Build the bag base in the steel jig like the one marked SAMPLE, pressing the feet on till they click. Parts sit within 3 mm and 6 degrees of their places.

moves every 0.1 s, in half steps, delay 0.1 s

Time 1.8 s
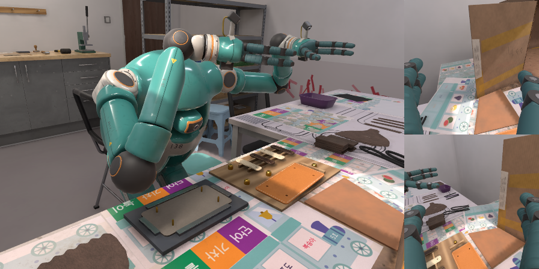C521 R543517427598507517517504402126t500425646i512574647m488574647e464574381 L600518475550507414414515451126t500575645i512426647m488426647e588561580

hold
E490498
E466494
E438489
E421486
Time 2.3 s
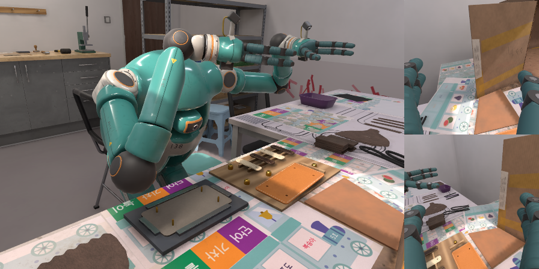C521 R543517427598507517517504402126t500425646i512574647m488574647e464574381 L600518475550507414414515451126t500575645i512426647m488426647e588561580

E427487
E451492
hold
hold
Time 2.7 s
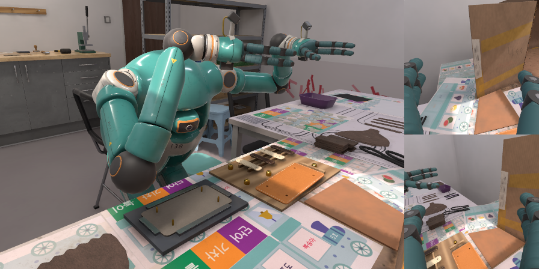C521 R543517427598507517517504402126t500425646i512574647m488574647e464574381 L600518475550507414414515451126t500575645i512426647m488426647e588561580

hold
hold
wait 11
R486500485 L497514485501508507500
R469500469 L493532468503514515500
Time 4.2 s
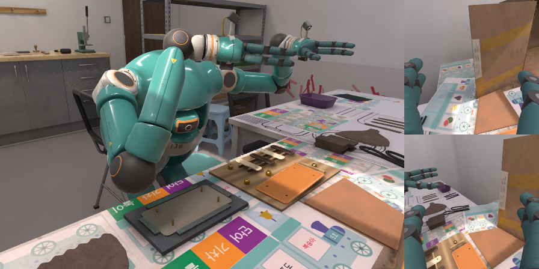C521 R543517427598507517517504402126t500425646i512574647m488574647e464574381 L600518475550507414414515451126t500575645i512426647m488426647e588561580

R454500456 L490544457505510524500
R445500446 L488552452507502532500
R441500442 L487552454506494533500
R441500442 L487548458506488533500
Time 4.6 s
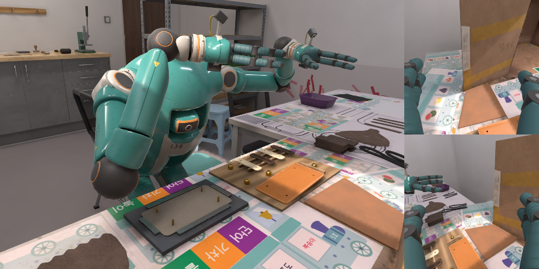C521 R533517418598507517517503402126t500425646i512574647m488574647e453577379 L598527466542518411410501457126t500575645i512426647m488426647e589557579

R444500445 L486544467507486532500
R445500446 L487540474508484527500e514444471
R446500445 L487542479506480526500e522472453
R446500442e467518506 L484544480507478529500
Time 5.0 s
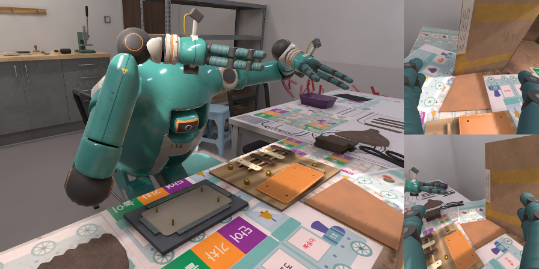C521 R520517405598507517517503402126t500425646i512574647m488574647e440581379 L595537458545532417417482448126t500575645i512426647m488426647e592543573

R442500440 L479546484507478529500
R441500442 L476546486508478527500
R441498442 L475544491508476527500
R441500442 L476544493508476527500
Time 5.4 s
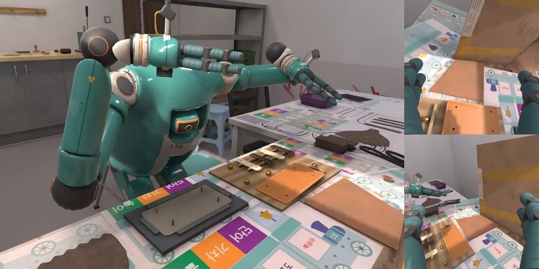C521 R508517393598507517517503402126t500425646i512574647m488574647e432585380 L591547455550546427432469434126t500575645i512426647m488426647e598546557

R440500439e479504504 L478544494508476527500
R441500442 L480542495509476525500
R441500442 L480540495509476525500e502500439
R440500439500500500500 L481540494509476525500e502482455
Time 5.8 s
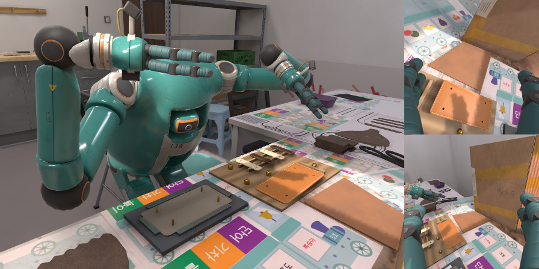C521 R495517379598507517517503402126t500425646i512574647m488574647e427585381 L586557454552560439453461421126t500575645i512426647m488426647e601551541

R441500442 L485538494509474525500e501478462
R441500442 L487536495509474525500e498482462
R442500440 L488534493509474525500e500486468
R442500440 L490534490509474525500e499488469
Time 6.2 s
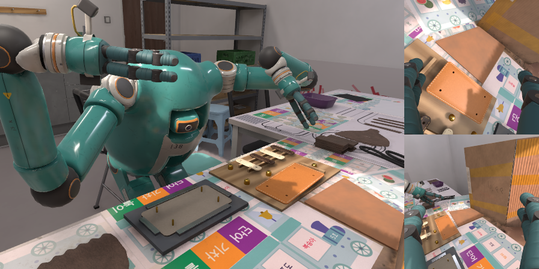C521 R481517366598507517517503402126t500425646i512574647m488574647e422583381 L582566453550573453476459412126t500575645i512426647m488426647e601547532

R439500441e463474497 L490534490507474525500e497488473
R441500442e450468499 L492532491507474525500e498488476
R441500442e446464502 L492532489509474525500e497488477
R443500443e451460502 L492532489509474525500e497488480
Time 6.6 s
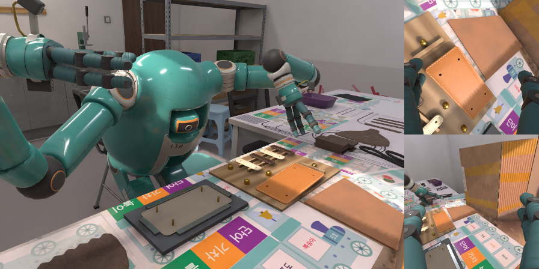C521 R468517353598507518517504402126t500425646i512574647m488574647e414577380 L579574451543584467502462407126t500575645i512426647m488426647e601544526

R451500449e468464500 L494530490510474524500e496488482
R462500462e475470500 L494530490510474524500e494488485
R480498479e481480501 L494530490508476523500e494498485
R493500492500500500500 L494530490507474525500e496512482
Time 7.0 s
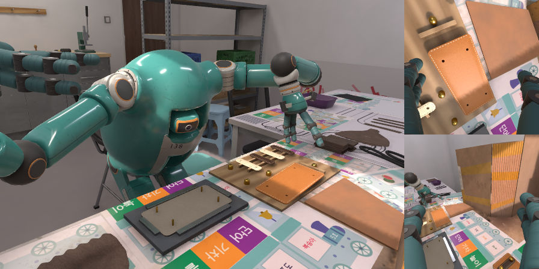C521 R457517343598507517517503402126t500425646i512574647m488574647e406569380 L578581449532593481527472408126t500575645i512426647m488426647e600542521

L496530491509474525500e496518482
L497532489510474524500
L496530491508474523500
L496530491508474523500
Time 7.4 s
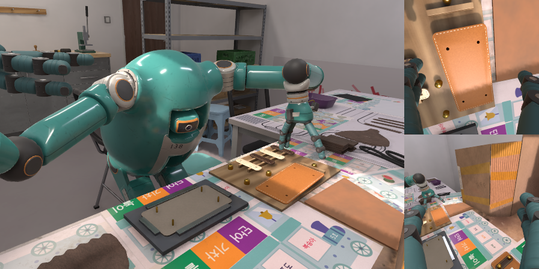C521 R456517341598507518517503402126t500425646i512574647m488574647e405568380 L576588447517598492549485414126t500575645i512426647m488426647e599545517

L496526491507476520500
L497522494506480517500
L497514496505488512500
hold
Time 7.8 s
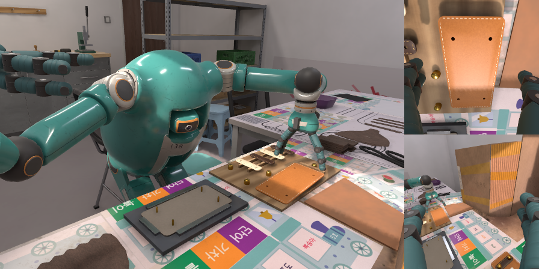C521 R456517341598507517517503402126t500425646i512574647m488574647e405568380 L575594445502600499565498424126t500575645i512426647m488426647e599549515

L500500500500498500500
hold
L500502500t500498500i500502500m500502500
L501512498501500498500t500497501i500502501m500502501
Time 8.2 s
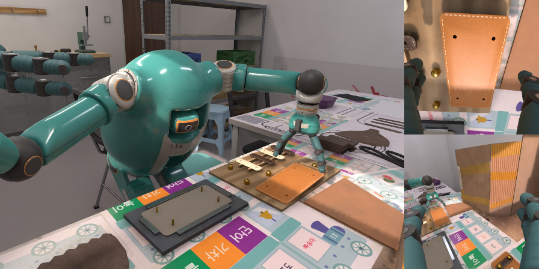C521 R456517341598507517517503402126t500425646i512574647m488574647e405568380 L575595445500600500567500426126t500575645i512426647m488426647e599550515

L498526495505500496500t500499500i500501500m500501500
L497542494507500492500t500498501i500502501m500502501
L495556493509498492500t500500499i500500499m500500499
L498550495506498494500t500498500i500501500m500501500
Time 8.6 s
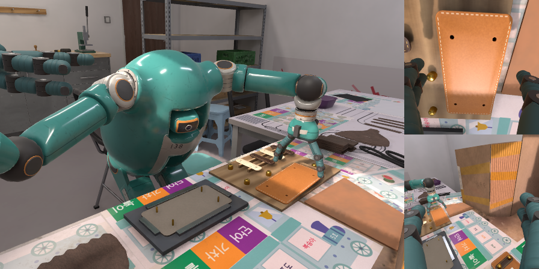C521 R456517341598507517517503402126t500425646i512574647m488574647e405568380 L575600444503600503567500426126t500573646i512428647m488428647e598552512

L501534498t500495501i500503501m500503501
L502518501t500500499i500501500m500501500
Lt500501500
Li500499499m500499499
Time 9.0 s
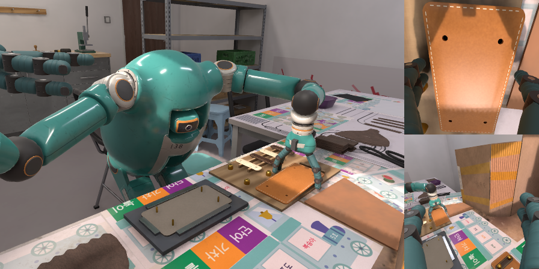C521 R456517341598507517517503402126t500425646i512574647m488574647e405568380 L575608444506600506568500427123t500570646i512430647m488430647e597556511

Lt500499500i500500499m500500499
Lt500495500i500504500m500504500
Li500505500m500505500
Lt500496500i500505500m500505500
Lt500497500i500504500m500504500
Li500504500m500504500
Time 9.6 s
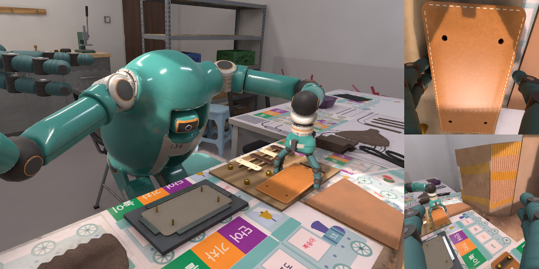C521 R456517341598507517517503402126t500425646i512574647m488574647e405568380 L575608444506600506568500427113t500566646i512436647m488436647e597556511

Lt500498500i500504500m500504500
Lt500498500i500504500m500504500
Lt500497500i500504500m500504500
Lt500501500i500504500m500499500
Lt500498500i500501500m500501500
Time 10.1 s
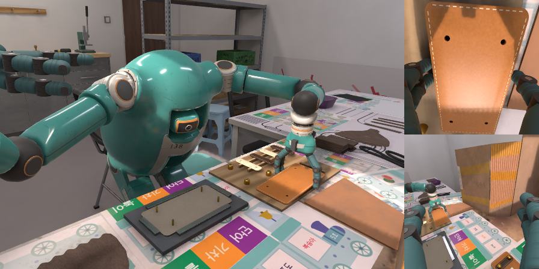C521 R456517341598507517517503402126t500425646i512574647m488574647e405568380 L575608444506600506568500427109t500565646i512440647m488439647e597556511

Lt500494501i500503501m500504501
Lt500489502i500506501m500508501
Lt500491502m500507501
Lt500490501i500508501m500508501
hold
Li500508501m500508501
hold
L500494500
L498484499
L497466498
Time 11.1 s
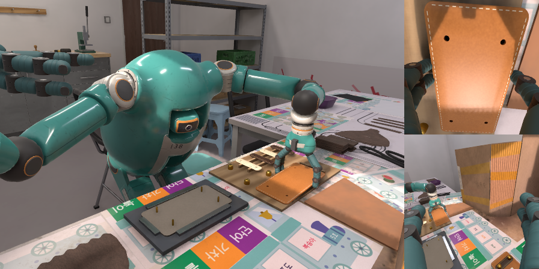C521 R456517341598507517517503402126t500425646i512574647m488574647e405568380 L575607444506600506568500427106t500563646i512440647m488440647e597556511

L493450496e501464494
L469454485e495454476
L434472470498500503500e484472454
L412488460497500505500
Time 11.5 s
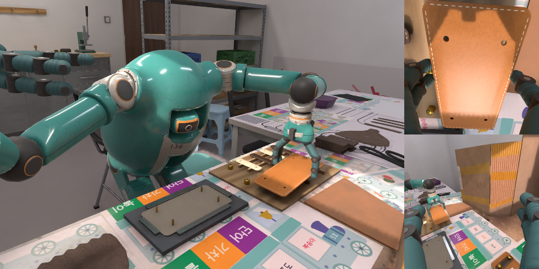C521 R456517342598507517517503402126t500425646i512574647m488574647e405568380 L570599441506600505568500427106t500563646i512440647m488440647e597549508

L407498457497500505500
L405502456495500504500
L409502458495500504500
L409502458495500504500
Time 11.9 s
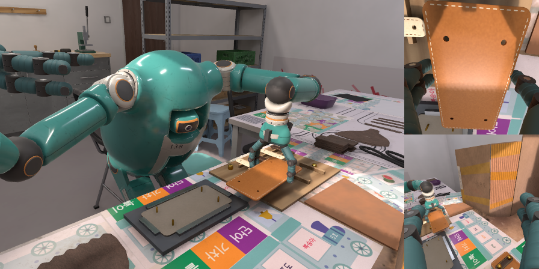C521 R456517341598507517517503402126t500425646i512574647m488574647e405568380 L549598432502600502568500427106t500563646i512440647m488440647e590549494

L407502457495500504500
L407502457496500507500
L409500458496500507500
L407502457495500504500
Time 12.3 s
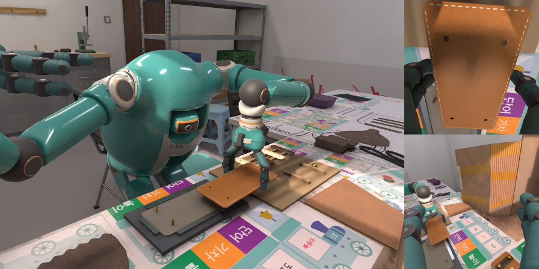C521 R456517341598507517517503402126t500425646i512574647m488574647e405568380 L529599422498600500568501427106t500563646i512440647m488440647e580551480

L407504457495500504500
L410510456495500504500
L415516459
L429518467
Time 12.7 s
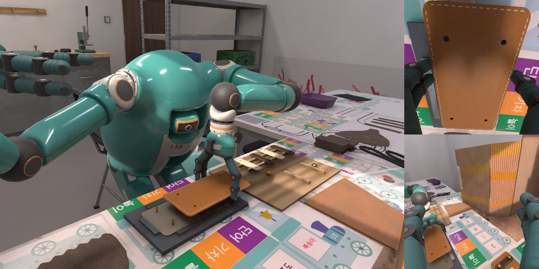C521 R456517341598507517517503402126t500425646i512574647m488574647e405568380 L508601413496600497568501427106t500563646i512440647m488440647e565551468

L451514477
L475510488
L490504497
L497500501499500502500
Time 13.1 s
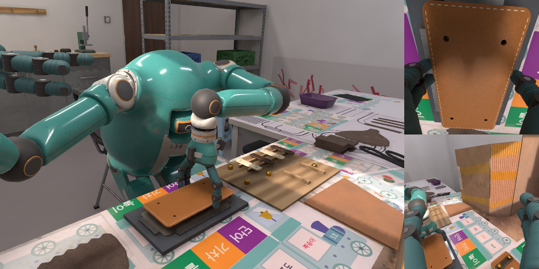C521 R456517341598507517517503402126t500425646i512574647m488574647e405568380 L499603408496600497568500427106t500563646i512440647m488440647e555552462

hold
hold
L497500501497498501500
L495504502
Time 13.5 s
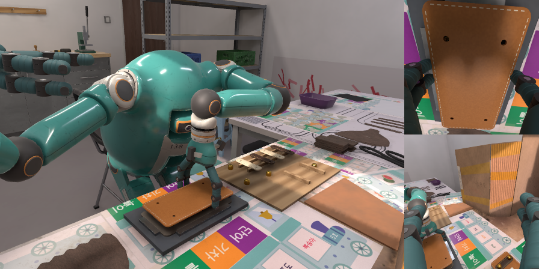C521 R456517341598507517517503402126t500425646i512574647m488574647e405568380 L499603408495600496568501427106t500563646i512440647m488440647e555552462

L495506502497500501500
L497508501
L500508500
L500508500
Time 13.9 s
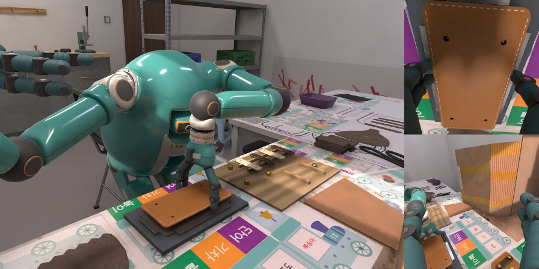C521 R456517341598507517517503402126t500425646i512574647m488574647e405568380 L498605409495600495568500427106t500563646i512440647m488440647e555553463

L500508500
L500508500
hold
L500502500
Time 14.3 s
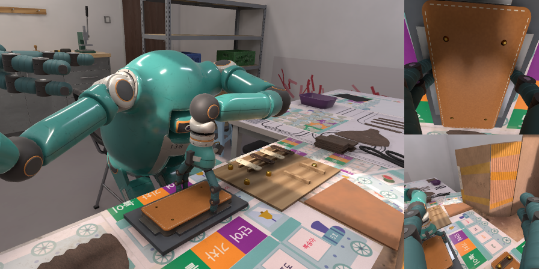C521 R456517341598507517517503402126t500425646i512574647m488574647e405568380 L498606409495600495568500427106t500563646i512440647m488440647e555554463

hold
hold
L500502500t500493502i500506501m500505501
Lt500498500i500502500m500502500
Lt500501500i500499500m500499500
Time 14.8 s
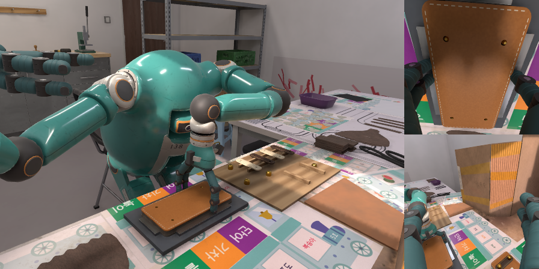C521 R456517341598507517517503402126t500425646i512574647m488574647e405568380 L498606409495600495568500427106t500563646i512440647m488440647e555554463

Lt500502500i500497500m500497500
L500502500t500503500i500496500m500496500
Lt500504500i500494500m500495500
Lt500506500i500489500m500493500
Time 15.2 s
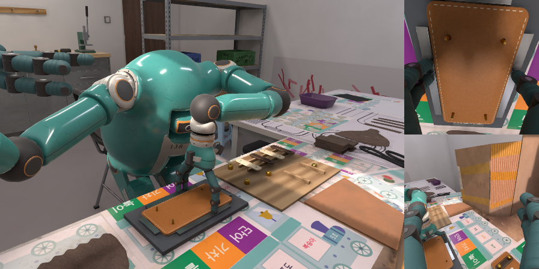C521 R456517341598507517517503402126t500425646i512574647m488574647e405568380 L498606408495600495568500427110t500566645i512439647m488437647e555554463

Li500488499
hold
Li500497500
L500496500i500502501
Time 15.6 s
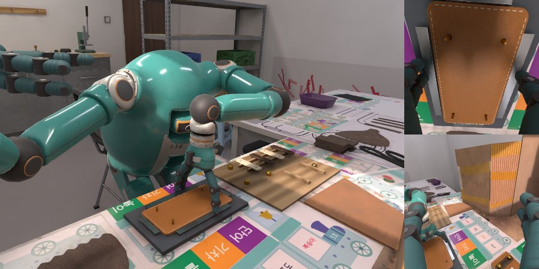C521 R456517341598507517517503402126t500425646i512574647m488574647e405568380 L498607409495600495568500427125t500571645i512428646m488430647e555554463

L502476501i500503501
L506460506500504500500t500494500i500506500m500505500
L519462524500516500500t500488500i500512500m500512500
L536476543499526497500i500511500
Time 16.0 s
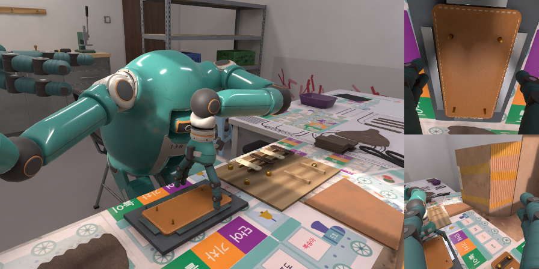C521 R456517341598507517517503402126t500425646i512574647m488574647e405568380 L499602409495600495568500426123t500571646i512430647m488431647e556552463

L544488552499532497500t500491500i500512500m500511500
L546496553501536498500t500494500i500511500m500511500
L546500553501536498500t500495500i500512500m500511500
L544502552501536498500t500495500i500512500m500511499
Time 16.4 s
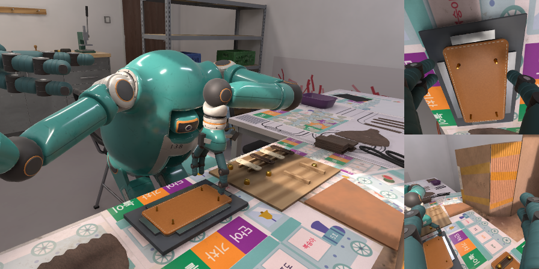C521 R456517341598507518517503402126t500425646i512574647m488574647e405568380 L507599420495600495549498413096t500558646i512444647m488445647e567551469

L545502555501536498500t500494500i500512496m500511494
L546500553501536498500t500492500i500512491m500512490
L544500552501536498500t500491500i500513485m500513485
L544500552501534498500t500491496i500511487m500511488
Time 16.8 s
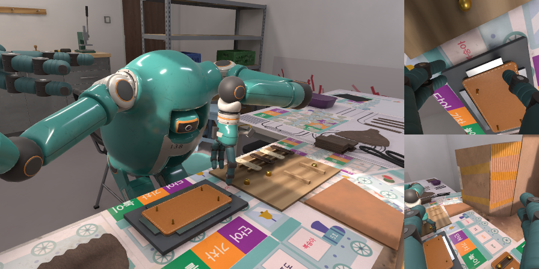C521 R456517341598507518517503402126t500425646i512574647m488574647e405568380 L517599431495600496523498403075t500551646i512459643m488460642e578552479

L545500555501534498500t500491493i500508492m500503494
L545500555499536497500t500491490i500503497m500503498
L544500552499536497500t500488486i500502499m500502499
L546500553502536497500t500490490m500501499
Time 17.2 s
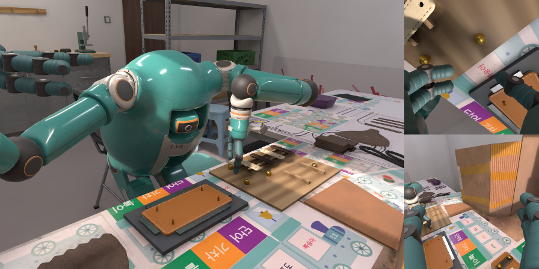C521 R456517341598507518517503402126t500425646i512574647m488574647e405568380 L527599443496600497496497400053t500539640i512471631m488469631e588552490

L545500555502536497500t500496500i500503499m500503499
L545500555501536498500t500505505i500501500m500501500
L544500552501536498500t500501499
L544502552501536498500t500498495
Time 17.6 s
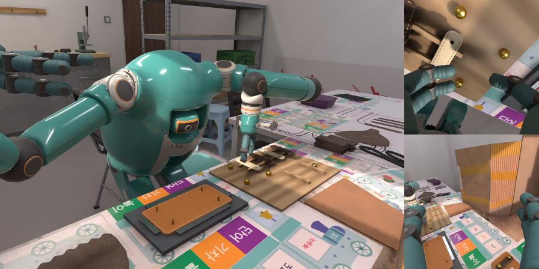C521 R456517341598507518517503402126t500425646i512574647m488574647e405568380 L537599455497600498469498405043t500532634i512473630m488472630e595552504

L544500552499534497500t500495495e522486575
L545500555499534497500t500501499
L543500554501536498500t500498499
L542500551501536498500t500499500
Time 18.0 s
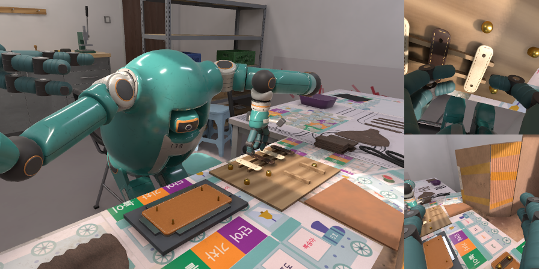C521 R456517341598507518517503402126t500425646i512574647m488574647e405568380 L547599467499600499445498417041t500530630i512472631m488472630e600549521

L536500543501530498500
L528500532501522498500t500499500
L515500518
hold
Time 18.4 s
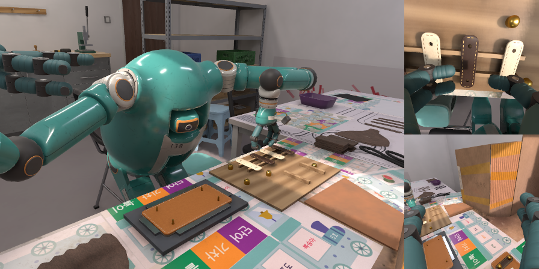C521 R456517342598507518517503402126t500425646i512574647m488574647e405568380 L555599477500600499427499431041t500530630i512472631m488472630e601547536

hold
hold
hold
L498514499500502500500
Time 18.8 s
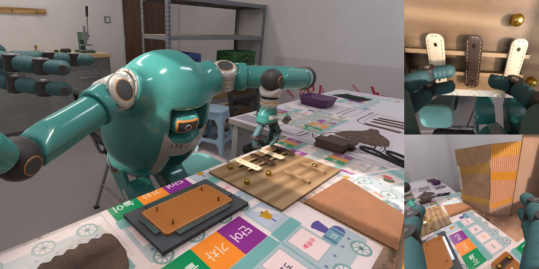C521 R456517341598507517517503402126t500425646i512574647m488574647e405568380 L555599478500600499427499432040t500529630i512472631m488472630e601547537

L497530498
L497542498
L497548498501500498500
L497538498
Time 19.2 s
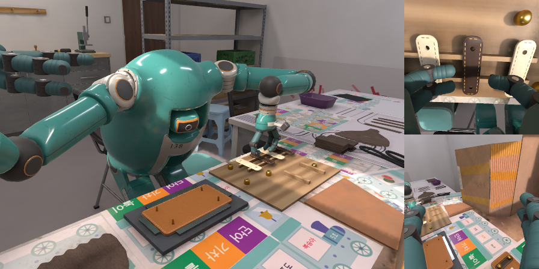C521 R456517341598507517517503402126t500425646i512574647m488574647e405568380 L555606477500600500426500433040t500529630i512472631m488472630e601550536

L498522499
L501510498
hold
L500500500
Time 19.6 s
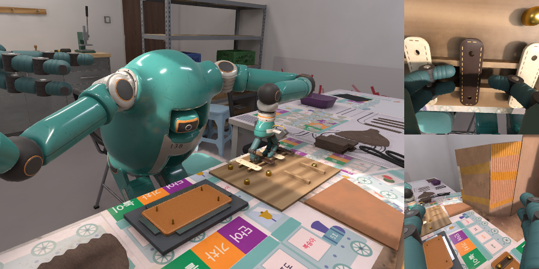C521 R456517341598507517517503402126t500425646i512574647m488574647e405568380 L554610477500600500426500433040t500529630i512472631m488472630e601554535

Lt500496500i500504500m500504500
Lt500495500i500505500m500505500
Li500505500
Lt500497500i500505500m500505500
Lt500498500i500505500m500505500
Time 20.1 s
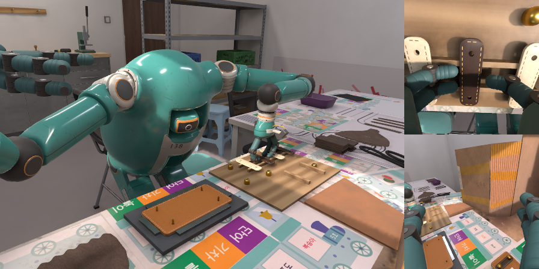C521 R456517341598507517517503402126t500425646i512574647m488574647e405568380 L554610477500600500426500433033t500525630i512476630m488476630e601554535

Lt500498500i500505500m500505500
Lt500497500i500505500m500505500
Lt500496500i500505500m500505500
Li500505500m500505500
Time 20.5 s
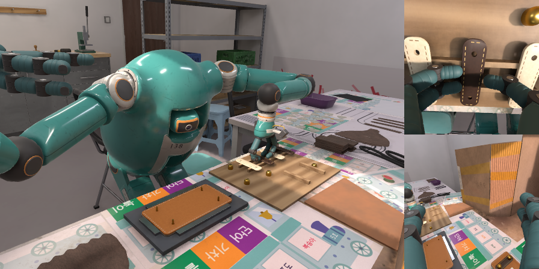C521 R456517341598507517517503402126t500425646i512574647m488574647e405568380 L554610477500600500426500433025t500523630i512482630m488481630e601554535

Lt500501499i500501500m500500501
Lt500498498i500501499m500501499
Lt500497497i500502498
Lm500502498
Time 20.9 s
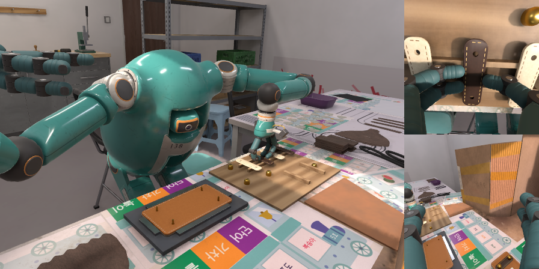C521 R456517341598507517517503402126t500425646i512574647m488574647e405568380 L554610477501600500426500433022t500522630i512484631m488483631e601554535

Lt500495499i500504499m500504499
Lt500495499i500505499
Lt500494498i500505498
Lm500505498
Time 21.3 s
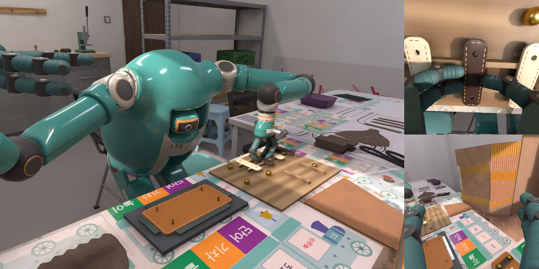C521 R456517341598507517517503402126t500425646i512574647m488574647e405568380 L554610477500600500426500433022t500522630i512483631m488483631e601554535

L500500500
L500492500
L498482499
L494464494e503476490
L486452483e500472468
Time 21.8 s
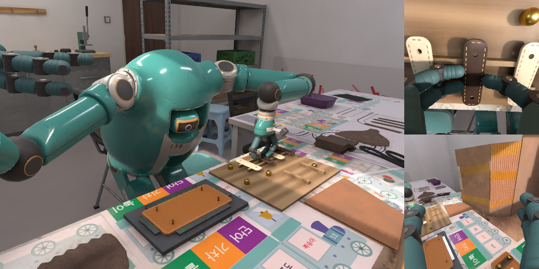C521 R456517341598507517517503402126t500425646i512574647m488574647e405568380 L554608477500600500426500433022t500522630i512483631m488483631e601553535

L466464458e496490429
L445484435
L435496424
L434500422
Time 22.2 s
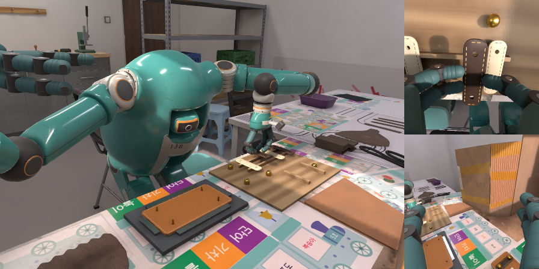C521 R456517342598507517517503402126t500425646i512574647m488574647e405568380 L547601468500600500426500433022t500522630i512483631m488483631e600551520

L432500421
L432500421
L433502423
L433502423
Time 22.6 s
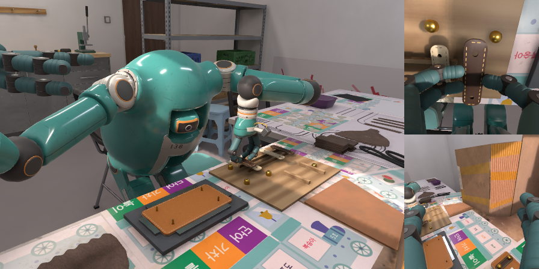C521 R456517341598507517517503402126t500425646i512574647m488574647e405568380 L532601451501600500426501433022t500522630i512483631m488483631e591554496

L432500421499500502500
L432502421
L433502423
L435500424
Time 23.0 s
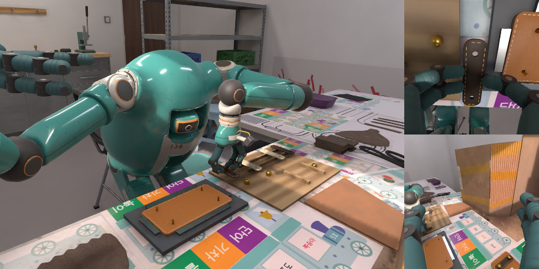C521 R456517341598507517517503402126t500425646i512574647m488574647e405568380 L517601434500600501426501433022t500522630i512483631m488483631e576554477

L433500423
L432502421
L432502421
L432504421
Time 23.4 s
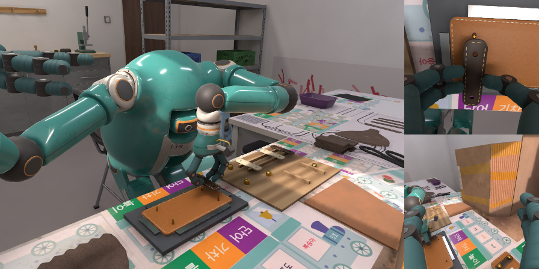C521 R456517341598507517517503402126t500425646i512574647m488574647e405568380 L503602417500600501426501433022t500522630i512483631m488483631e559552464

L435508424
L439512429
L452512443
L469510462
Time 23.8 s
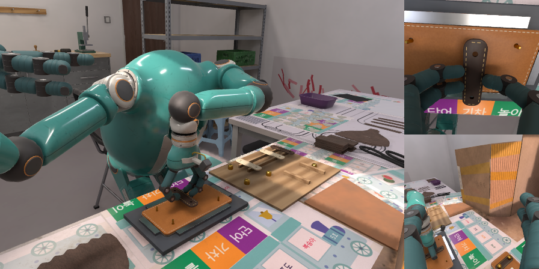C521 R456517341598507517517503402126t500425646i512574647m488574647e405568380 L488603400500600501426501433022t500522630i512483631m488483631e537550456

L486506481
hold
hold
hold
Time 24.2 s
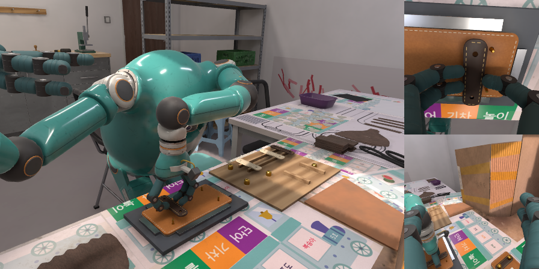C521 R456517341598507517517503402126t500425646i512574647m488574647e405568380 L484605395500600500426501433022t500522630i512483631m488483631e529549455

L490500490498498503500
L480502482
L479506481496498503500
L484508484
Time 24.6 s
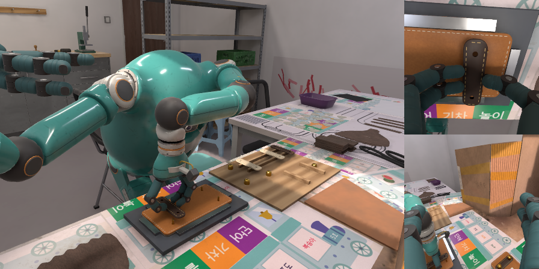C521 R456517341598507517517503402126t500425646i512574647m488574647e405568380 L482605393499600500427499432022t500522630i512483631m488483631e526549454

L492508489
L497508496
L500508500
L500508500
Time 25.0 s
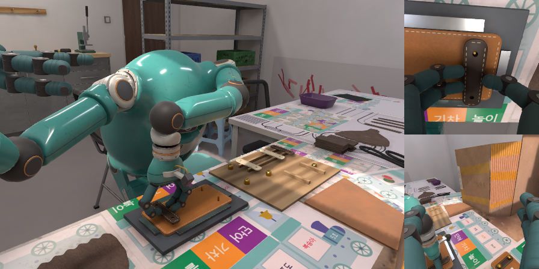C521 R456517341598507517517503402126t500425646i512574647m488574647e405568380 L480607391498600498427498432022t500522630i512483631m488483631e522550454

hold
Li500506497m500504498
hold
hold
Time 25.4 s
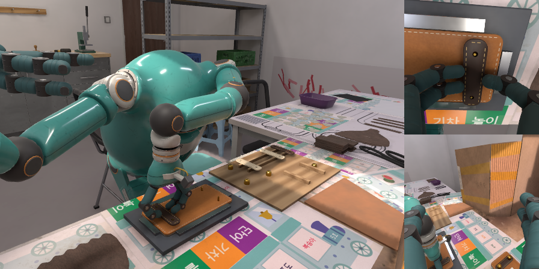C521 R456517341598507517517503402126t500425646i512574647m488574647e405568380 L480608391498600498427498432022t500522630i512483631m488483631e522550454

L500504500
L500508500t500495498i500504498m500503499
Lt500498499i500502499m500501499
Lt500501500i500499500m500499500
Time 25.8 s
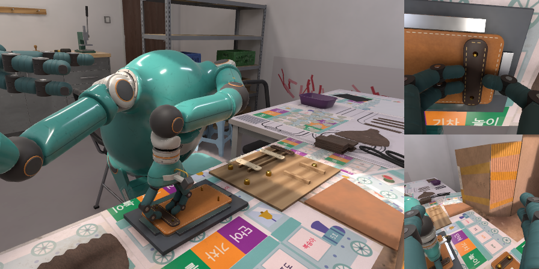C521 R456517341598507517517503402126t500425646i512574647m488574647e405568380 L480609391498600498427498432022t500522630i512483631m488483631e522551454

Lt500502500i500498500m500498500
Lt500504500i500496500m500496500
Lt500508500i500490500m500490500
Lt500506500i500490500m500490500
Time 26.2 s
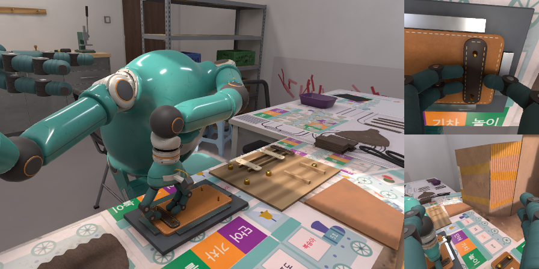C521 R456517341598507517517503402126t500425646i512574647m488574647e405568380 L480609391498600498427498432026t500524630i512481631m488481631e522551454

hold
hold
hold
hold
hold
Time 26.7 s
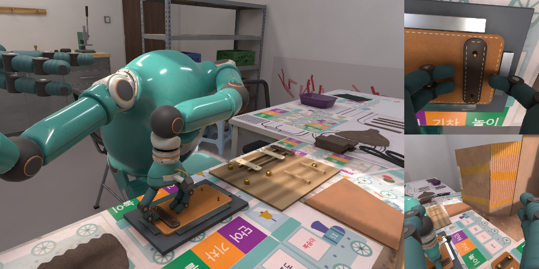C521 R456517341598507517517503402126t500425646i512574647m488574647e405568380 L480609391498600498427498432041t500530630i512472631m488472631e522551454

L500496500
L500478500
L506460506
L527462529
L553474557
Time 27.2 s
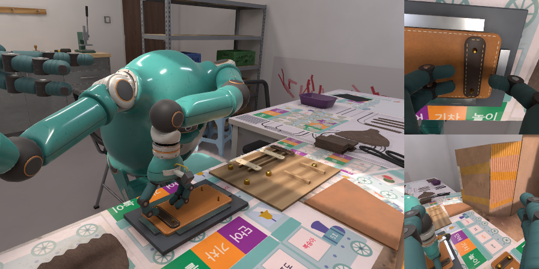C521 R456517341598507517517503402126t500425646i512574647m488574647e405568380 L480604391498600498427497432041t500530630i512472631m488472631e523548454

L569486573
L572494580
L573498582503500499500
L574500581
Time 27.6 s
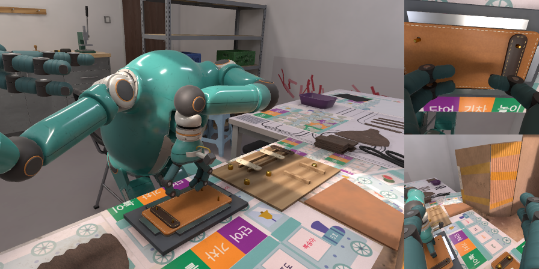C521 R456517341598507518517503402126t500425646i512574647m488574647e405568380 L493600406498600497427497432041t500530630i512472631m488472631e548549459

L576500582
L576500582503500499500
L574498581
L573498582
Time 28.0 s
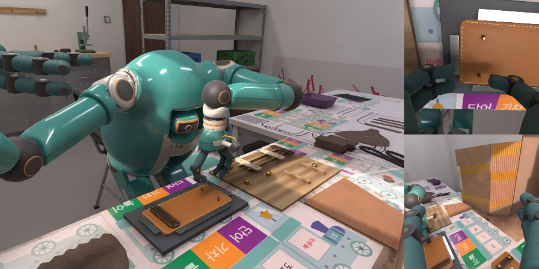C521 R456517341598507518517503402126t500425646i512574647m488574647e405568380 L509600423499600498427497431041t500530630i512472631m488472631e569551470

L572500580
L572500580
L572498580504500497500
L572498580
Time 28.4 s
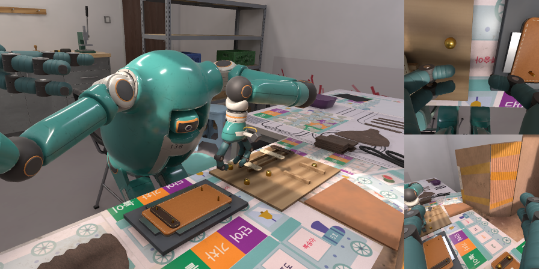C521 R456517341598507518517503402126t500425646i512574647m488574647e405568380 L525600441498600498427497431041t500530630i512472631m488472631e585552487

L571498577
L574500581
L572498580
L572498580501500498500
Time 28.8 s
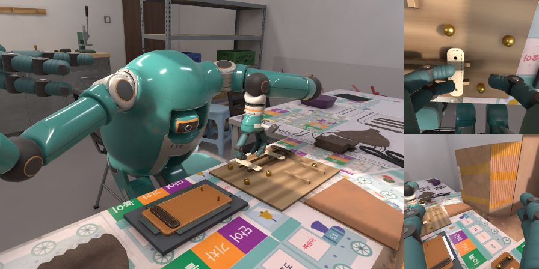C521 R456517341598507518517503402126t500425646i512574647m488574647e405568380 L542599459499600499427499431041t500530630i512472631m488472631e597552509

L572498580
L571500579
L572500580
L573498578
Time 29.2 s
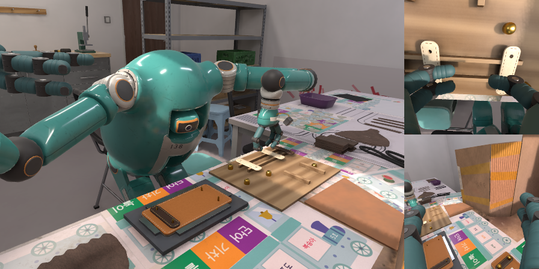C521 R456517341598507518517503402126t500425646i512574647m488574647e405568380 L557599476500600499427499431041t500530630i512472631m488472631e601548537

L570498576
L565498571501500498500
L551498556
L539498540
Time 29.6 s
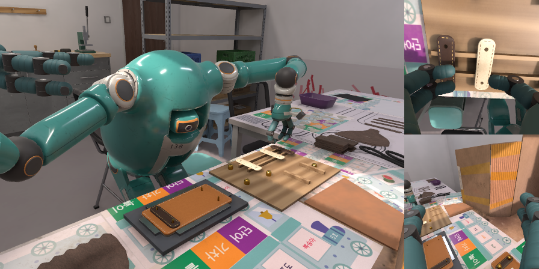C521 R456517342598507518517503402126t500425646i512574647m488574647e405568380 L573599493500600499427500432041t500530630i512472631m488472631e595537565

L522500522
hold
hold
L500500500
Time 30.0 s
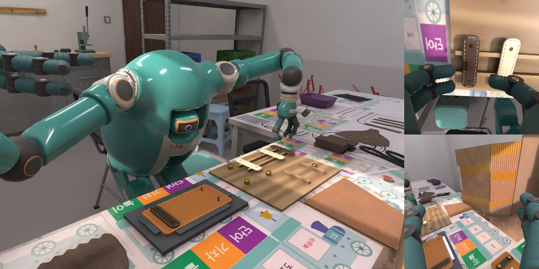C521 R456517341598507517517503402126t500425646i512574647m488574647e405568380 L578598499501600499427500432041t500530630i512472631m488472631e591532572

hold
L499512502
L499528502502502501500
L499542502
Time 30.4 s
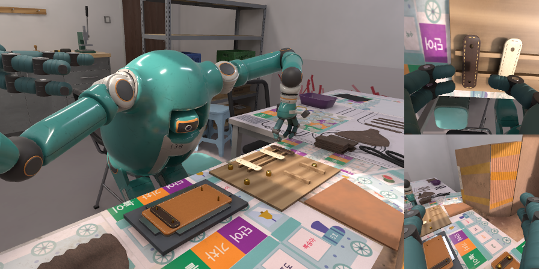C521 R456517341598507517517503402126t500425646i512574647m488574647e405568380 L578600499501600500427500432041t500530630i512472631m488472631e591532572

L502548501
L502540501
L500526500
L500510500
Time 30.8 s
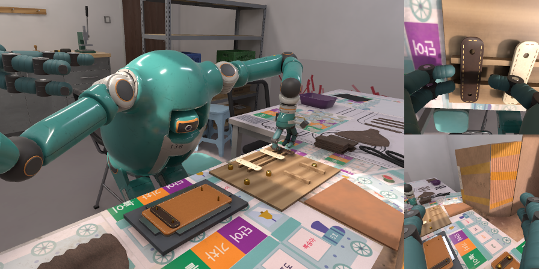C521 R456517341598507517517503402126t500425646i512574647m488574647e405568380 L578609499500600500426500432041t500530630i512472631m488472631e592536571

hold
L500500500
Lt500492500i500505500m500505500
hold
Li500505500m500505500
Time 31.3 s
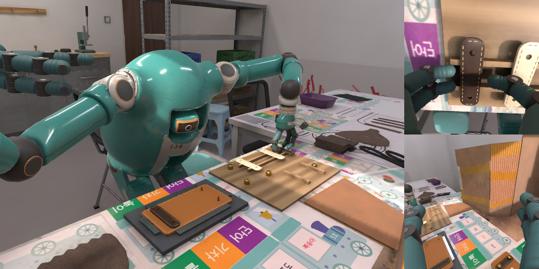C521 R456517341598507517517503402126t500425646i512574647m488574647e405568380 L578610499500600500426500432036t500526630i512474631m488473631e592536571

Li500505500m500505500
Li500505500m500505500
Li500505500m500505500
Lt500498500i500505500m500505500
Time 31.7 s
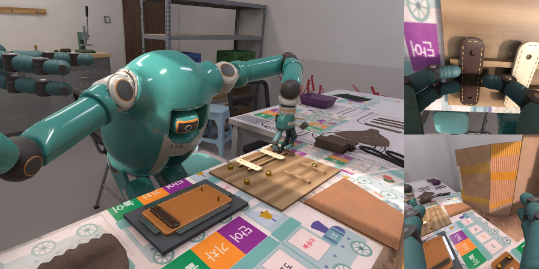C521 R456517341598507517517503402126t500425646i512574647m488574647e405568380 L578610499500600500426500432025t500522630i512480631m488479631e592536571

Lt500497500i500505500m500505500
Lt500501500i500501500m500501500
Lt500499498i500501499m500501499
Lt500498497i500502498m500502498
hold
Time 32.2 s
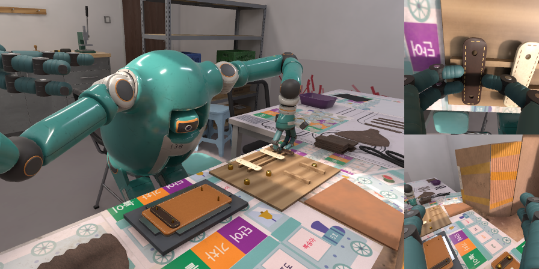C521 R456517341598507517517503402126t500425646i512574647m488574647e405568380 L578610499500600500426500432022t500522630i512483631m488482631e592536571

Lt500496498i500503499m500503499
Lt500495499m500504499
Li500504499
Lt500494498
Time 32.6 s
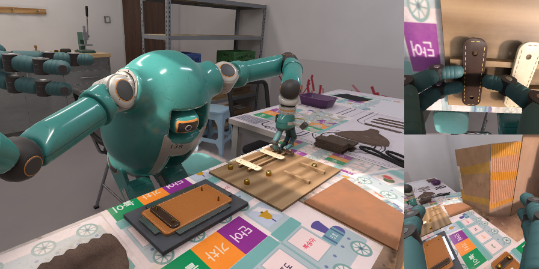C521 R456517341598507517517503402126t500425646i512574647m488574647e405568380 L578610499500600500426500432022t500522629i512483630m488482630e592536571

Li500505498m500505498
L500496500
L500488500
L497472496e498488495
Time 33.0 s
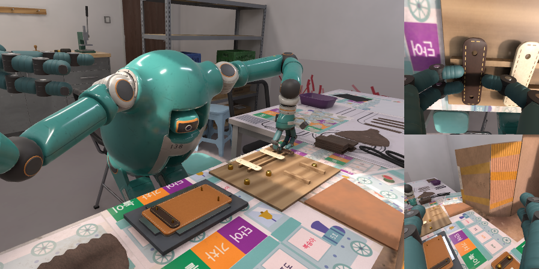C521 R456517341598507517517503402126t500425646i512574647m488574647e405568380 L578609499500600500426500432022t500521630i512483631m488483631e592536571

L489456487e503486490
L474454469
L452476443
L436492423
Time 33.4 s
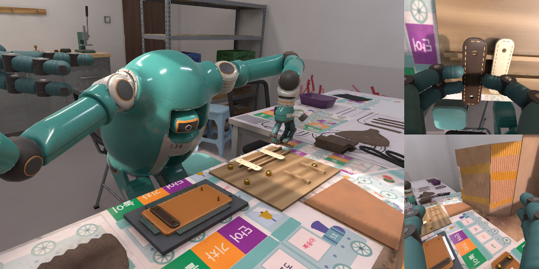C521 R456517342598507517517503402126t500425646i512574647m488574647e405568380 L574601494500600500427500432022t500521630i512483631m488483631e594535568

L431500415
L431502418
L429502419e506536363
L430502417
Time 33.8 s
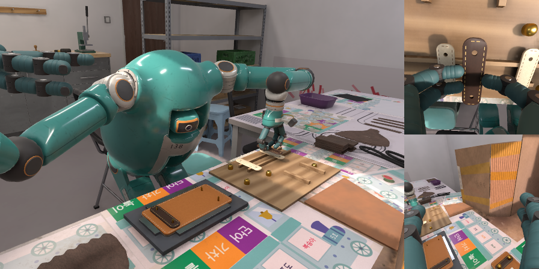C521 R456517341598507517517503402126t500425646i512574647m488574647e405568380 L559601476500600500427500432022t500521630i512483631m488483631e601548541

L430502417
L431502418
L431502418
L429502419
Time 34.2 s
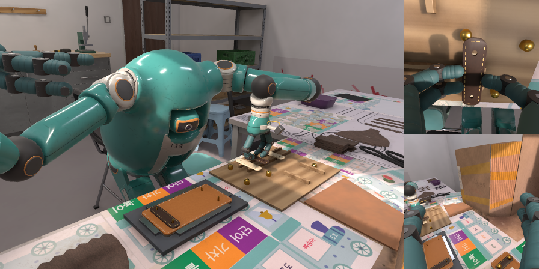C521 R456517341598507517517503402126t500425646i512574647m488574647e405568380 L543601458500600501427501432022t500521630i512483631m488483631e597554512

L430500417
L431500418
L430502420499502502500
L430506420
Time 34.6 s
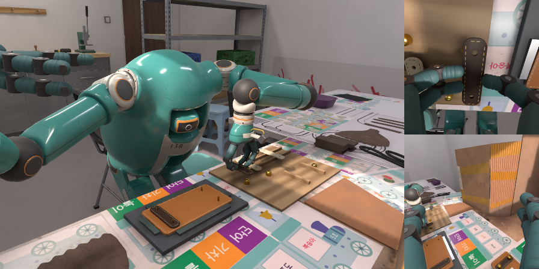C521 R456517341598507517517503402126t500425646i512574647m488574647e405568380 L528602440500600501426501432022t500521630i512483631m488483631e586555489

L430508420
L441510430
L456510448
L474508469
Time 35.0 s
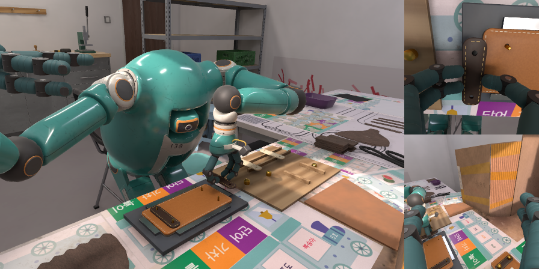C521 R456517341598507517517503402126t500425646i512574647m488574647e405568380 L514604423500600501426501433022t500521630i512483631m488483631e571555473

L489504487
hold
hold
L492502491497498501500
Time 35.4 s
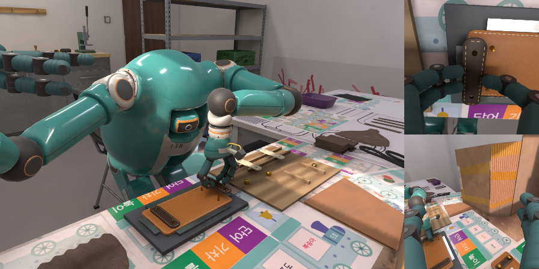C521 R456517341598507517517503402126t500425646i512574647m488574647e405568380 L512604421500600501426500433022t500521630i512483631m488483631e567555470

L481504480
L478506478497498501500
L482508483
L492510491
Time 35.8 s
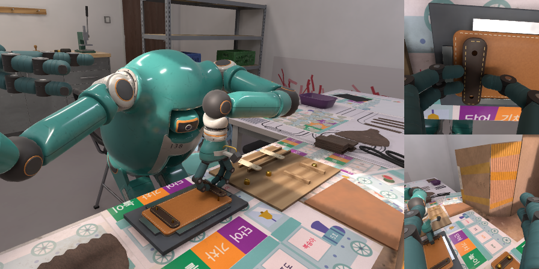C521 R456517341598507517517503402126t500425646i512574647m488574647e405568380 L508606417500600499427499432022t500521630i512483631m488483631e564556468

L497508496
L500508500
L500508500
hold
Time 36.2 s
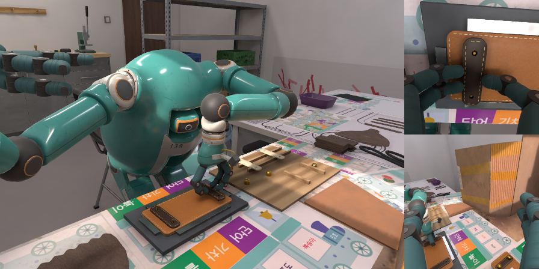C521 R456517341598507517517503402126t500425646i512574647m488574647e405568380 L507607416500600499427499432022t500521630i512483631m488483631e563556467

L500502500
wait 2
L500504500
L500506500t500495498i500504499m500503499
L500506500t500498500i500501500m500501500
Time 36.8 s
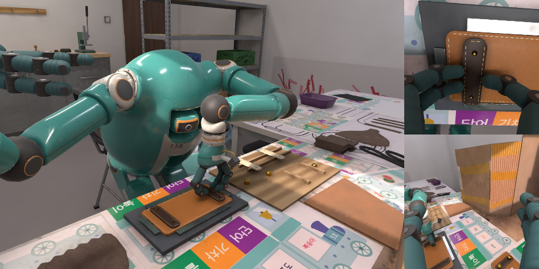C521 R456517341598507517517503402126t500425646i512574647m488574647e405568380 L507608416500600499427499432022t500521630i512483631m488483631e563557467

Lt500501500i500499500m500499500
Lt500503500i500498500m500498500
Lt500504500i500496500m500496500
Lt500509500i500490500m500490500
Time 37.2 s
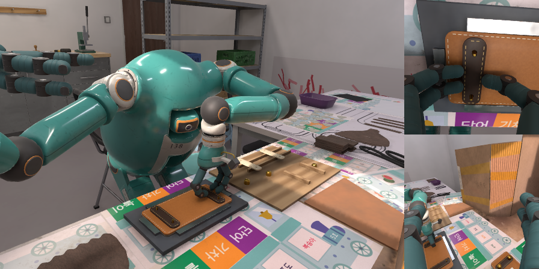C521 R456517341598507517517503402126t500425646i512574647m488574647e405568380 L507609416500600499427499432023t500522630i512482631m488482631e563557467

Lt500506500
hold
hold
hold
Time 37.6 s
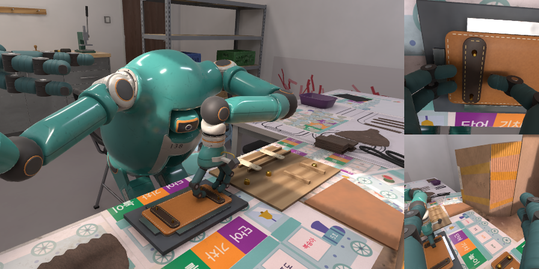C521 R456517341598507517517503402126t500425646i512574647m488574647e405568380 L507609416500600499427499432039t500529630i512473631m488473631e563557467

hold
hold
L500496500
L500480500
L500464500
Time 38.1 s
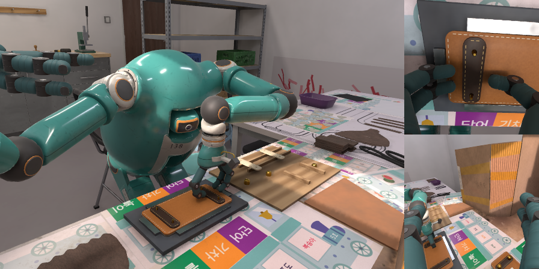C521 R456517341598507517517503402126t500425646i512574647m488574647e405568380 L507608416500600499427499432040t500529630i512472631m488472631e563557467

L500460500
L500464500
L500478500
hold
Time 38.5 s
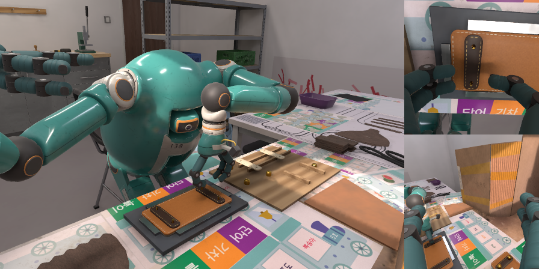C521 R456517341598507517517503402126t500425646i512574647m488574647e405568380 L507600416500600498427499432040t500529630i512472631m488472631e563553467

L500500500
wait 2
Lt500505505i500494505m500494505
Lt500518514i500480514m500480514
Lt500534516i500464516m500464516
Lt500535511i500461510m500461510
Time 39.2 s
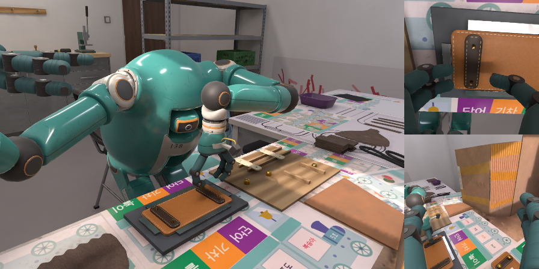C521 R456517341598507517517503402126t500425646i512574647m488574647e405568380 L507600416499600499427499432052t500535635i512466636m488466636e563552467

Lt500527503i500473503m500473503
Lt500516499i500486499m500486499
hold
hold
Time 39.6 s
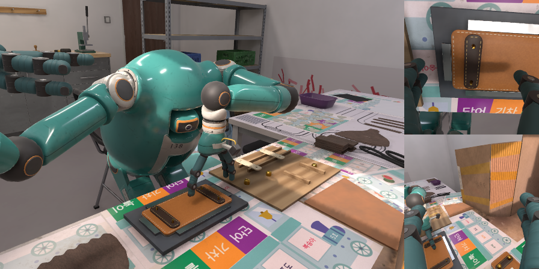C521 R456517341598507517517503402126t500425646i512574647m488574647e405568380 L507600416499600499427499432126t500571646i512427647m488427646e563552467

L513500510500498500500t500496500i500505500m500505500
L528498523t500488500i500513501m500513501
L547498538500496500500t500488500i500513500m500513500
L562498549501494498500t500490500i500512500m500512500
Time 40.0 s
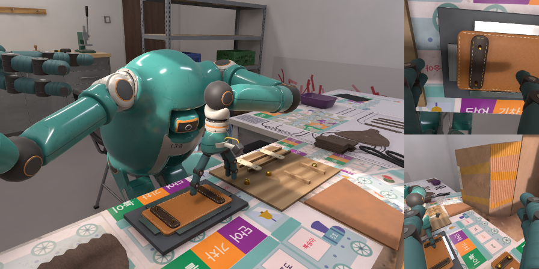C521 R456517341598507517517503402126t500425646i512574647m488574647e405568380 L510600418500600498428499431122t500570646i512431647m488431647e566553469

L571496554501494498500t500493500i500511500m500511500
L570496555501496498500t500495500i500511500m500512500e563482559
L568498554503496499500t500495500i500511500m500512500e560468561
L564498550503494499500t500494500i500511500m500511500e553478562
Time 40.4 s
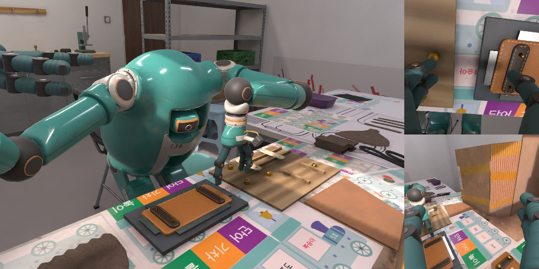C521 R456517341598507518517503402126t500425646i512574647m488574647e405568380 L525599430500600498430499428096t500559646i512446647m488446647e579552480

L549496539t500492500i500511500m500512500
L532498525501498498500t500492499i500512500m500512500
L515500511t500491500i500512500m500512500
Lt500491500i500512500m500512500
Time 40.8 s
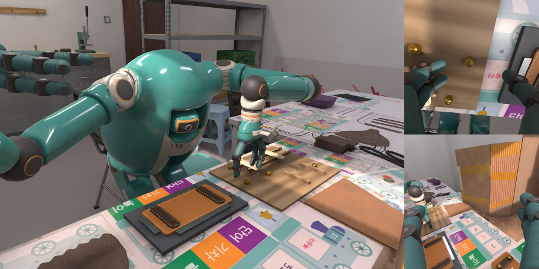C521 R456517342598507517517503402126t500425646i512574647m488574647e405568380 L536599438501600499433500426075t500551646i512459647m488460647e588549491

Lt500491500i500512500m500512500
Lt500491500i500512500m500512500
L500500500t500489500i500507500m500506500
Lt500488500i500506500m500506500
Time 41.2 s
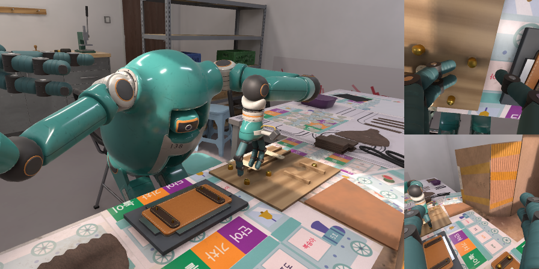C521 R456517341598507517517503402126t500425646i512574647m488574647e405568380 L536599439501600499433500426051t500541646i512472647m488473647e588549491

Lt500488500i500504500
Lt500491500i500501500m500501500
Lt500497499i500505499m500504499
Lt500497500i500501500m500501500
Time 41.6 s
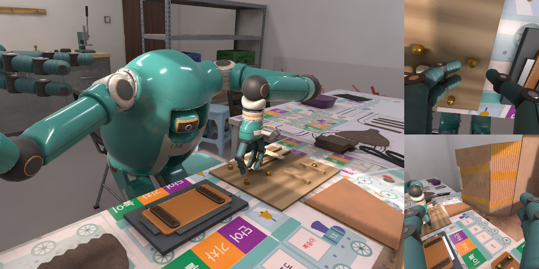C521 R456517341598507517517503402126t500425646i512574647m488574647e405568380 L536599439501600499433500426033t500528646i512478647m488478647e588549491

L500508500t500497499i500502499m500502499
L497520501502500501500t500493499i500503499m500503499
L495534502t500497500i500499500m500499500
L495544502501500503500t500497500i500502500m500502500
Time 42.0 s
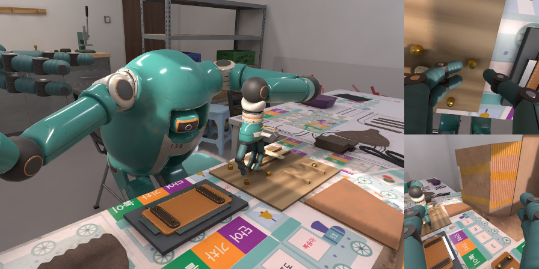C521 R456517341598507517517503402126t500425646i512574647m488574647e405568380 L536601439501600500433501426026t500524645i512480646m488480646e588550491

L497538501t500500501i500498501m500498501
L500526500t500499500i500501500m500500501
L500516500t500496500i500504500m500504500
L500508500t500495500m500505500
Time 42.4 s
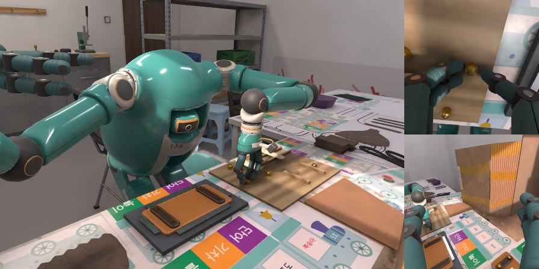C521 R456517341598507517517503402126t500425646i512574647m488574647e405568380 L535608439500600500433500426024t500521646i512480646m488480647e588555492

Lt500495500i500504500m500506500
L498502499t500495500i500504500
L498502499t500495500i500504500m500506500
Lt500495500i500504500m500507499
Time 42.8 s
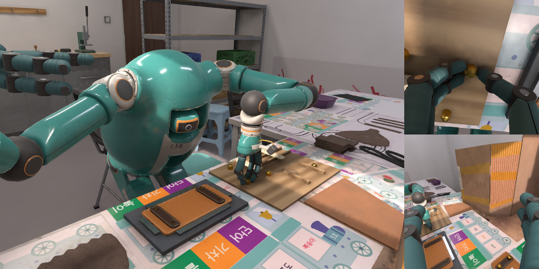C521 R456517342598507517517503402126t500425646i512574647m488574647e405568380 L535609439500600500433500426016t500516645i512485646m488482647e588555492

Lt500501500i500499500
Lt500501500m500508499
Lm500506500
Lt500501500m500505500
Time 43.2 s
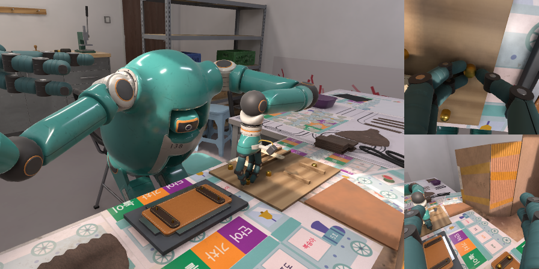C521 R456517341598507517517503402126t500425646i512574647m488574647e405568380 L535609439500600500433500426011t500514646i512485647m488488647e588555492

Lm500506500
Lt500499500i500501500m500502500
Lt500494498i500504499m500504498
L498496499t500490496i500507497m500507496
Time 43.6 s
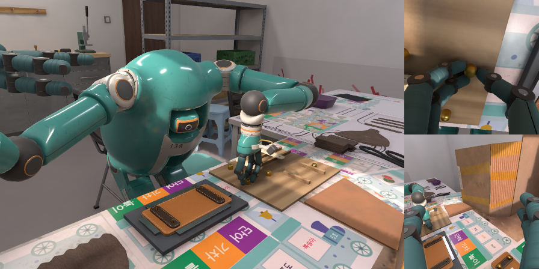C521 R456517342598507518517503402126t500425646i512574647m488574647e405568380 L535609439500600500433500426011t500516646i512484647m488491648e588555492

L498486499t500489495i500508497m500509495
L499466497i500509497m500507497
L496446495i500510497m500504499
L476448477500498500500m500502500
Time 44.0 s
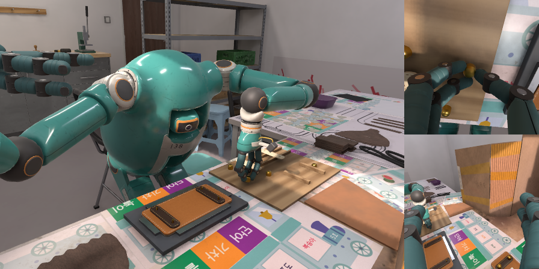C521 R456517341598507517517503402126t500425646i512574647m488574647e405568380 L535606439500600500433500426005t500512644i512485646m488495644e588553491

L450460451t500492497i500511496m500501500
L433478432500498500500
L427494427
L425502426500498500500
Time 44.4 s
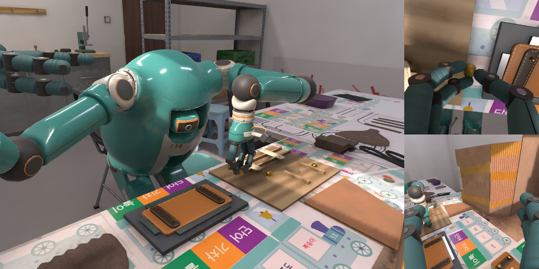C521 R456517341598507517517503402126t500425646i512574647m488574647e405568380 L526597430500600500434500425005t500512644i512485647m488496645e580548480

L425502426
L425502426498498499500
L427504427497496501500
L427504427
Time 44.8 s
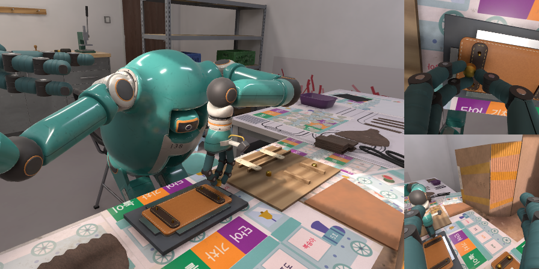C521 R456517341598507517517503402126t500425646i512574647m488574647e405568380 L509597413500600501435501424005t500512644i512485647m488496645e561547465

L425502426
L428504428498498499500
L431508431
L441510442
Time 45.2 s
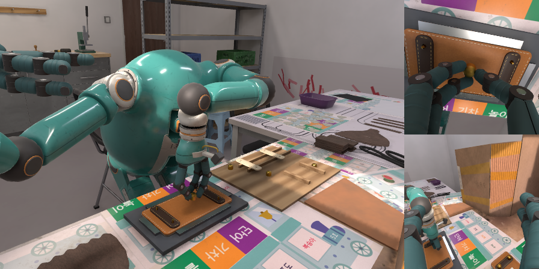C521 R456517341598507517517503402126t500425646i512574647m488574647e405568380 L493598397500600501436501423005t500512644i512485647m488496645e538545456

L458508456
L475506472i500512495m500500501
hold
hold
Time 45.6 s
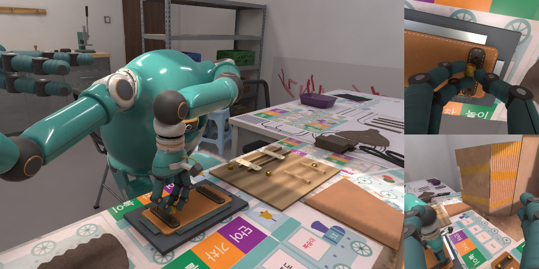C521 R456517341598507517517503402126t500425646i512574647m488574647e405568380 L483600388500600501436501423005t500512644i512485647m488495645e516544454

hold
hold
L502504492
L504508489
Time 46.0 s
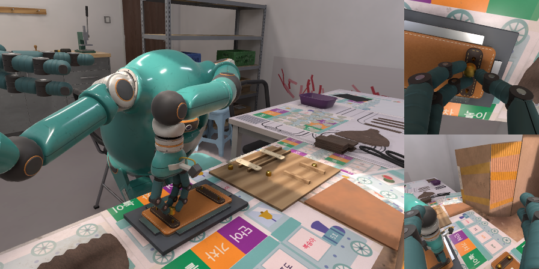C521 R456517341598507517517503402126t500425646i512574647m488574647e405568380 L483600387500600500436500423005t500512644i512485646m488495646e516544454

L503510490
L502512492
L500512496
L499510497
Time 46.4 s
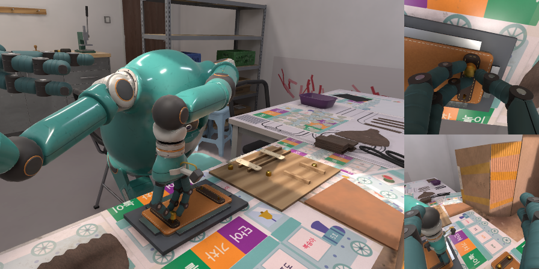C521 R456517341598507517517503402126t500425646i512574647m488574647e405568380 L484602385500600500436500423005t500512644i512485646m488495646e511544455

L501510498
L500510500
hold
hold
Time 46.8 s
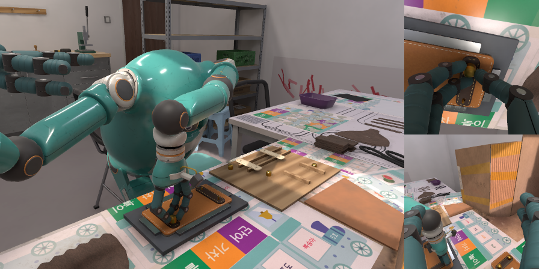C521 R456517342598507517517503402126t500425646i512574647m488574647e405568380 L484604385500600500436500423005t500512644i512485646m488495646e511546455

Lt500494498i500509497
Lt500498499i500503499
Lt500501500i500499500m500499500
Lt500502500i500498500m500497500
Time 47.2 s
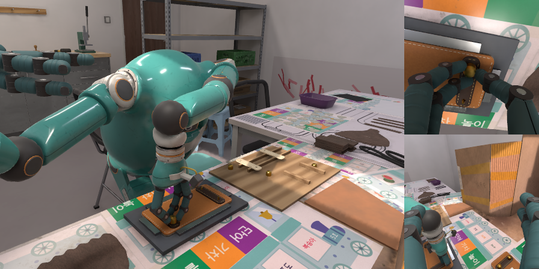C521 R456517341598507517517503402126t500425646i512574647m488574647e405568380 L484604385500600500436500423005t500512645i512485646m488495646e511546455

Lt500503500i500497500m500496500
Lt500504500i500496500m500494501
Lt500506500i500494500m500485501
hold
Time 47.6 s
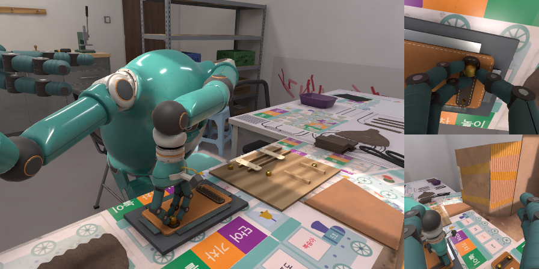C521 R456517341598507517517503402126t500425646i512574647m488574647e405568380 L484604385500600500436500423011t500516645i512482646m488492646e511546455

Li500499500m500491500
Li500502500
L500498500t500497500i500504500m500505500
L502490501i500505500m500505500
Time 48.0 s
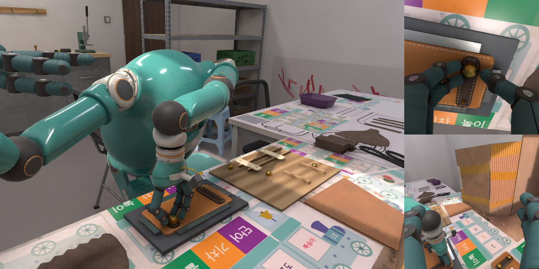C521 R456517341598507517517503402126t500425646i512574647m488574647e405568380 L484604385500600500436500423024t500520645i512479647m488481646e511546455

L502480501t500496500i500505500
L507478499t500496501i500505500m500505500
L509482500t500496500i500505500m500505500
L506490501t500496500i500505500m500505500
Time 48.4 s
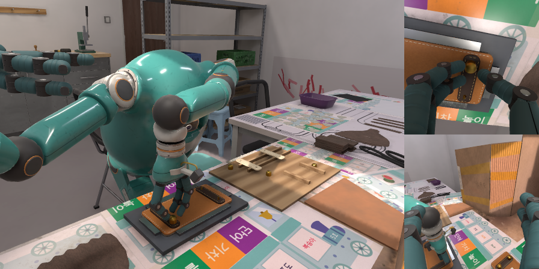C521 R456517341598507517517503402126t500425646i512574647m488574647e405568380 L484601385500600500436500423015t500516645i512484647m488486647e512544455

Lt500495500i500505500m500505500
Li500505500m500505500
Lt500496500i500505500m500505500
Lt500495500i500505500m500505500
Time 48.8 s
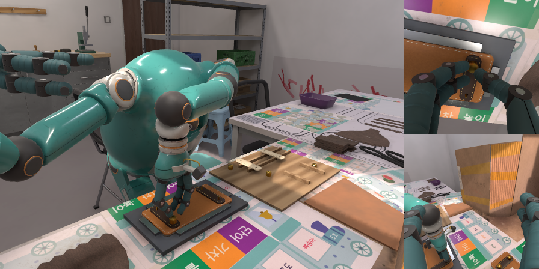C521 R456517341598507517517503402126t500425646i512574647m488574647e405568380 L485600385500600500436500423004t500511645i512489647m488491647e513543454

L503502499t500495500i500505500
L500508500t500498499i500502499m500502499
L500516500t500495498i500505498m500505498
L500520500t500491496i500507497m500508497
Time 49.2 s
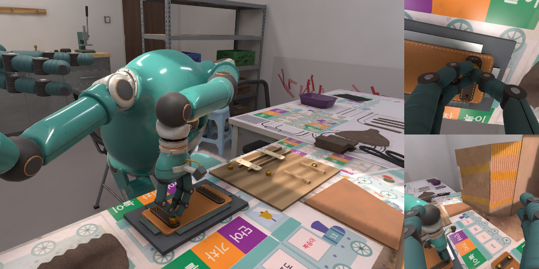C521 R456517341598507517517503402126t500425646i512574647m488574647e405568380 L485600385500600500436500423000t500507645i512494647m488495647e513544454

L500520500t500492497i500506498m500507498
L502528501502500501500t500495498i500503499m500505498
L503534499
L503534499
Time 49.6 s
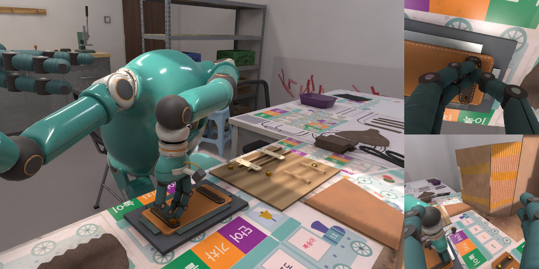C521 R456517342598507517517503402126t500425646i512574647m488574647e405568380 L485602385500600499436499423000t500507645i512496645m488497646e513544454

Lm500504499
hold
hold
L503510499
L503490502i500502500
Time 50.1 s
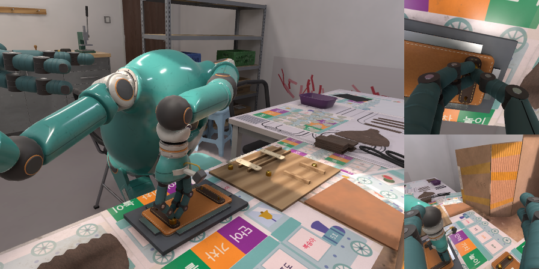C521 R456517342598507517517503402126t500425646i512574647m488574647e405568380 L485602385499600499436499423000t500507645i512496645m488496646e513545454

L517476514501498498500t500499499i500497500m500499499
L531468531t500509501i500489501m500489501
L540474539500498500500t500515501i500484501m500483501
L552486550t500515501i500485501m500484501
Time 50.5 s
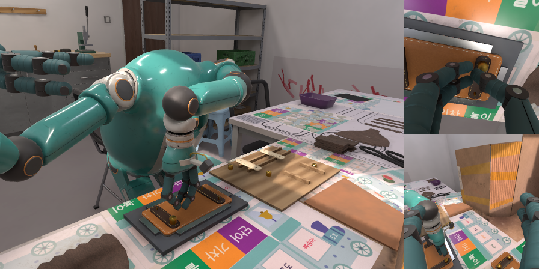C521 R456517342598507518517503402126t500425646i512574647m488574647e405568380 L490597389500600500437500422000t500510645i512492646m488493646e524543454

L567496565502496501500
L577502575502496501500
L579504579502496501500
L578504578502496501500
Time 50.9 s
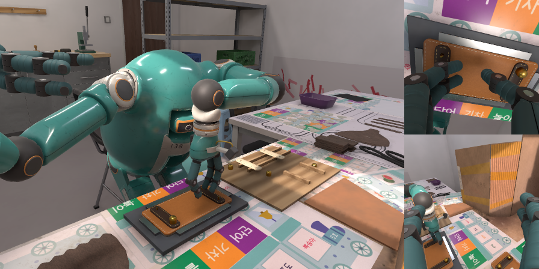C521 R456517341598507518517503402126t500425646i512574647m488574647e405568380 L505596403500600499439499421025t500522645i512479647m488480647e549544460

L577504575503496499500
L579504576501496498500
L577502575500496500500
L577502575502496501500
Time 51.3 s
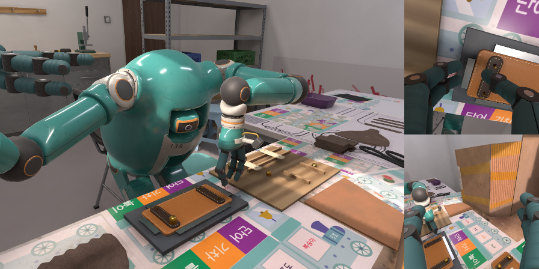C521 R456517341598507518517503402126t500425646i512574647m488574647e405568380 L522597420500600499442499419026t500522645i512479647m488479647e571546472

L579504576503496499500
L579504576
L577504575502496501500
L575504574502496501500
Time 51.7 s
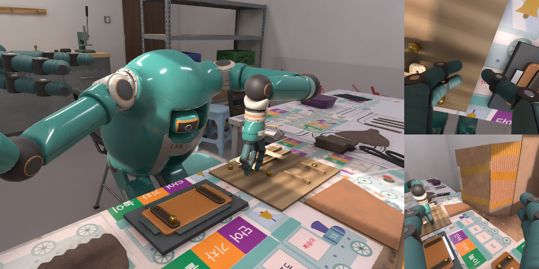C521 R456517341598507518517503402126t500425646i512574647m488574647e405568380 L539598437500600499444500417026t500522645i512479647m488479647e587548490

L573504571501496498500
L560504557
L542502540502498501500
L522502522
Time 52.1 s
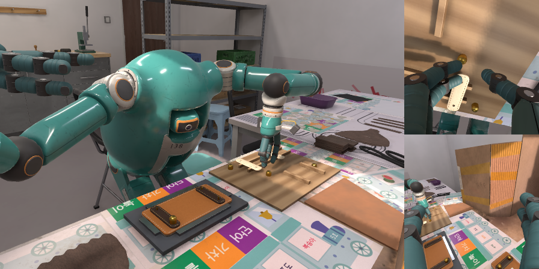C521 R456517342598507518517503402126t500425646i512574647m488574647e405568380 L553598451500600499446500416026t500522645i512479647m488479647e597548510

hold
hold
hold
L500522500
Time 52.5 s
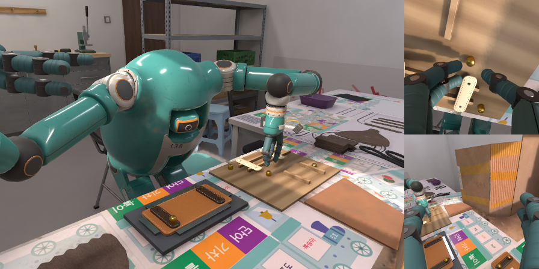C521 R456517341598507517517503402126t500425646i512574647m488574647e405568380 L555599453500600500447500415026t500522645i512479647m488479647e598548514

L499544502501500498500
L499548502
L497540501t500496500i500504500m500505500
L500524500t500495500i500505500
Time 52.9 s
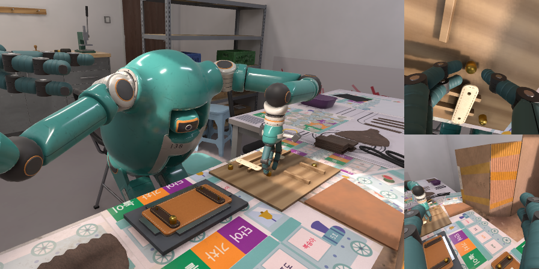C521 R456517341598507517517503402126t500425646i512574647m488574647e405568380 L555607453500600501447501415026t500522645i512479647m488479647e598552514

L500510500t500495500m500505500
Lt500495500i500505500m500505500
Lt500495500i500505500m500505500
Lt500495500i500505500m500506500
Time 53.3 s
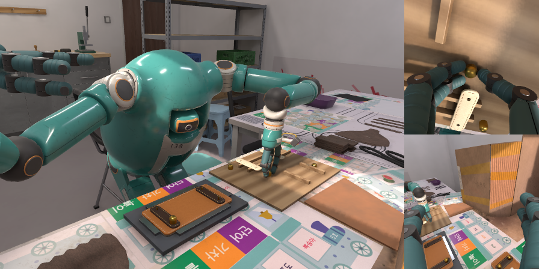C521 R456517341598507517517503402126t500425646i512574647m488574647e405568380 L555609453501600500447501415015t500516645i512485647m488485647e598553514

Lt500498500i500502500m500506500
Lt500501500i500500499m500506500
Lm500506500
Lt500499499i500502499m500503499
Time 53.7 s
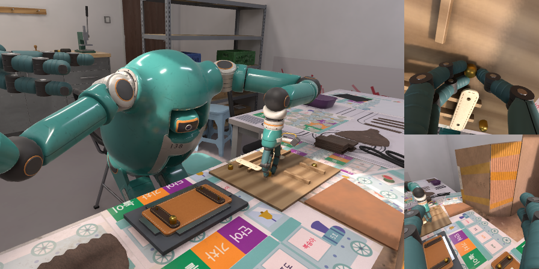C521 R456517341598507517517503402126t500425646i512574647m488574647e405568380 L555609453501600500447501415010t500515646i512485647m488491647e598553514

Lt500494498i500505499m500503498
Lt500489496i500508498m500505497
Li500507498m500504498
L500498500t500492497
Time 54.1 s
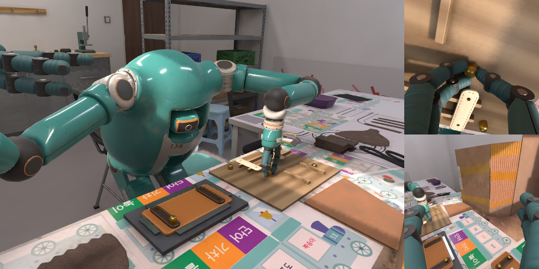C521 R456517341598507517517503402126t500425646i512574647m488574647e405568380 L555609453501600500447501415007t500514645i512486647m488493646e598553514

L500492500m500502499
L500480500i500508497
L497458498
L489442491500498500500
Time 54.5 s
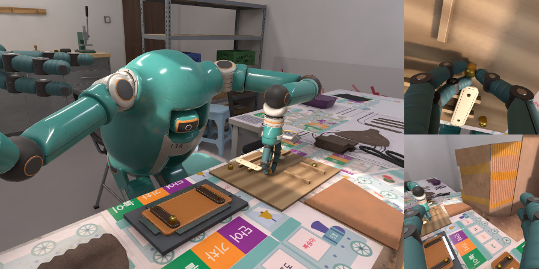C521 R456517341598507518517503402126t500425646i512574647m488574647e405568380 L555606453500600500447501415007t500513645i512486647m488493646e598552514

L460452473500496500500t500492497i500509497
L429470455500492500500m500503499
L414488445500492500500
L411498443500492500500t500492497i500510496
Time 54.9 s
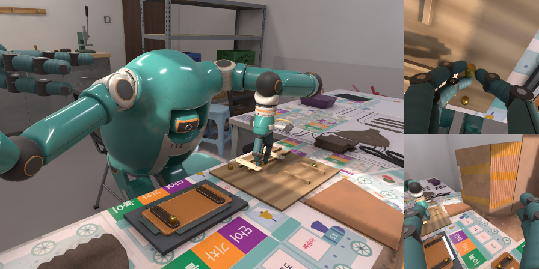C521 R456517341598507517517503402126t500425646i512574647m488574647e405568380 L544597446500600500450500413006t500513645i512486647m488493646e595548504

L409502442500490500500
L410502440500490500500
L410500440499490502500t500491497
L409500442497490501500t500491496i500511496m500503499
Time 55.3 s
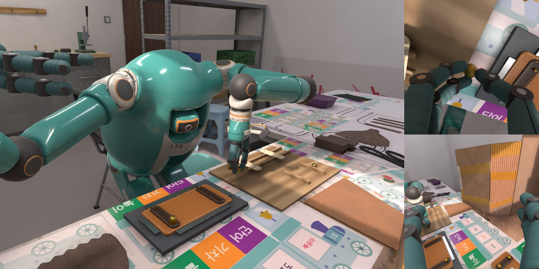C521 R456517341598507517517503402126t500425646i512574647m488574647e405568380 L524597433501600501456501410006t500513645i512486647m488494646e582549483

L411502443497492501500t500490496
L409502442499492502500
L411502443500490500500i500512495
L411502443500490500500
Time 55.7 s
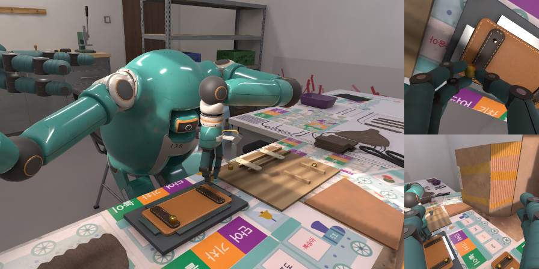C521 R456517341598507517517503402126t500425646i512574647m488574647e405568380 L504597420500600500463501407006t500513645i512486647m488494646e565548468

L409502442497492501500
L409502442497492501500
L412504441499494502500
L418508445499496502500
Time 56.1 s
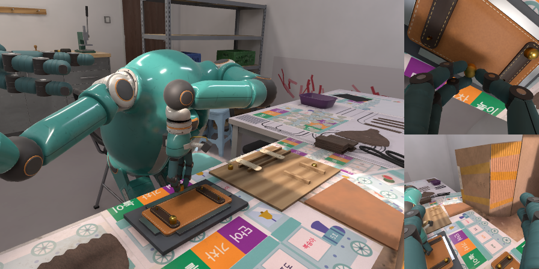C521 R456517341598507517517503402126t500425646i512574647m488574647e405568380 L484598407500600500469501405006t500513645i512486647m488494646e543546457

L434508458
L456506473
L479502484
hold
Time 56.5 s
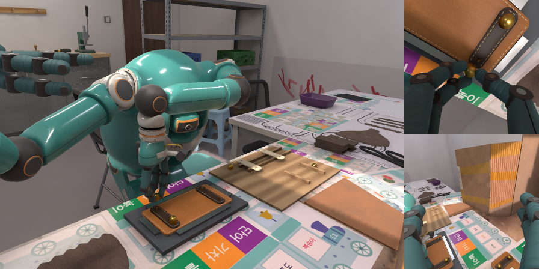C521 R456517341598507517517503402126t500425646i512574647m488574647e405568380 L471600400500600500470500405006t500513645i512486647m488494646e523545454

hold
L502500501498498499500
L500500500
L500500500500500500500
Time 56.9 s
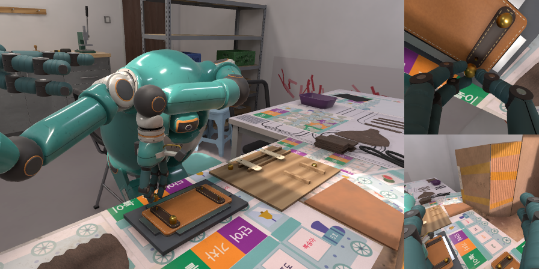C521 R456517341598507517517503402126t500425646i512574647m488574647e405568380 L471600399500600500471500404006t500513645i512486647m488494646e522545454

hold
L501500498
L504504493
L508506486
L508510486
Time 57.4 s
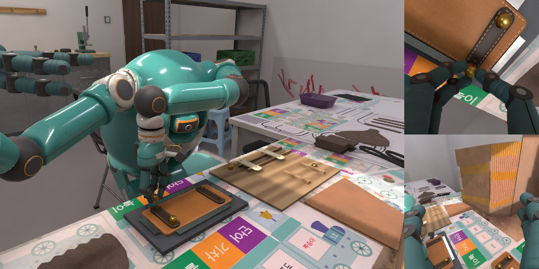C521 R456517341598507517517503402126t500425646i512574647m488574647e405568380 L472600398500600500471500404006t500513645i512486647m488494646e522545454

L505512491
L502512497
L501510498t500491496i500513494m500502499
L500510500
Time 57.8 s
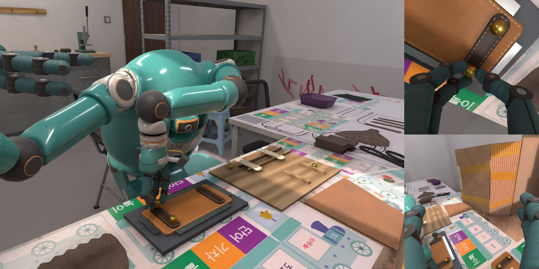C521 R456517341598507517517503402126t500425646i512574647m488574647e405568380 L473602396500600500471500404006t500513645i512486647m488494646e521546454

L500510500
hold
hold
hold
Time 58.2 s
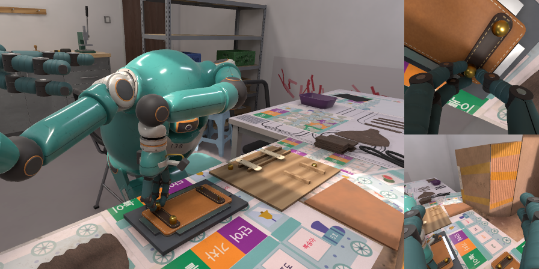C521 R456517341598507517517503402126t500425646i512574647m488574647e405568380 L473604396500600500471500404006t500513645i512486646m488494646e520547454

Lt500495498i500507498m500501500
Lt500501500i500501500m500501500
Lt500502500i500499500m500498500
Lt500503500i500497500m500497500
Lt500503500i500496500m500495500
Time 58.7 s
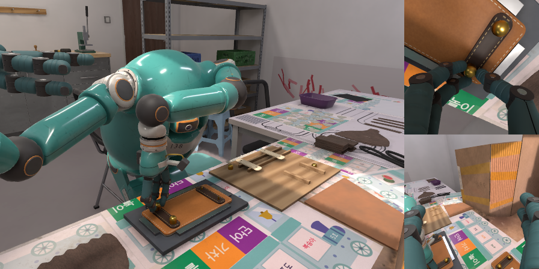C521 R456517341598507517517503402126t500425646i512574647m488574647e405568380 L473604396500600500471500404008t500514645i512485647m488493646e520547454

Lt500505500i500494499m500489500
Li500495500m500487500
Li500498500m500491501
Li500501500m500496501
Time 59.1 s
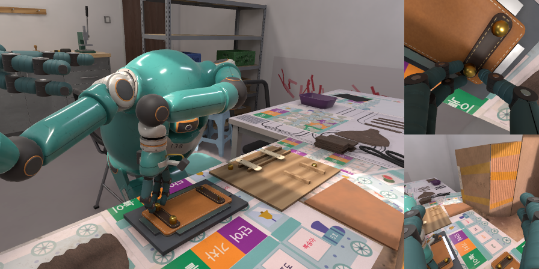C521 R456517341598507517517503402126t500425646i512574647m488574647e405568380 L473604396500600500471500404020t500519645i512480646m488485646e520547454

Lt500501500
L500496500t500495500i500505500m500505500
L500486500
L502480501i500504500m500505500
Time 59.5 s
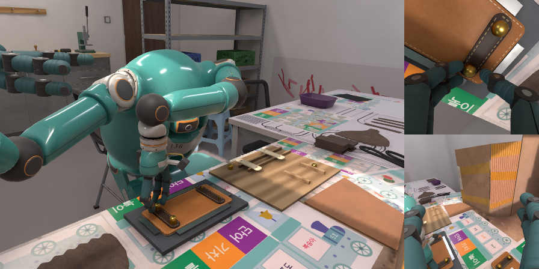C521 R456517341598507517517503402126t500425646i512574647m488574647e405568380 L473603396500600500471500404019t500518645i512482646m488482647e520547454

L504482505t500495500i500505500m500505500
L504486505t500495500i500505500m500505500
Lt500495500m500505500
Lt500495500i500505500m500505500
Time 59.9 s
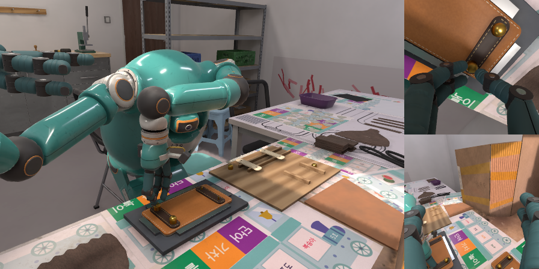C521 R456517341598507517517503402126t500425646i512574647m488574647e405568380 L474600397500600500471500404008t500512645i512487647m488488647e522545454

Lt500495500i500505500m500505500
Lt500495500i500505500m500505500
Li500505500m500505500
L500504500t500499499i500501499m500502499
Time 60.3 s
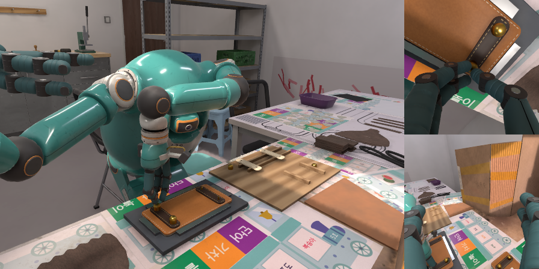C521 R456517341598507517517503402126t500425646i512574647m488574647e405568380 L474600397500600500471500404000t500507645i512492647m488493647e522545454

L500512500t500495498i500504498m500504498
L500518500t500491496i500506497m500507497
L500520500t500489495i500508497m500508496
L501524503t500494498i500504499m500504499
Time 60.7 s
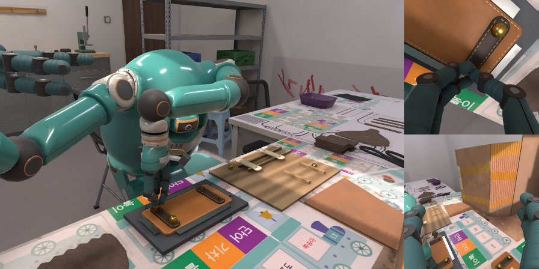C521 R456517342598507517517503402126t500425646i512574647m488574647e405568380 L474602397500600499471499404000t500505645i512494645m488496646e522546454

L501530503t500495498i500503499m500503499
L501532503
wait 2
L501510503
L505490507i500503500
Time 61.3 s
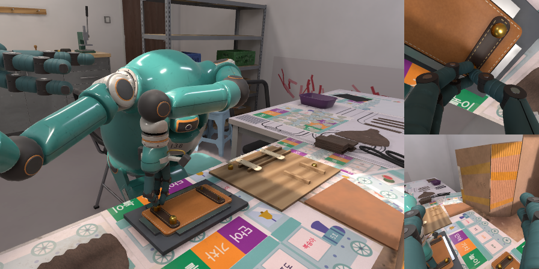C521 R456517342598507517517503402126t500425646i512574647m488574647e405568380 L474602397500600498471498404000t500505644i512494645m488496645e522546454

L523472529503498499500t500500499i500498500m500498500
L541462553500494500500t500510501i500490501m500489501
L557476571500492500500t500517501i500485501m500484501
L565494580503490499500t500516501i500486501m500485501
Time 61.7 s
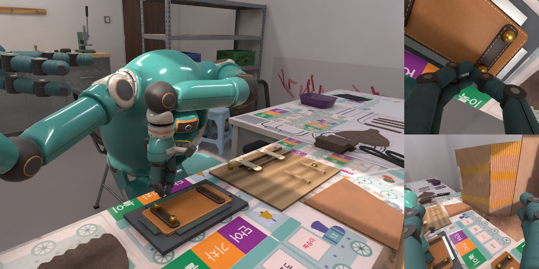C521 R456517341598507518517503402126t500425646i512574647m488574647e405568380 L478597403500600499472499404000t500506644i512493646m488494646e532544455

L568504584503490499500
L567504586503490499500
L567504586503490499500
L568504584503490499500
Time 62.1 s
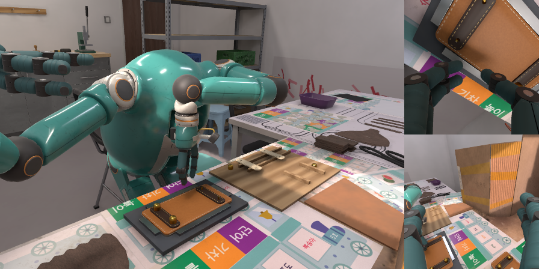C521 R456517341598507518517503402126t500425646i512574647m488574647e405568380 L492597420501600499479499402025t500522645i512480647m488480647e554546462

L568504584502490501500
L567504586502492501500
L568504584503492499500
L566504583503490499500
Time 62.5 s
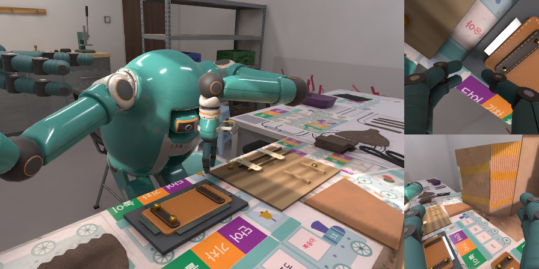C521 R456517341598507518517503402126t500425646i512574647m488574647e405568380 L507597439500600499486499401026t500522645i512479647m488479647e573548474

L564504582503490499500
L560504577503492499500
L548504561503494499500
L534504542501496498500
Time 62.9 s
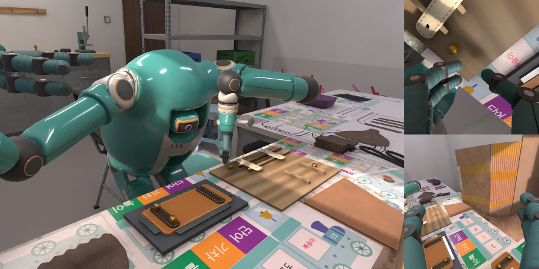C521 R456517341598507518517503402126t500425646i512574647m488574647e405568380 L521598457500600500493500400026t500522645i512479647m488479647e587550490

L517502519
L504500505
hold
hold
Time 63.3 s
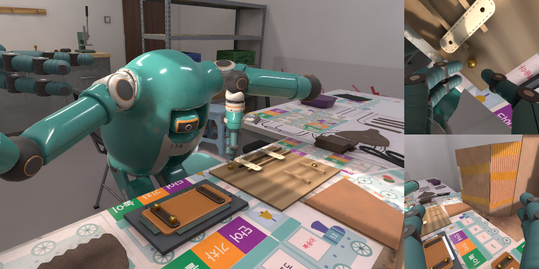C521 R456517341598507518517503402126t500425646i512574647m488574647e405568380 L526599463501600500495500400026t500522645i512479647m488479647e591550496

L498512499502498501500
L497524498
L495536497
L495542497499500502500
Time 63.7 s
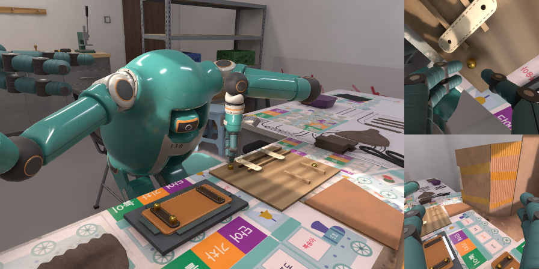C521 R456517341598507517517503402126t500425646i512574647m488574647e405568380 L525601462500600501496501400026t500522645i512479647m488479647e591551496

L498534499
L499524502t500496500i500504500m500505500
L500512500t500495500i500505500m500506500
L500506500i500505500
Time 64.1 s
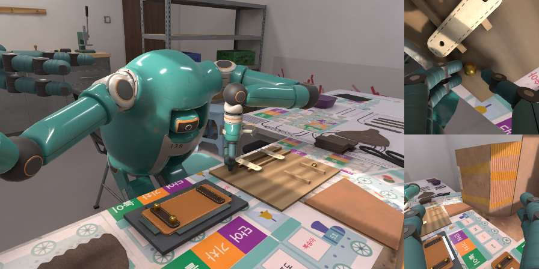C521 R456517341598507517517503402126t500425646i512574647m488574647e405568380 L524608462500600501496501400025t500522645i512479647m488479647e591557497

Lt500495500i500505500m500506500
Lt500495500i500505500m500506500
Li500505500
Lt500501500i500501500m500507499
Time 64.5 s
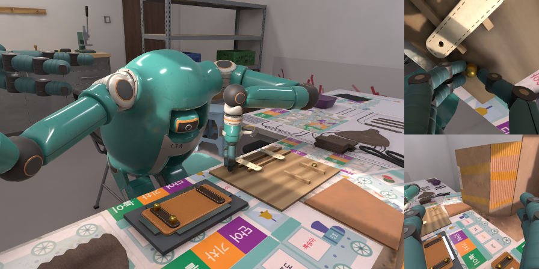C521 R456517342598507517517503402126t500425646i512574647m488574647e405568380 L524609462500600501496501400014t500516645i512485647m488485647e591557497

Lt500501500m500507499
Lm500506500
Lm500505500
Lt500497499i500503499m500501499
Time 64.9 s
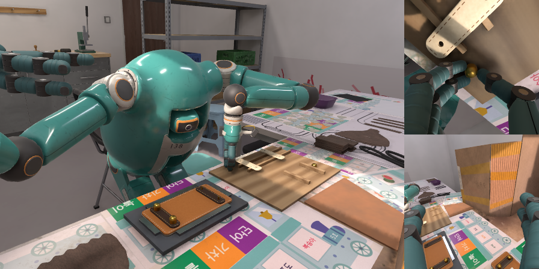C521 R456517341598507517517503402126t500425646i512574647m488574647e405568380 L524609462500600501496501400011t500516646i512485647m488492647e591557497

Lt500493498i500506498m500504498
Lt500489496i500509497m500506496
L500500500t500489496i500509497m500507497
L500492500i500510497
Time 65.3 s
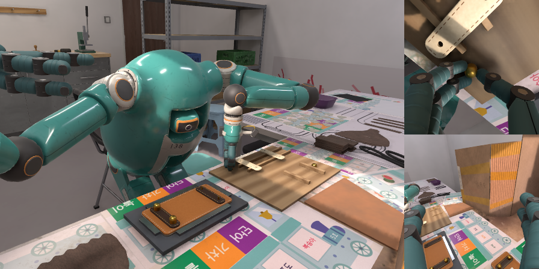C521 R456517341598507517517503402126t500425646i512574647m488574647e405568380 L524609462500600500496500400007t500514645i512486647m488494646e591557497

L500478500i500511496
L498456495500498500500t500491496m500503499
L495440484500496500500t500490496
L485452450500492500500
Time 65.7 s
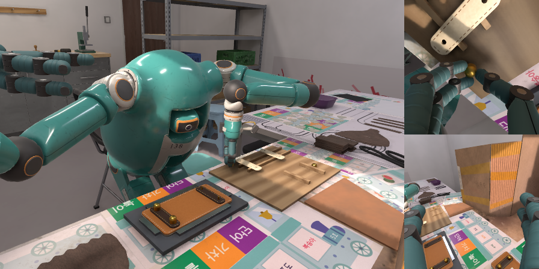C521 R456517341598507518517503402126t500425646i512574647m488574647e405568380 L524604462500600500497500400005t500513645i512486647m488496645e590554496

L474474416500488500500
L468492397500484500500
L468500395500484500500
L468504395498484499500
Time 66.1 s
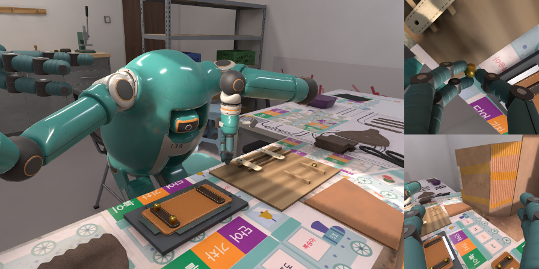C521 R456517341598507517517503402126t500425646i512574647m488574647e405568380 L520597446500600501505501400005t500513645i512486647m488496645e583550484

L468506393498484499500i500512495m500502499
L468508395498488499500
L469510400497492501500
L475508422497494501500
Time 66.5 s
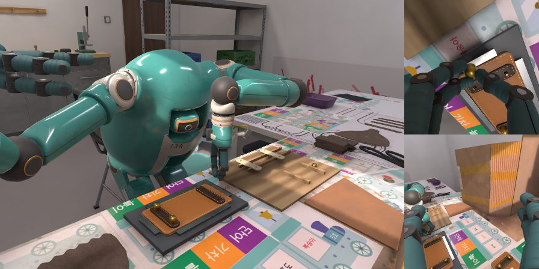C521 R456517341598507517517503402126t500425646i512574647m488574647e405568380 L513598423500600501516501401005t500513645i512486647m488496645e569549471

L485508448
L494504474
hold
hold
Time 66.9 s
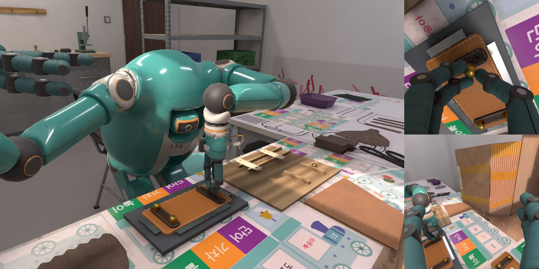C521 R456517341598507517517503402126t500425646i512574647m488574647e405568380 L509600411500600501519501402005t500513645i512486647m488496645e560548465

L500500500
L501502498i500513495m500501500
L506504497
L515508494
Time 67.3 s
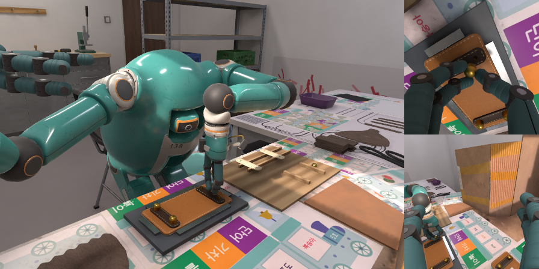C521 R456517341598507517517503402126t500425646i512574647m488574647e405568380 L509600410500600500519500402005t500513645i512486647m488496645e560548465

L515510494
L512510495
L505510498
L503510499
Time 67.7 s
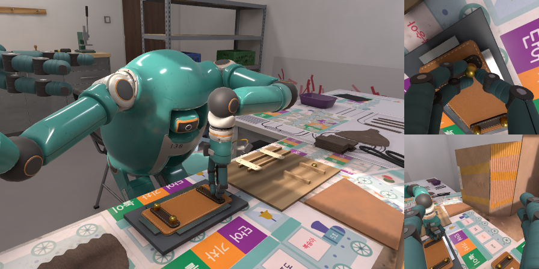C521 R456517341598507517517503402126t500425646i512574647m488574647e405568380 L512602409500600500519500402005t500513645i512486647m488495646e561549465

L500510500
L500508500
L500506500
hold
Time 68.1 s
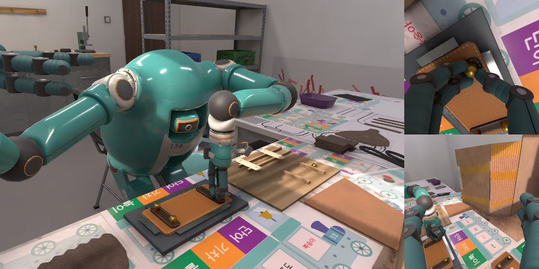C521 R456517341598507517517503402126t500425646i512574647m488574647e405568380 L512604409500600500519500402005t500513645i512486647m488495646e561551466

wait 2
Lt500495498i500507497m500501500
Lt500499500i500501500m500501500
L500500500t500502500i500498500m500498500
Lt500503500i500497500m500497500
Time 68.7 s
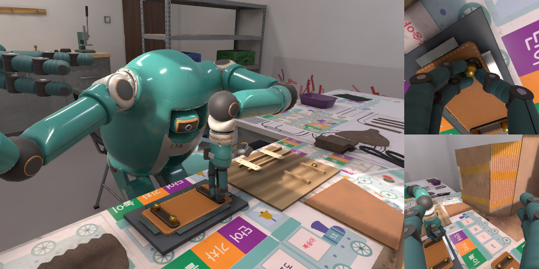C521 R456517341598507517517503402126t500425646i512574647m488574647e405568380 L512604409500600500519500402006t500513645i512486647m488495646e561551466

Lt500504500i500496500m500495500
Lt500507500i500494500m500487501
Lt500505500i500496499m500485500
Lt500503500i500499499m500488500
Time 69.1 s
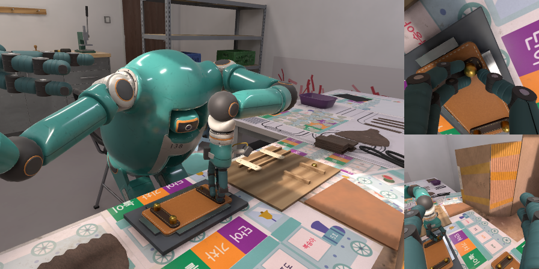C521 R456517341598507517517503402126t500425646i512574647m488574647e405568380 L512604409500600500519500402015t500518645i512481647m488491646e561551466

Lm500495500
Li500501500
L500496500t500495500i500505500m500503501
L500486500m500504500
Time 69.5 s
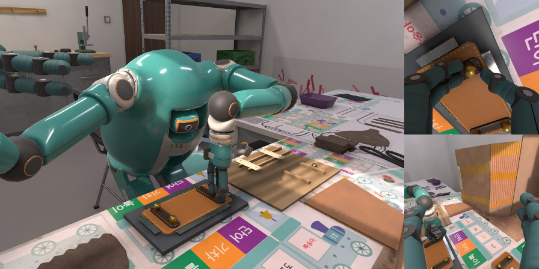C521 R456517341598507517517503402126t500425646i512574647m488574647e405568380 L512604409500600500519500402024t500521645i512480646m488480646e561551466

L501480503i500505500m500504500
L503480506t500495500i500505500m500505500
L504486505t500495500i500505500m500504500
Li500505500m500504500
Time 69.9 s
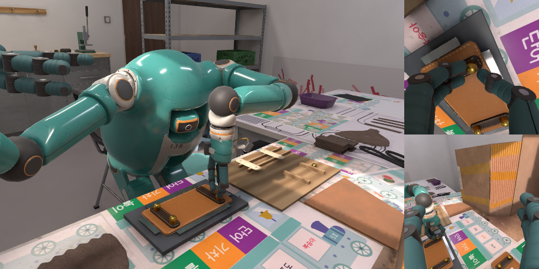C521 R456517341598507517517503402126t500425646i512574647m488574647e405568380 L512601410500600500519500402014t500515645i512485646m488484646e562549466

Lt500495500i500505500m500505500
Lt500495500i500505500m500505500
Li500505500m500505500
Lt500496500i500505500m500505500
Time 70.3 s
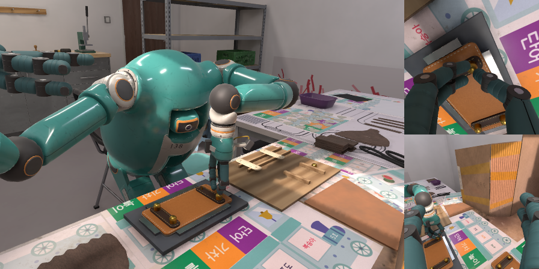C521 R456517341598507517517503402126t500425646i512574647m488574647e405568380 L513600410500600500519500402003t500510645i512491647m488489647e562549466

L500504500t500497500m500505500
L500512500t500499500i500501500m500501500
L499518502t500495498i500504498m500503498
L499518502t500493497i500506498m500505498
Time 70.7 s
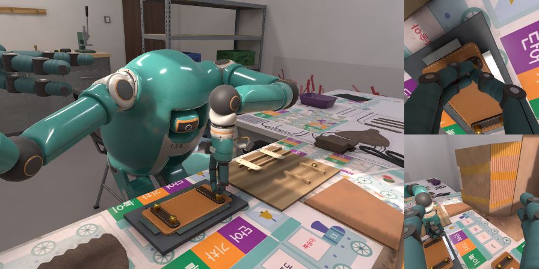C521 R456517341598507517517503402126t500425646i512574647m488574647e405568380 L513601410500600500519500402000t500506645i512495647m488494647e562549466

L499524502t500494498i500505498m500504499
L499530502
L499532502
L499534502
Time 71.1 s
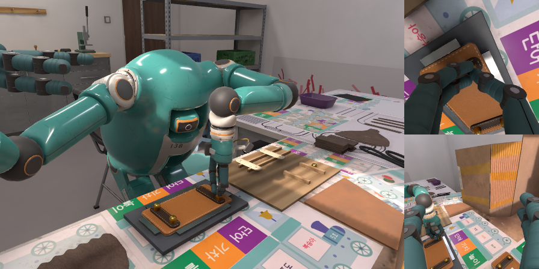C521 R456517342598507517517503402126t500425646i512574647m488574647e405568380 L513602410500600499519499402000t500506645i512495646m488494646e562550466

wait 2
L499512502
L504492505m500503499
L524474518t500499498i500500499m500499499
L549460535500496500500t500510500i500490500m500490500
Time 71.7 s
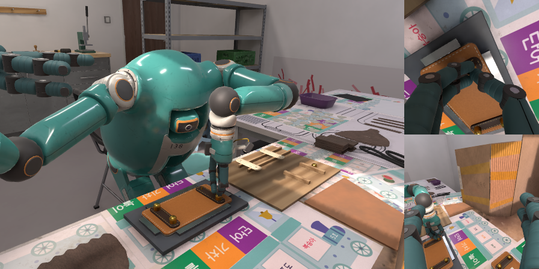C521 R456517341598507517517504402126t500425646i512574647m488574647e405568380 L513601410500600500519500402000t500505645i512496646m488495646e562549466

L569474548500494500500t500517501i500484501m500485501
L582494555500494500500t500516501i500485501m500486501
L585502557500494500500
L586502560501494498500i500495500
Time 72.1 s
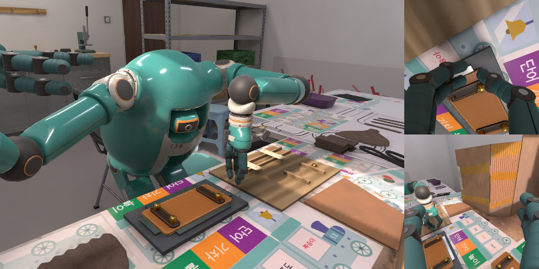C521 R456517341598507517517503402126t500425646i512574647m488574647e405568380 L527596420500600499522499402018t500518646i512484647m488483647e576547476

L584504559503494499500
L585504557502494501500
L585504557500494500500
L586504560501494498500
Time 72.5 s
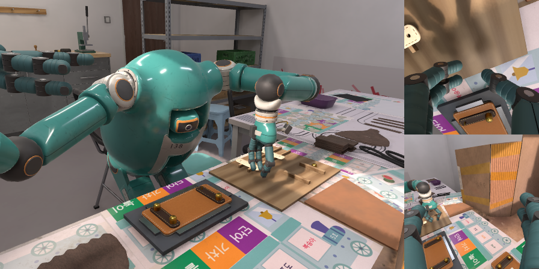C521 R456517341598507518517503402126t500425646i512574647m488574647e405568380 L545597433500600500527500404026t500522645i512479647m488479647e589548493

L585504557501494498500
L585504557500494500500
L584504559500494500500
L585502557500494500500
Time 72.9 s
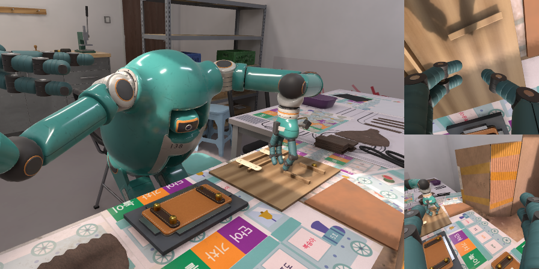C521 R456517341598507518517503402126t500425646i512574647m488574647e405568380 L564598446500600499531499405026t500522645i512479647m488479647e598548512

L585504557500494500500
L585504557501494498500e509482583
L583504556501494498500
L576502552
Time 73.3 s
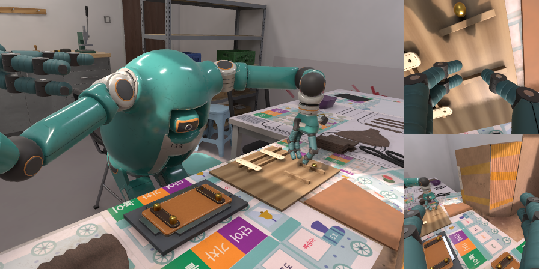C521 R456517341598507518517503402126t500425646i512574647m488574647e405568380 L583598459501600499535499406026t500522645i512479647m488479647e601546532

L562502541500496500500
L542502528
L521500512
L507500504
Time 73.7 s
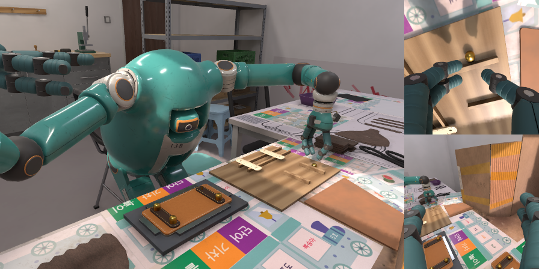C521 R456517342598507517517503402126t500425646i512574647m488574647e405568380 L597599468501600499538499408026t500522645i512479647m488479647e601544543

hold
hold
L502512501
L503524504502498501500
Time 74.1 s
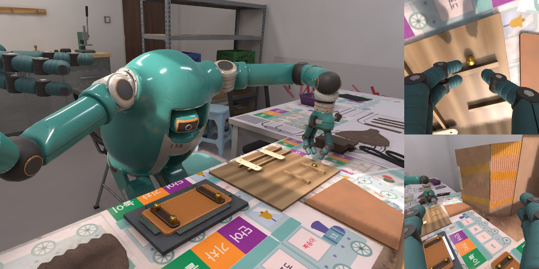C521 R456517341598507517517503402126t500425646i512574647m488574647e405568380 L598599469501600499538499408026t500522645i512479647m488479647e601544544

L503536506
L506542506
L504536505
L501524503t500496500i500504500m500504500
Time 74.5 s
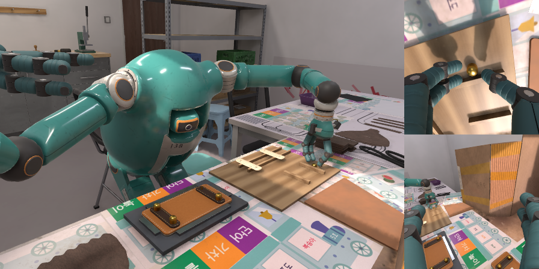C521 R456517341598507517517503402126t500425646i512574647m488574647e405568380 L599607470500600500539500408026t500522645i512479647m488479647e601546544

L500512500t500495500i500505500m500505500
L500506500502500501500i500505500m500505500
Lt500495500i500505500m500505500
Lt500495500i500505500m500505500
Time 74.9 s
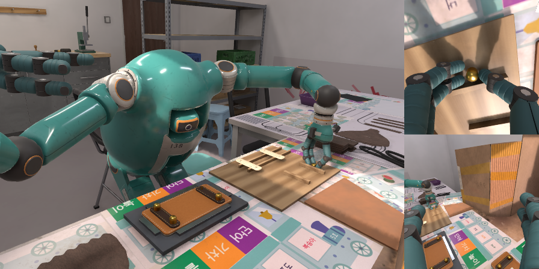C521 R456517341598507517517503402126t500425646i512574647m488574647e405568380 L599609470500600501539501408018t500518645i512483647m488484647e601548544

Lt500495500i500505500m500505500
Lt500494500i500505500m500506500
Lt500499500i500505500m500501500
Lt500499499i500505500m500500499
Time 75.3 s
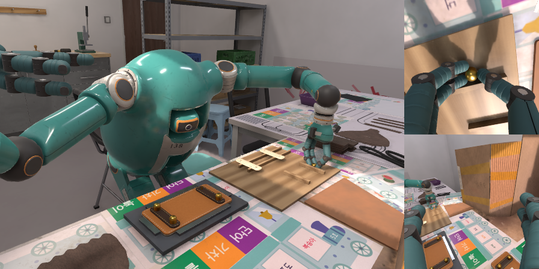C521 R456517341598507517517503402126t500425646i512574647m488574647e405568380 L599609470500600500539500408011t500516647i512489647m488487648e601548544

Li500506500
Lt500497499i500501500m500503499
Lt500492498i500502499m500506499
Lt500488496i500504497m500509497
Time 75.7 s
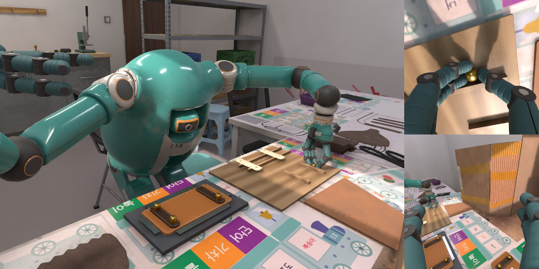C521 R456517341598507517517503402126t500425646i512574647m488574647e405568380 L599609470500600501539500408010t500517646i512493647m488487647e601548544

L499500502t500486495i500507496m500510496
L499492502t500488495
L500480500i500505498m500511496
L497460498
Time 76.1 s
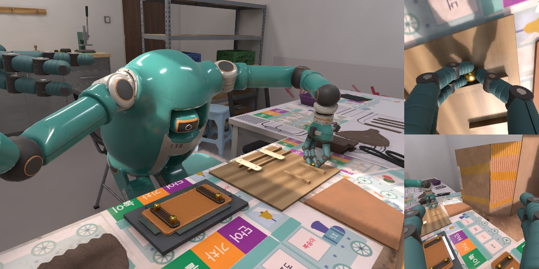C521 R456517341598507518517503402126t500425646i512574647m488574647e405568380 L599608470500600501539501408006t500513645i512495645m488487647e601547544

L488444493500504500500m500512496
L460450482500516500500
L426468468500526500500e503492458
L408486460500530500500e502500439
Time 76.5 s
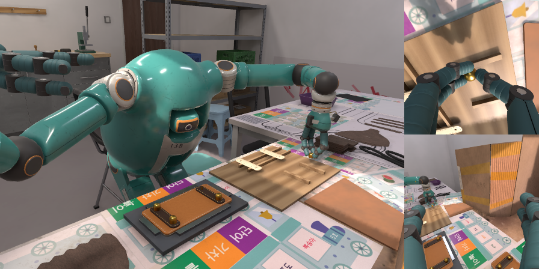C521 R456517342598507517517503402126t500425646i512574647m488574647e405568380 L592598467500600501532501405005t500513645i512495645m488487647e601544542

L404498458500532500500i500503499m500513495
L406502459500532500500
L404502458500534500500
L403502457499534502500
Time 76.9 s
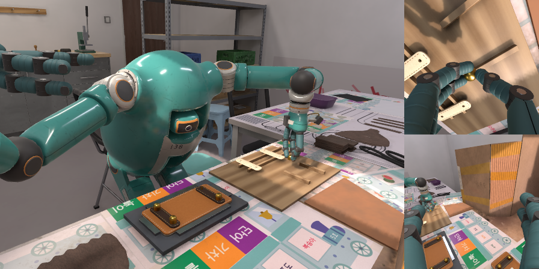C521 R456517342598507517517503402126t500425646i512574647m488574647e405568380 L571597458501600501508501400006t500513645i512495645m488487648e601546528

L405500456499532502500
L405502456499532502500
L406502459500532500500
L404502458500534500500
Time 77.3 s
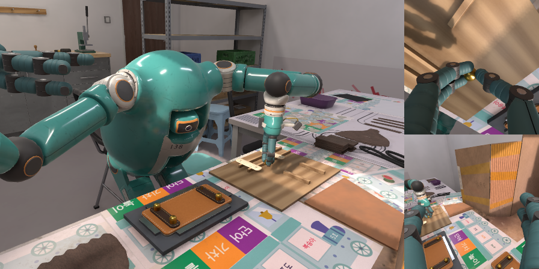C521 R456517341598507517517503402126t500425646i512574647m488574647e405568380 L550598448500600500482500402006t500513645i512495645m488487648e597549509

L405500456499532502500e456498415
L404502458499532502500
L403500457499532502500
L403502457500532500500
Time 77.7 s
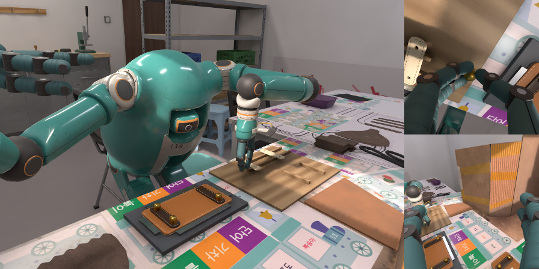C521 R456517341598507518517503402126t500425646i512574647m488574647e405568380 L529598439500600500459501409006t500513645i512495645m488487648e587549489

L405502456500530500500
L407506457499524502500t500490496i500503499m500514494
L412506460499516502500
L432506471499510502500
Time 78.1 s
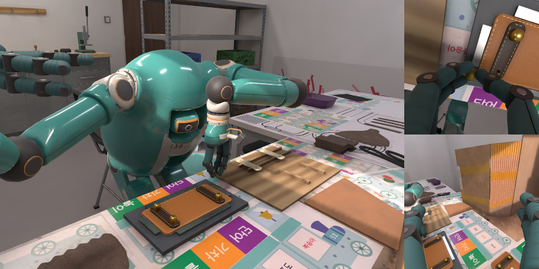C521 R456517341598507517517503402126t500425646i512574647m488574647e405568380 L508599429500600501441501419006t500513645i512495645m488487647e571549472

L453506481
L478504490
hold
L500500500
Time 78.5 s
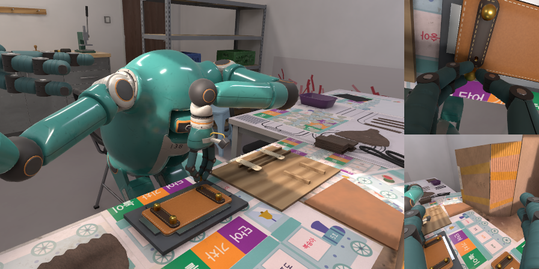C521 R456517341598507517517503402126t500425646i512574647m488574647e405568380 L500600425500600501439500421005t500513645i512495645m488487647e562549466

hold
L501500498
L505502491
L510506483
L508510482
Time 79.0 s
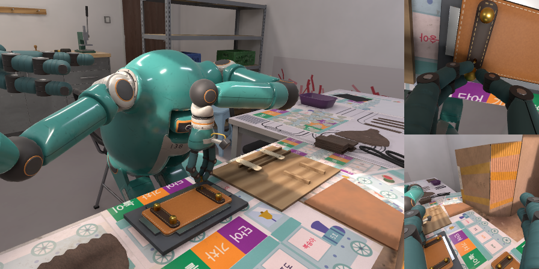C521 R456517341598507517517503402126t500425646i512574647m488574647e405568380 L500600424500600500439500421005t500513645i512495645m488487647e562550466

L505512487
L504512493
L501510498
L500508500
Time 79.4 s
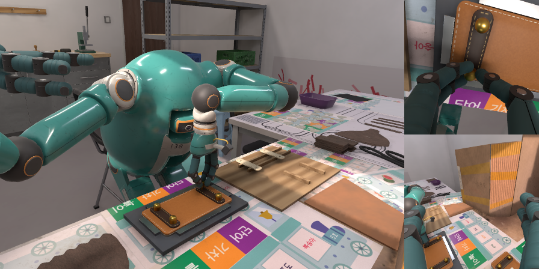C521 R456517341598507517517503402126t500425646i512574647m488574647e405568380 L502603421500600500439500421005t500513645i512495645m488487647e562551466

L500508500
L500506500
hold
hold
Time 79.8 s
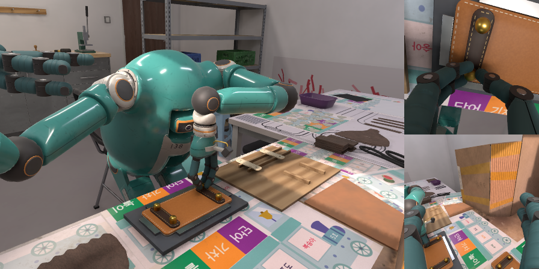C521 R456517341598507517517503402126t500425646i512574647m488574647e405568380 L502604421500600500439500421005t500513645i512495645m488487647e562552466

hold
Lt500495498i500501500m500507497
Lt500499500i500501500m500501500
Lt500502500i500498500m500498500
Lt500503500i500497500m500497500
Lt500504500i500495500m500497500
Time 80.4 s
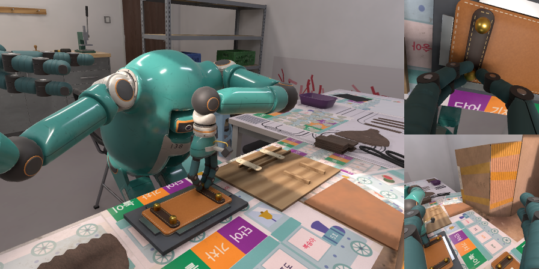C521 R456517341598507517517503402126t500425646i512574647m488574647e405568380 L502604421500600500439500421008t500515646i512494646m488485648e562552466

Lt500507499i500488500m500494499
Lt500504500i500488501m500496499
Li500491501
hold
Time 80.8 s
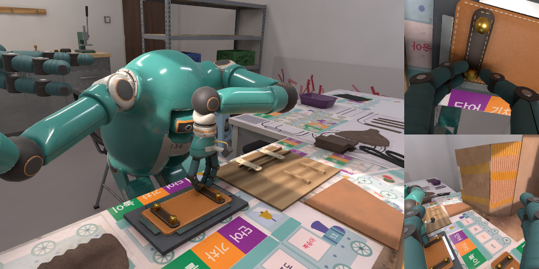C521 R456517341598507517517503402126t500425646i512574647m488574647e405568380 L502604421500600500439500421020t500520645i512485646m488481647e562552466

hold
L500496500t500495500i500505500m500505500
L500486500i500505500
L501480503t500495500m500505500
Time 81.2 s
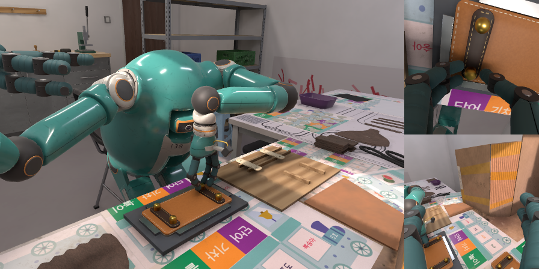C521 R456517341598507517517503402126t500425646i512574647m488574647e405568380 L502603421500600500439500421019t500519646i512483647m488482647e562551466

L499482506t500495500i500505500m500505500
L499488506t500495500i500505500m500505500
L499494502t500495500i500505500m500505500
L500498500t500495500i500505500m500505500
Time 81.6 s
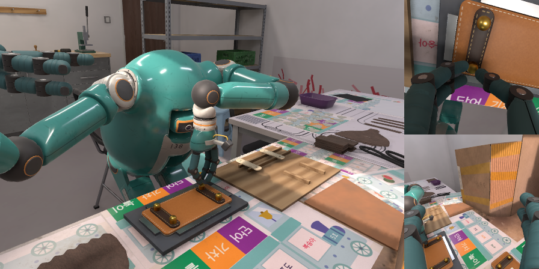C521 R456517341598507517517503402126t500425646i512574647m488574647e405568380 L501600422500600500439500421008t500513646i512489647m488487647e562549466

Lt500495500i500505500m500505500
Lt500495500i500505500m500505500
Lt500498500i500502500m500503500
L500504500t500496499i500503499m500503499
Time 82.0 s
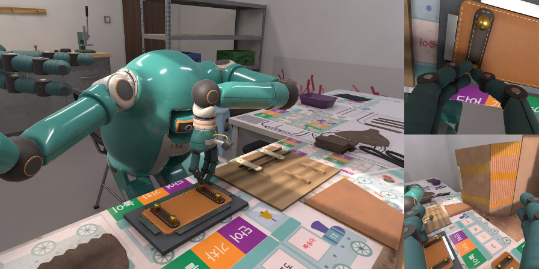C521 R456517341598507517517503402126t500425646i512574647m488574647e405568380 L501600422500600500439500421000t500507646i512494647m488493647e562549466

L500512500t500493497i500506498m500506498
L500518500t500489495i500509496m500508496
L500520500
L501526503501500498500m500507497
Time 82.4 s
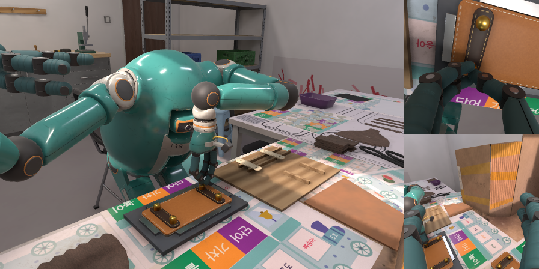C521 R456517342598507517517503402126t500425646i512574647m488574647e405568380 L501601422499600500439499421000t500503644i512496646m488496646e562550466

L503532504
L504532505
L504534505
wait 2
L504512505
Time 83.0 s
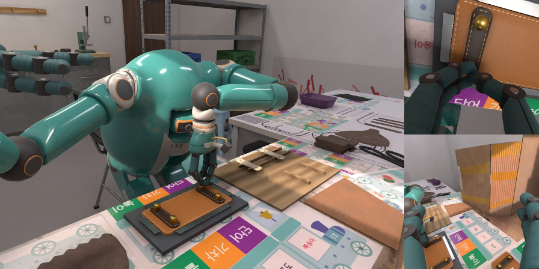C521 R456517342598507517517503402126t500425646i512574647m488574647e405568380 L501602422499600499439498421000t500503643i512497646m488496645e562550466

L504490505t500494498i500506498m500505499
L503458504497504498500t500510505i500489504m500488504
L501432503486510497500t500545508i500456507m500455507
L500436504478516494500t500564503i500441503m500437502
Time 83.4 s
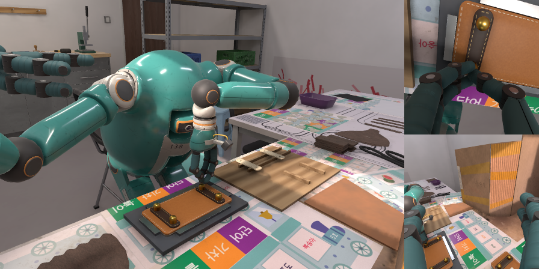C521 R456517341598507518517504402126t500425646i512574647m488574647e405568380 L501598422500600498438499422000t500504645i512496646m488495646e562548466

L501452503474520492500t500561497i500440497m500442497
L501462503473520494500t500538493i500461493m500463493
L501464503473520494500
L500466504473520494500m500493498
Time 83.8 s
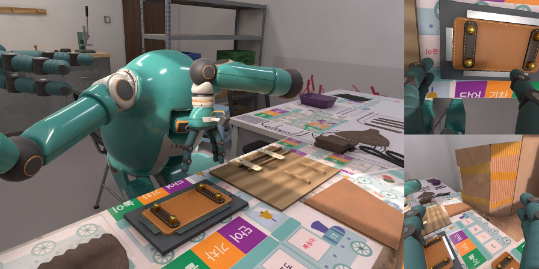C521 R456517341598507518517503402126t500425646i512574647m488574647e405568380 L501586422503598480428488432119t500569648i512434649m488433649e565541468

L500468504472522493500i500497499
L501468503472522493500
L501468503473520494500
L501468503473520494500
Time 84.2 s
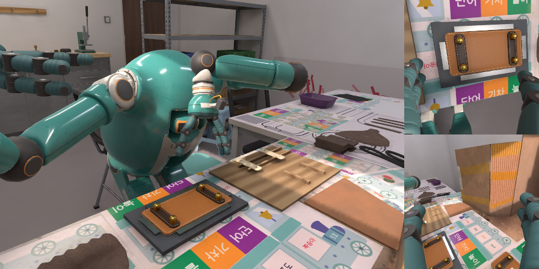C521 R456517341598507518517503402126t500425646i512574647m488574647e405568380 L501578423503591459417480448126t500575646i512426646m488426647e569536472

L499468502473520494500
L501468503473520494500
L502468501472520493500
L502468501472520493500
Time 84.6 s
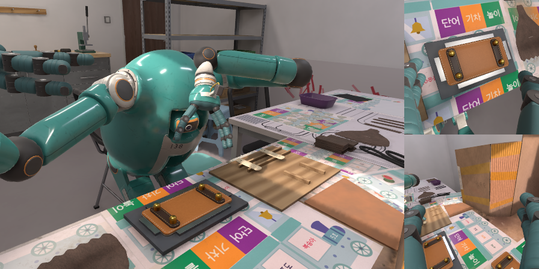C521 R456517341598507518517503402126t500425646i512574647m488574647e405568380 L501571423499581441409475466126t500575646i512426646m488426647e574534475

L501470503473520494500
L502474501477518496500
L500480500481514496500
L500488500489508499500
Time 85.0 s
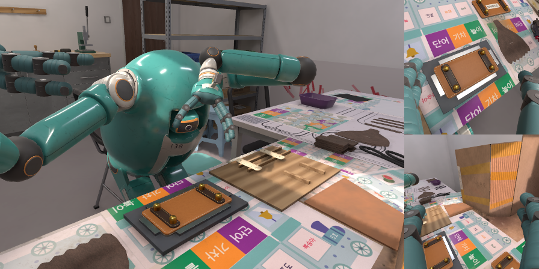C521 R456517341598507518517503402126t500425646i512574647m488574647e405568380 L502564423493568427404474486126t500575646i512426646m488426647e579533480

hold
hold
hold
hold
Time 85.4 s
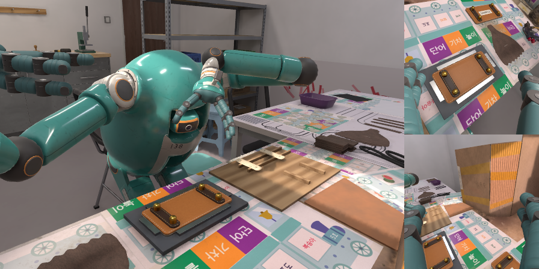C521 R456517341598507517517503402126t500425646i512574647m488574647e405568380 L501562423490564424404474490126t500575646i512426646m488426647e580534482

hold
hold
hold
hold
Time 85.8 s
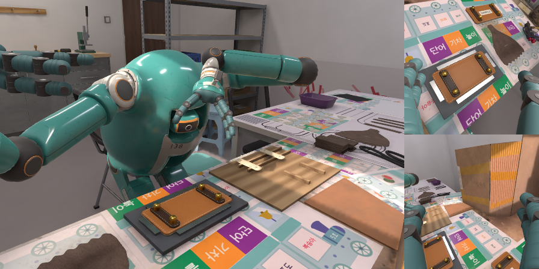C521 R456517341598507517517503402126t500425646i512574647m488574647e405568380 L502562423491564424404474490126t500575646i512426646m488426647e580534482

hold
hold
hold
hold
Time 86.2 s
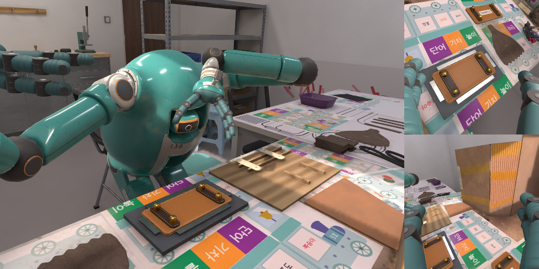C521 R456517341598507517517503402126t500425646i512574647m488574647e405568380 L502562423491564424404474490126t500575646i512426646m488426647e580534482

done
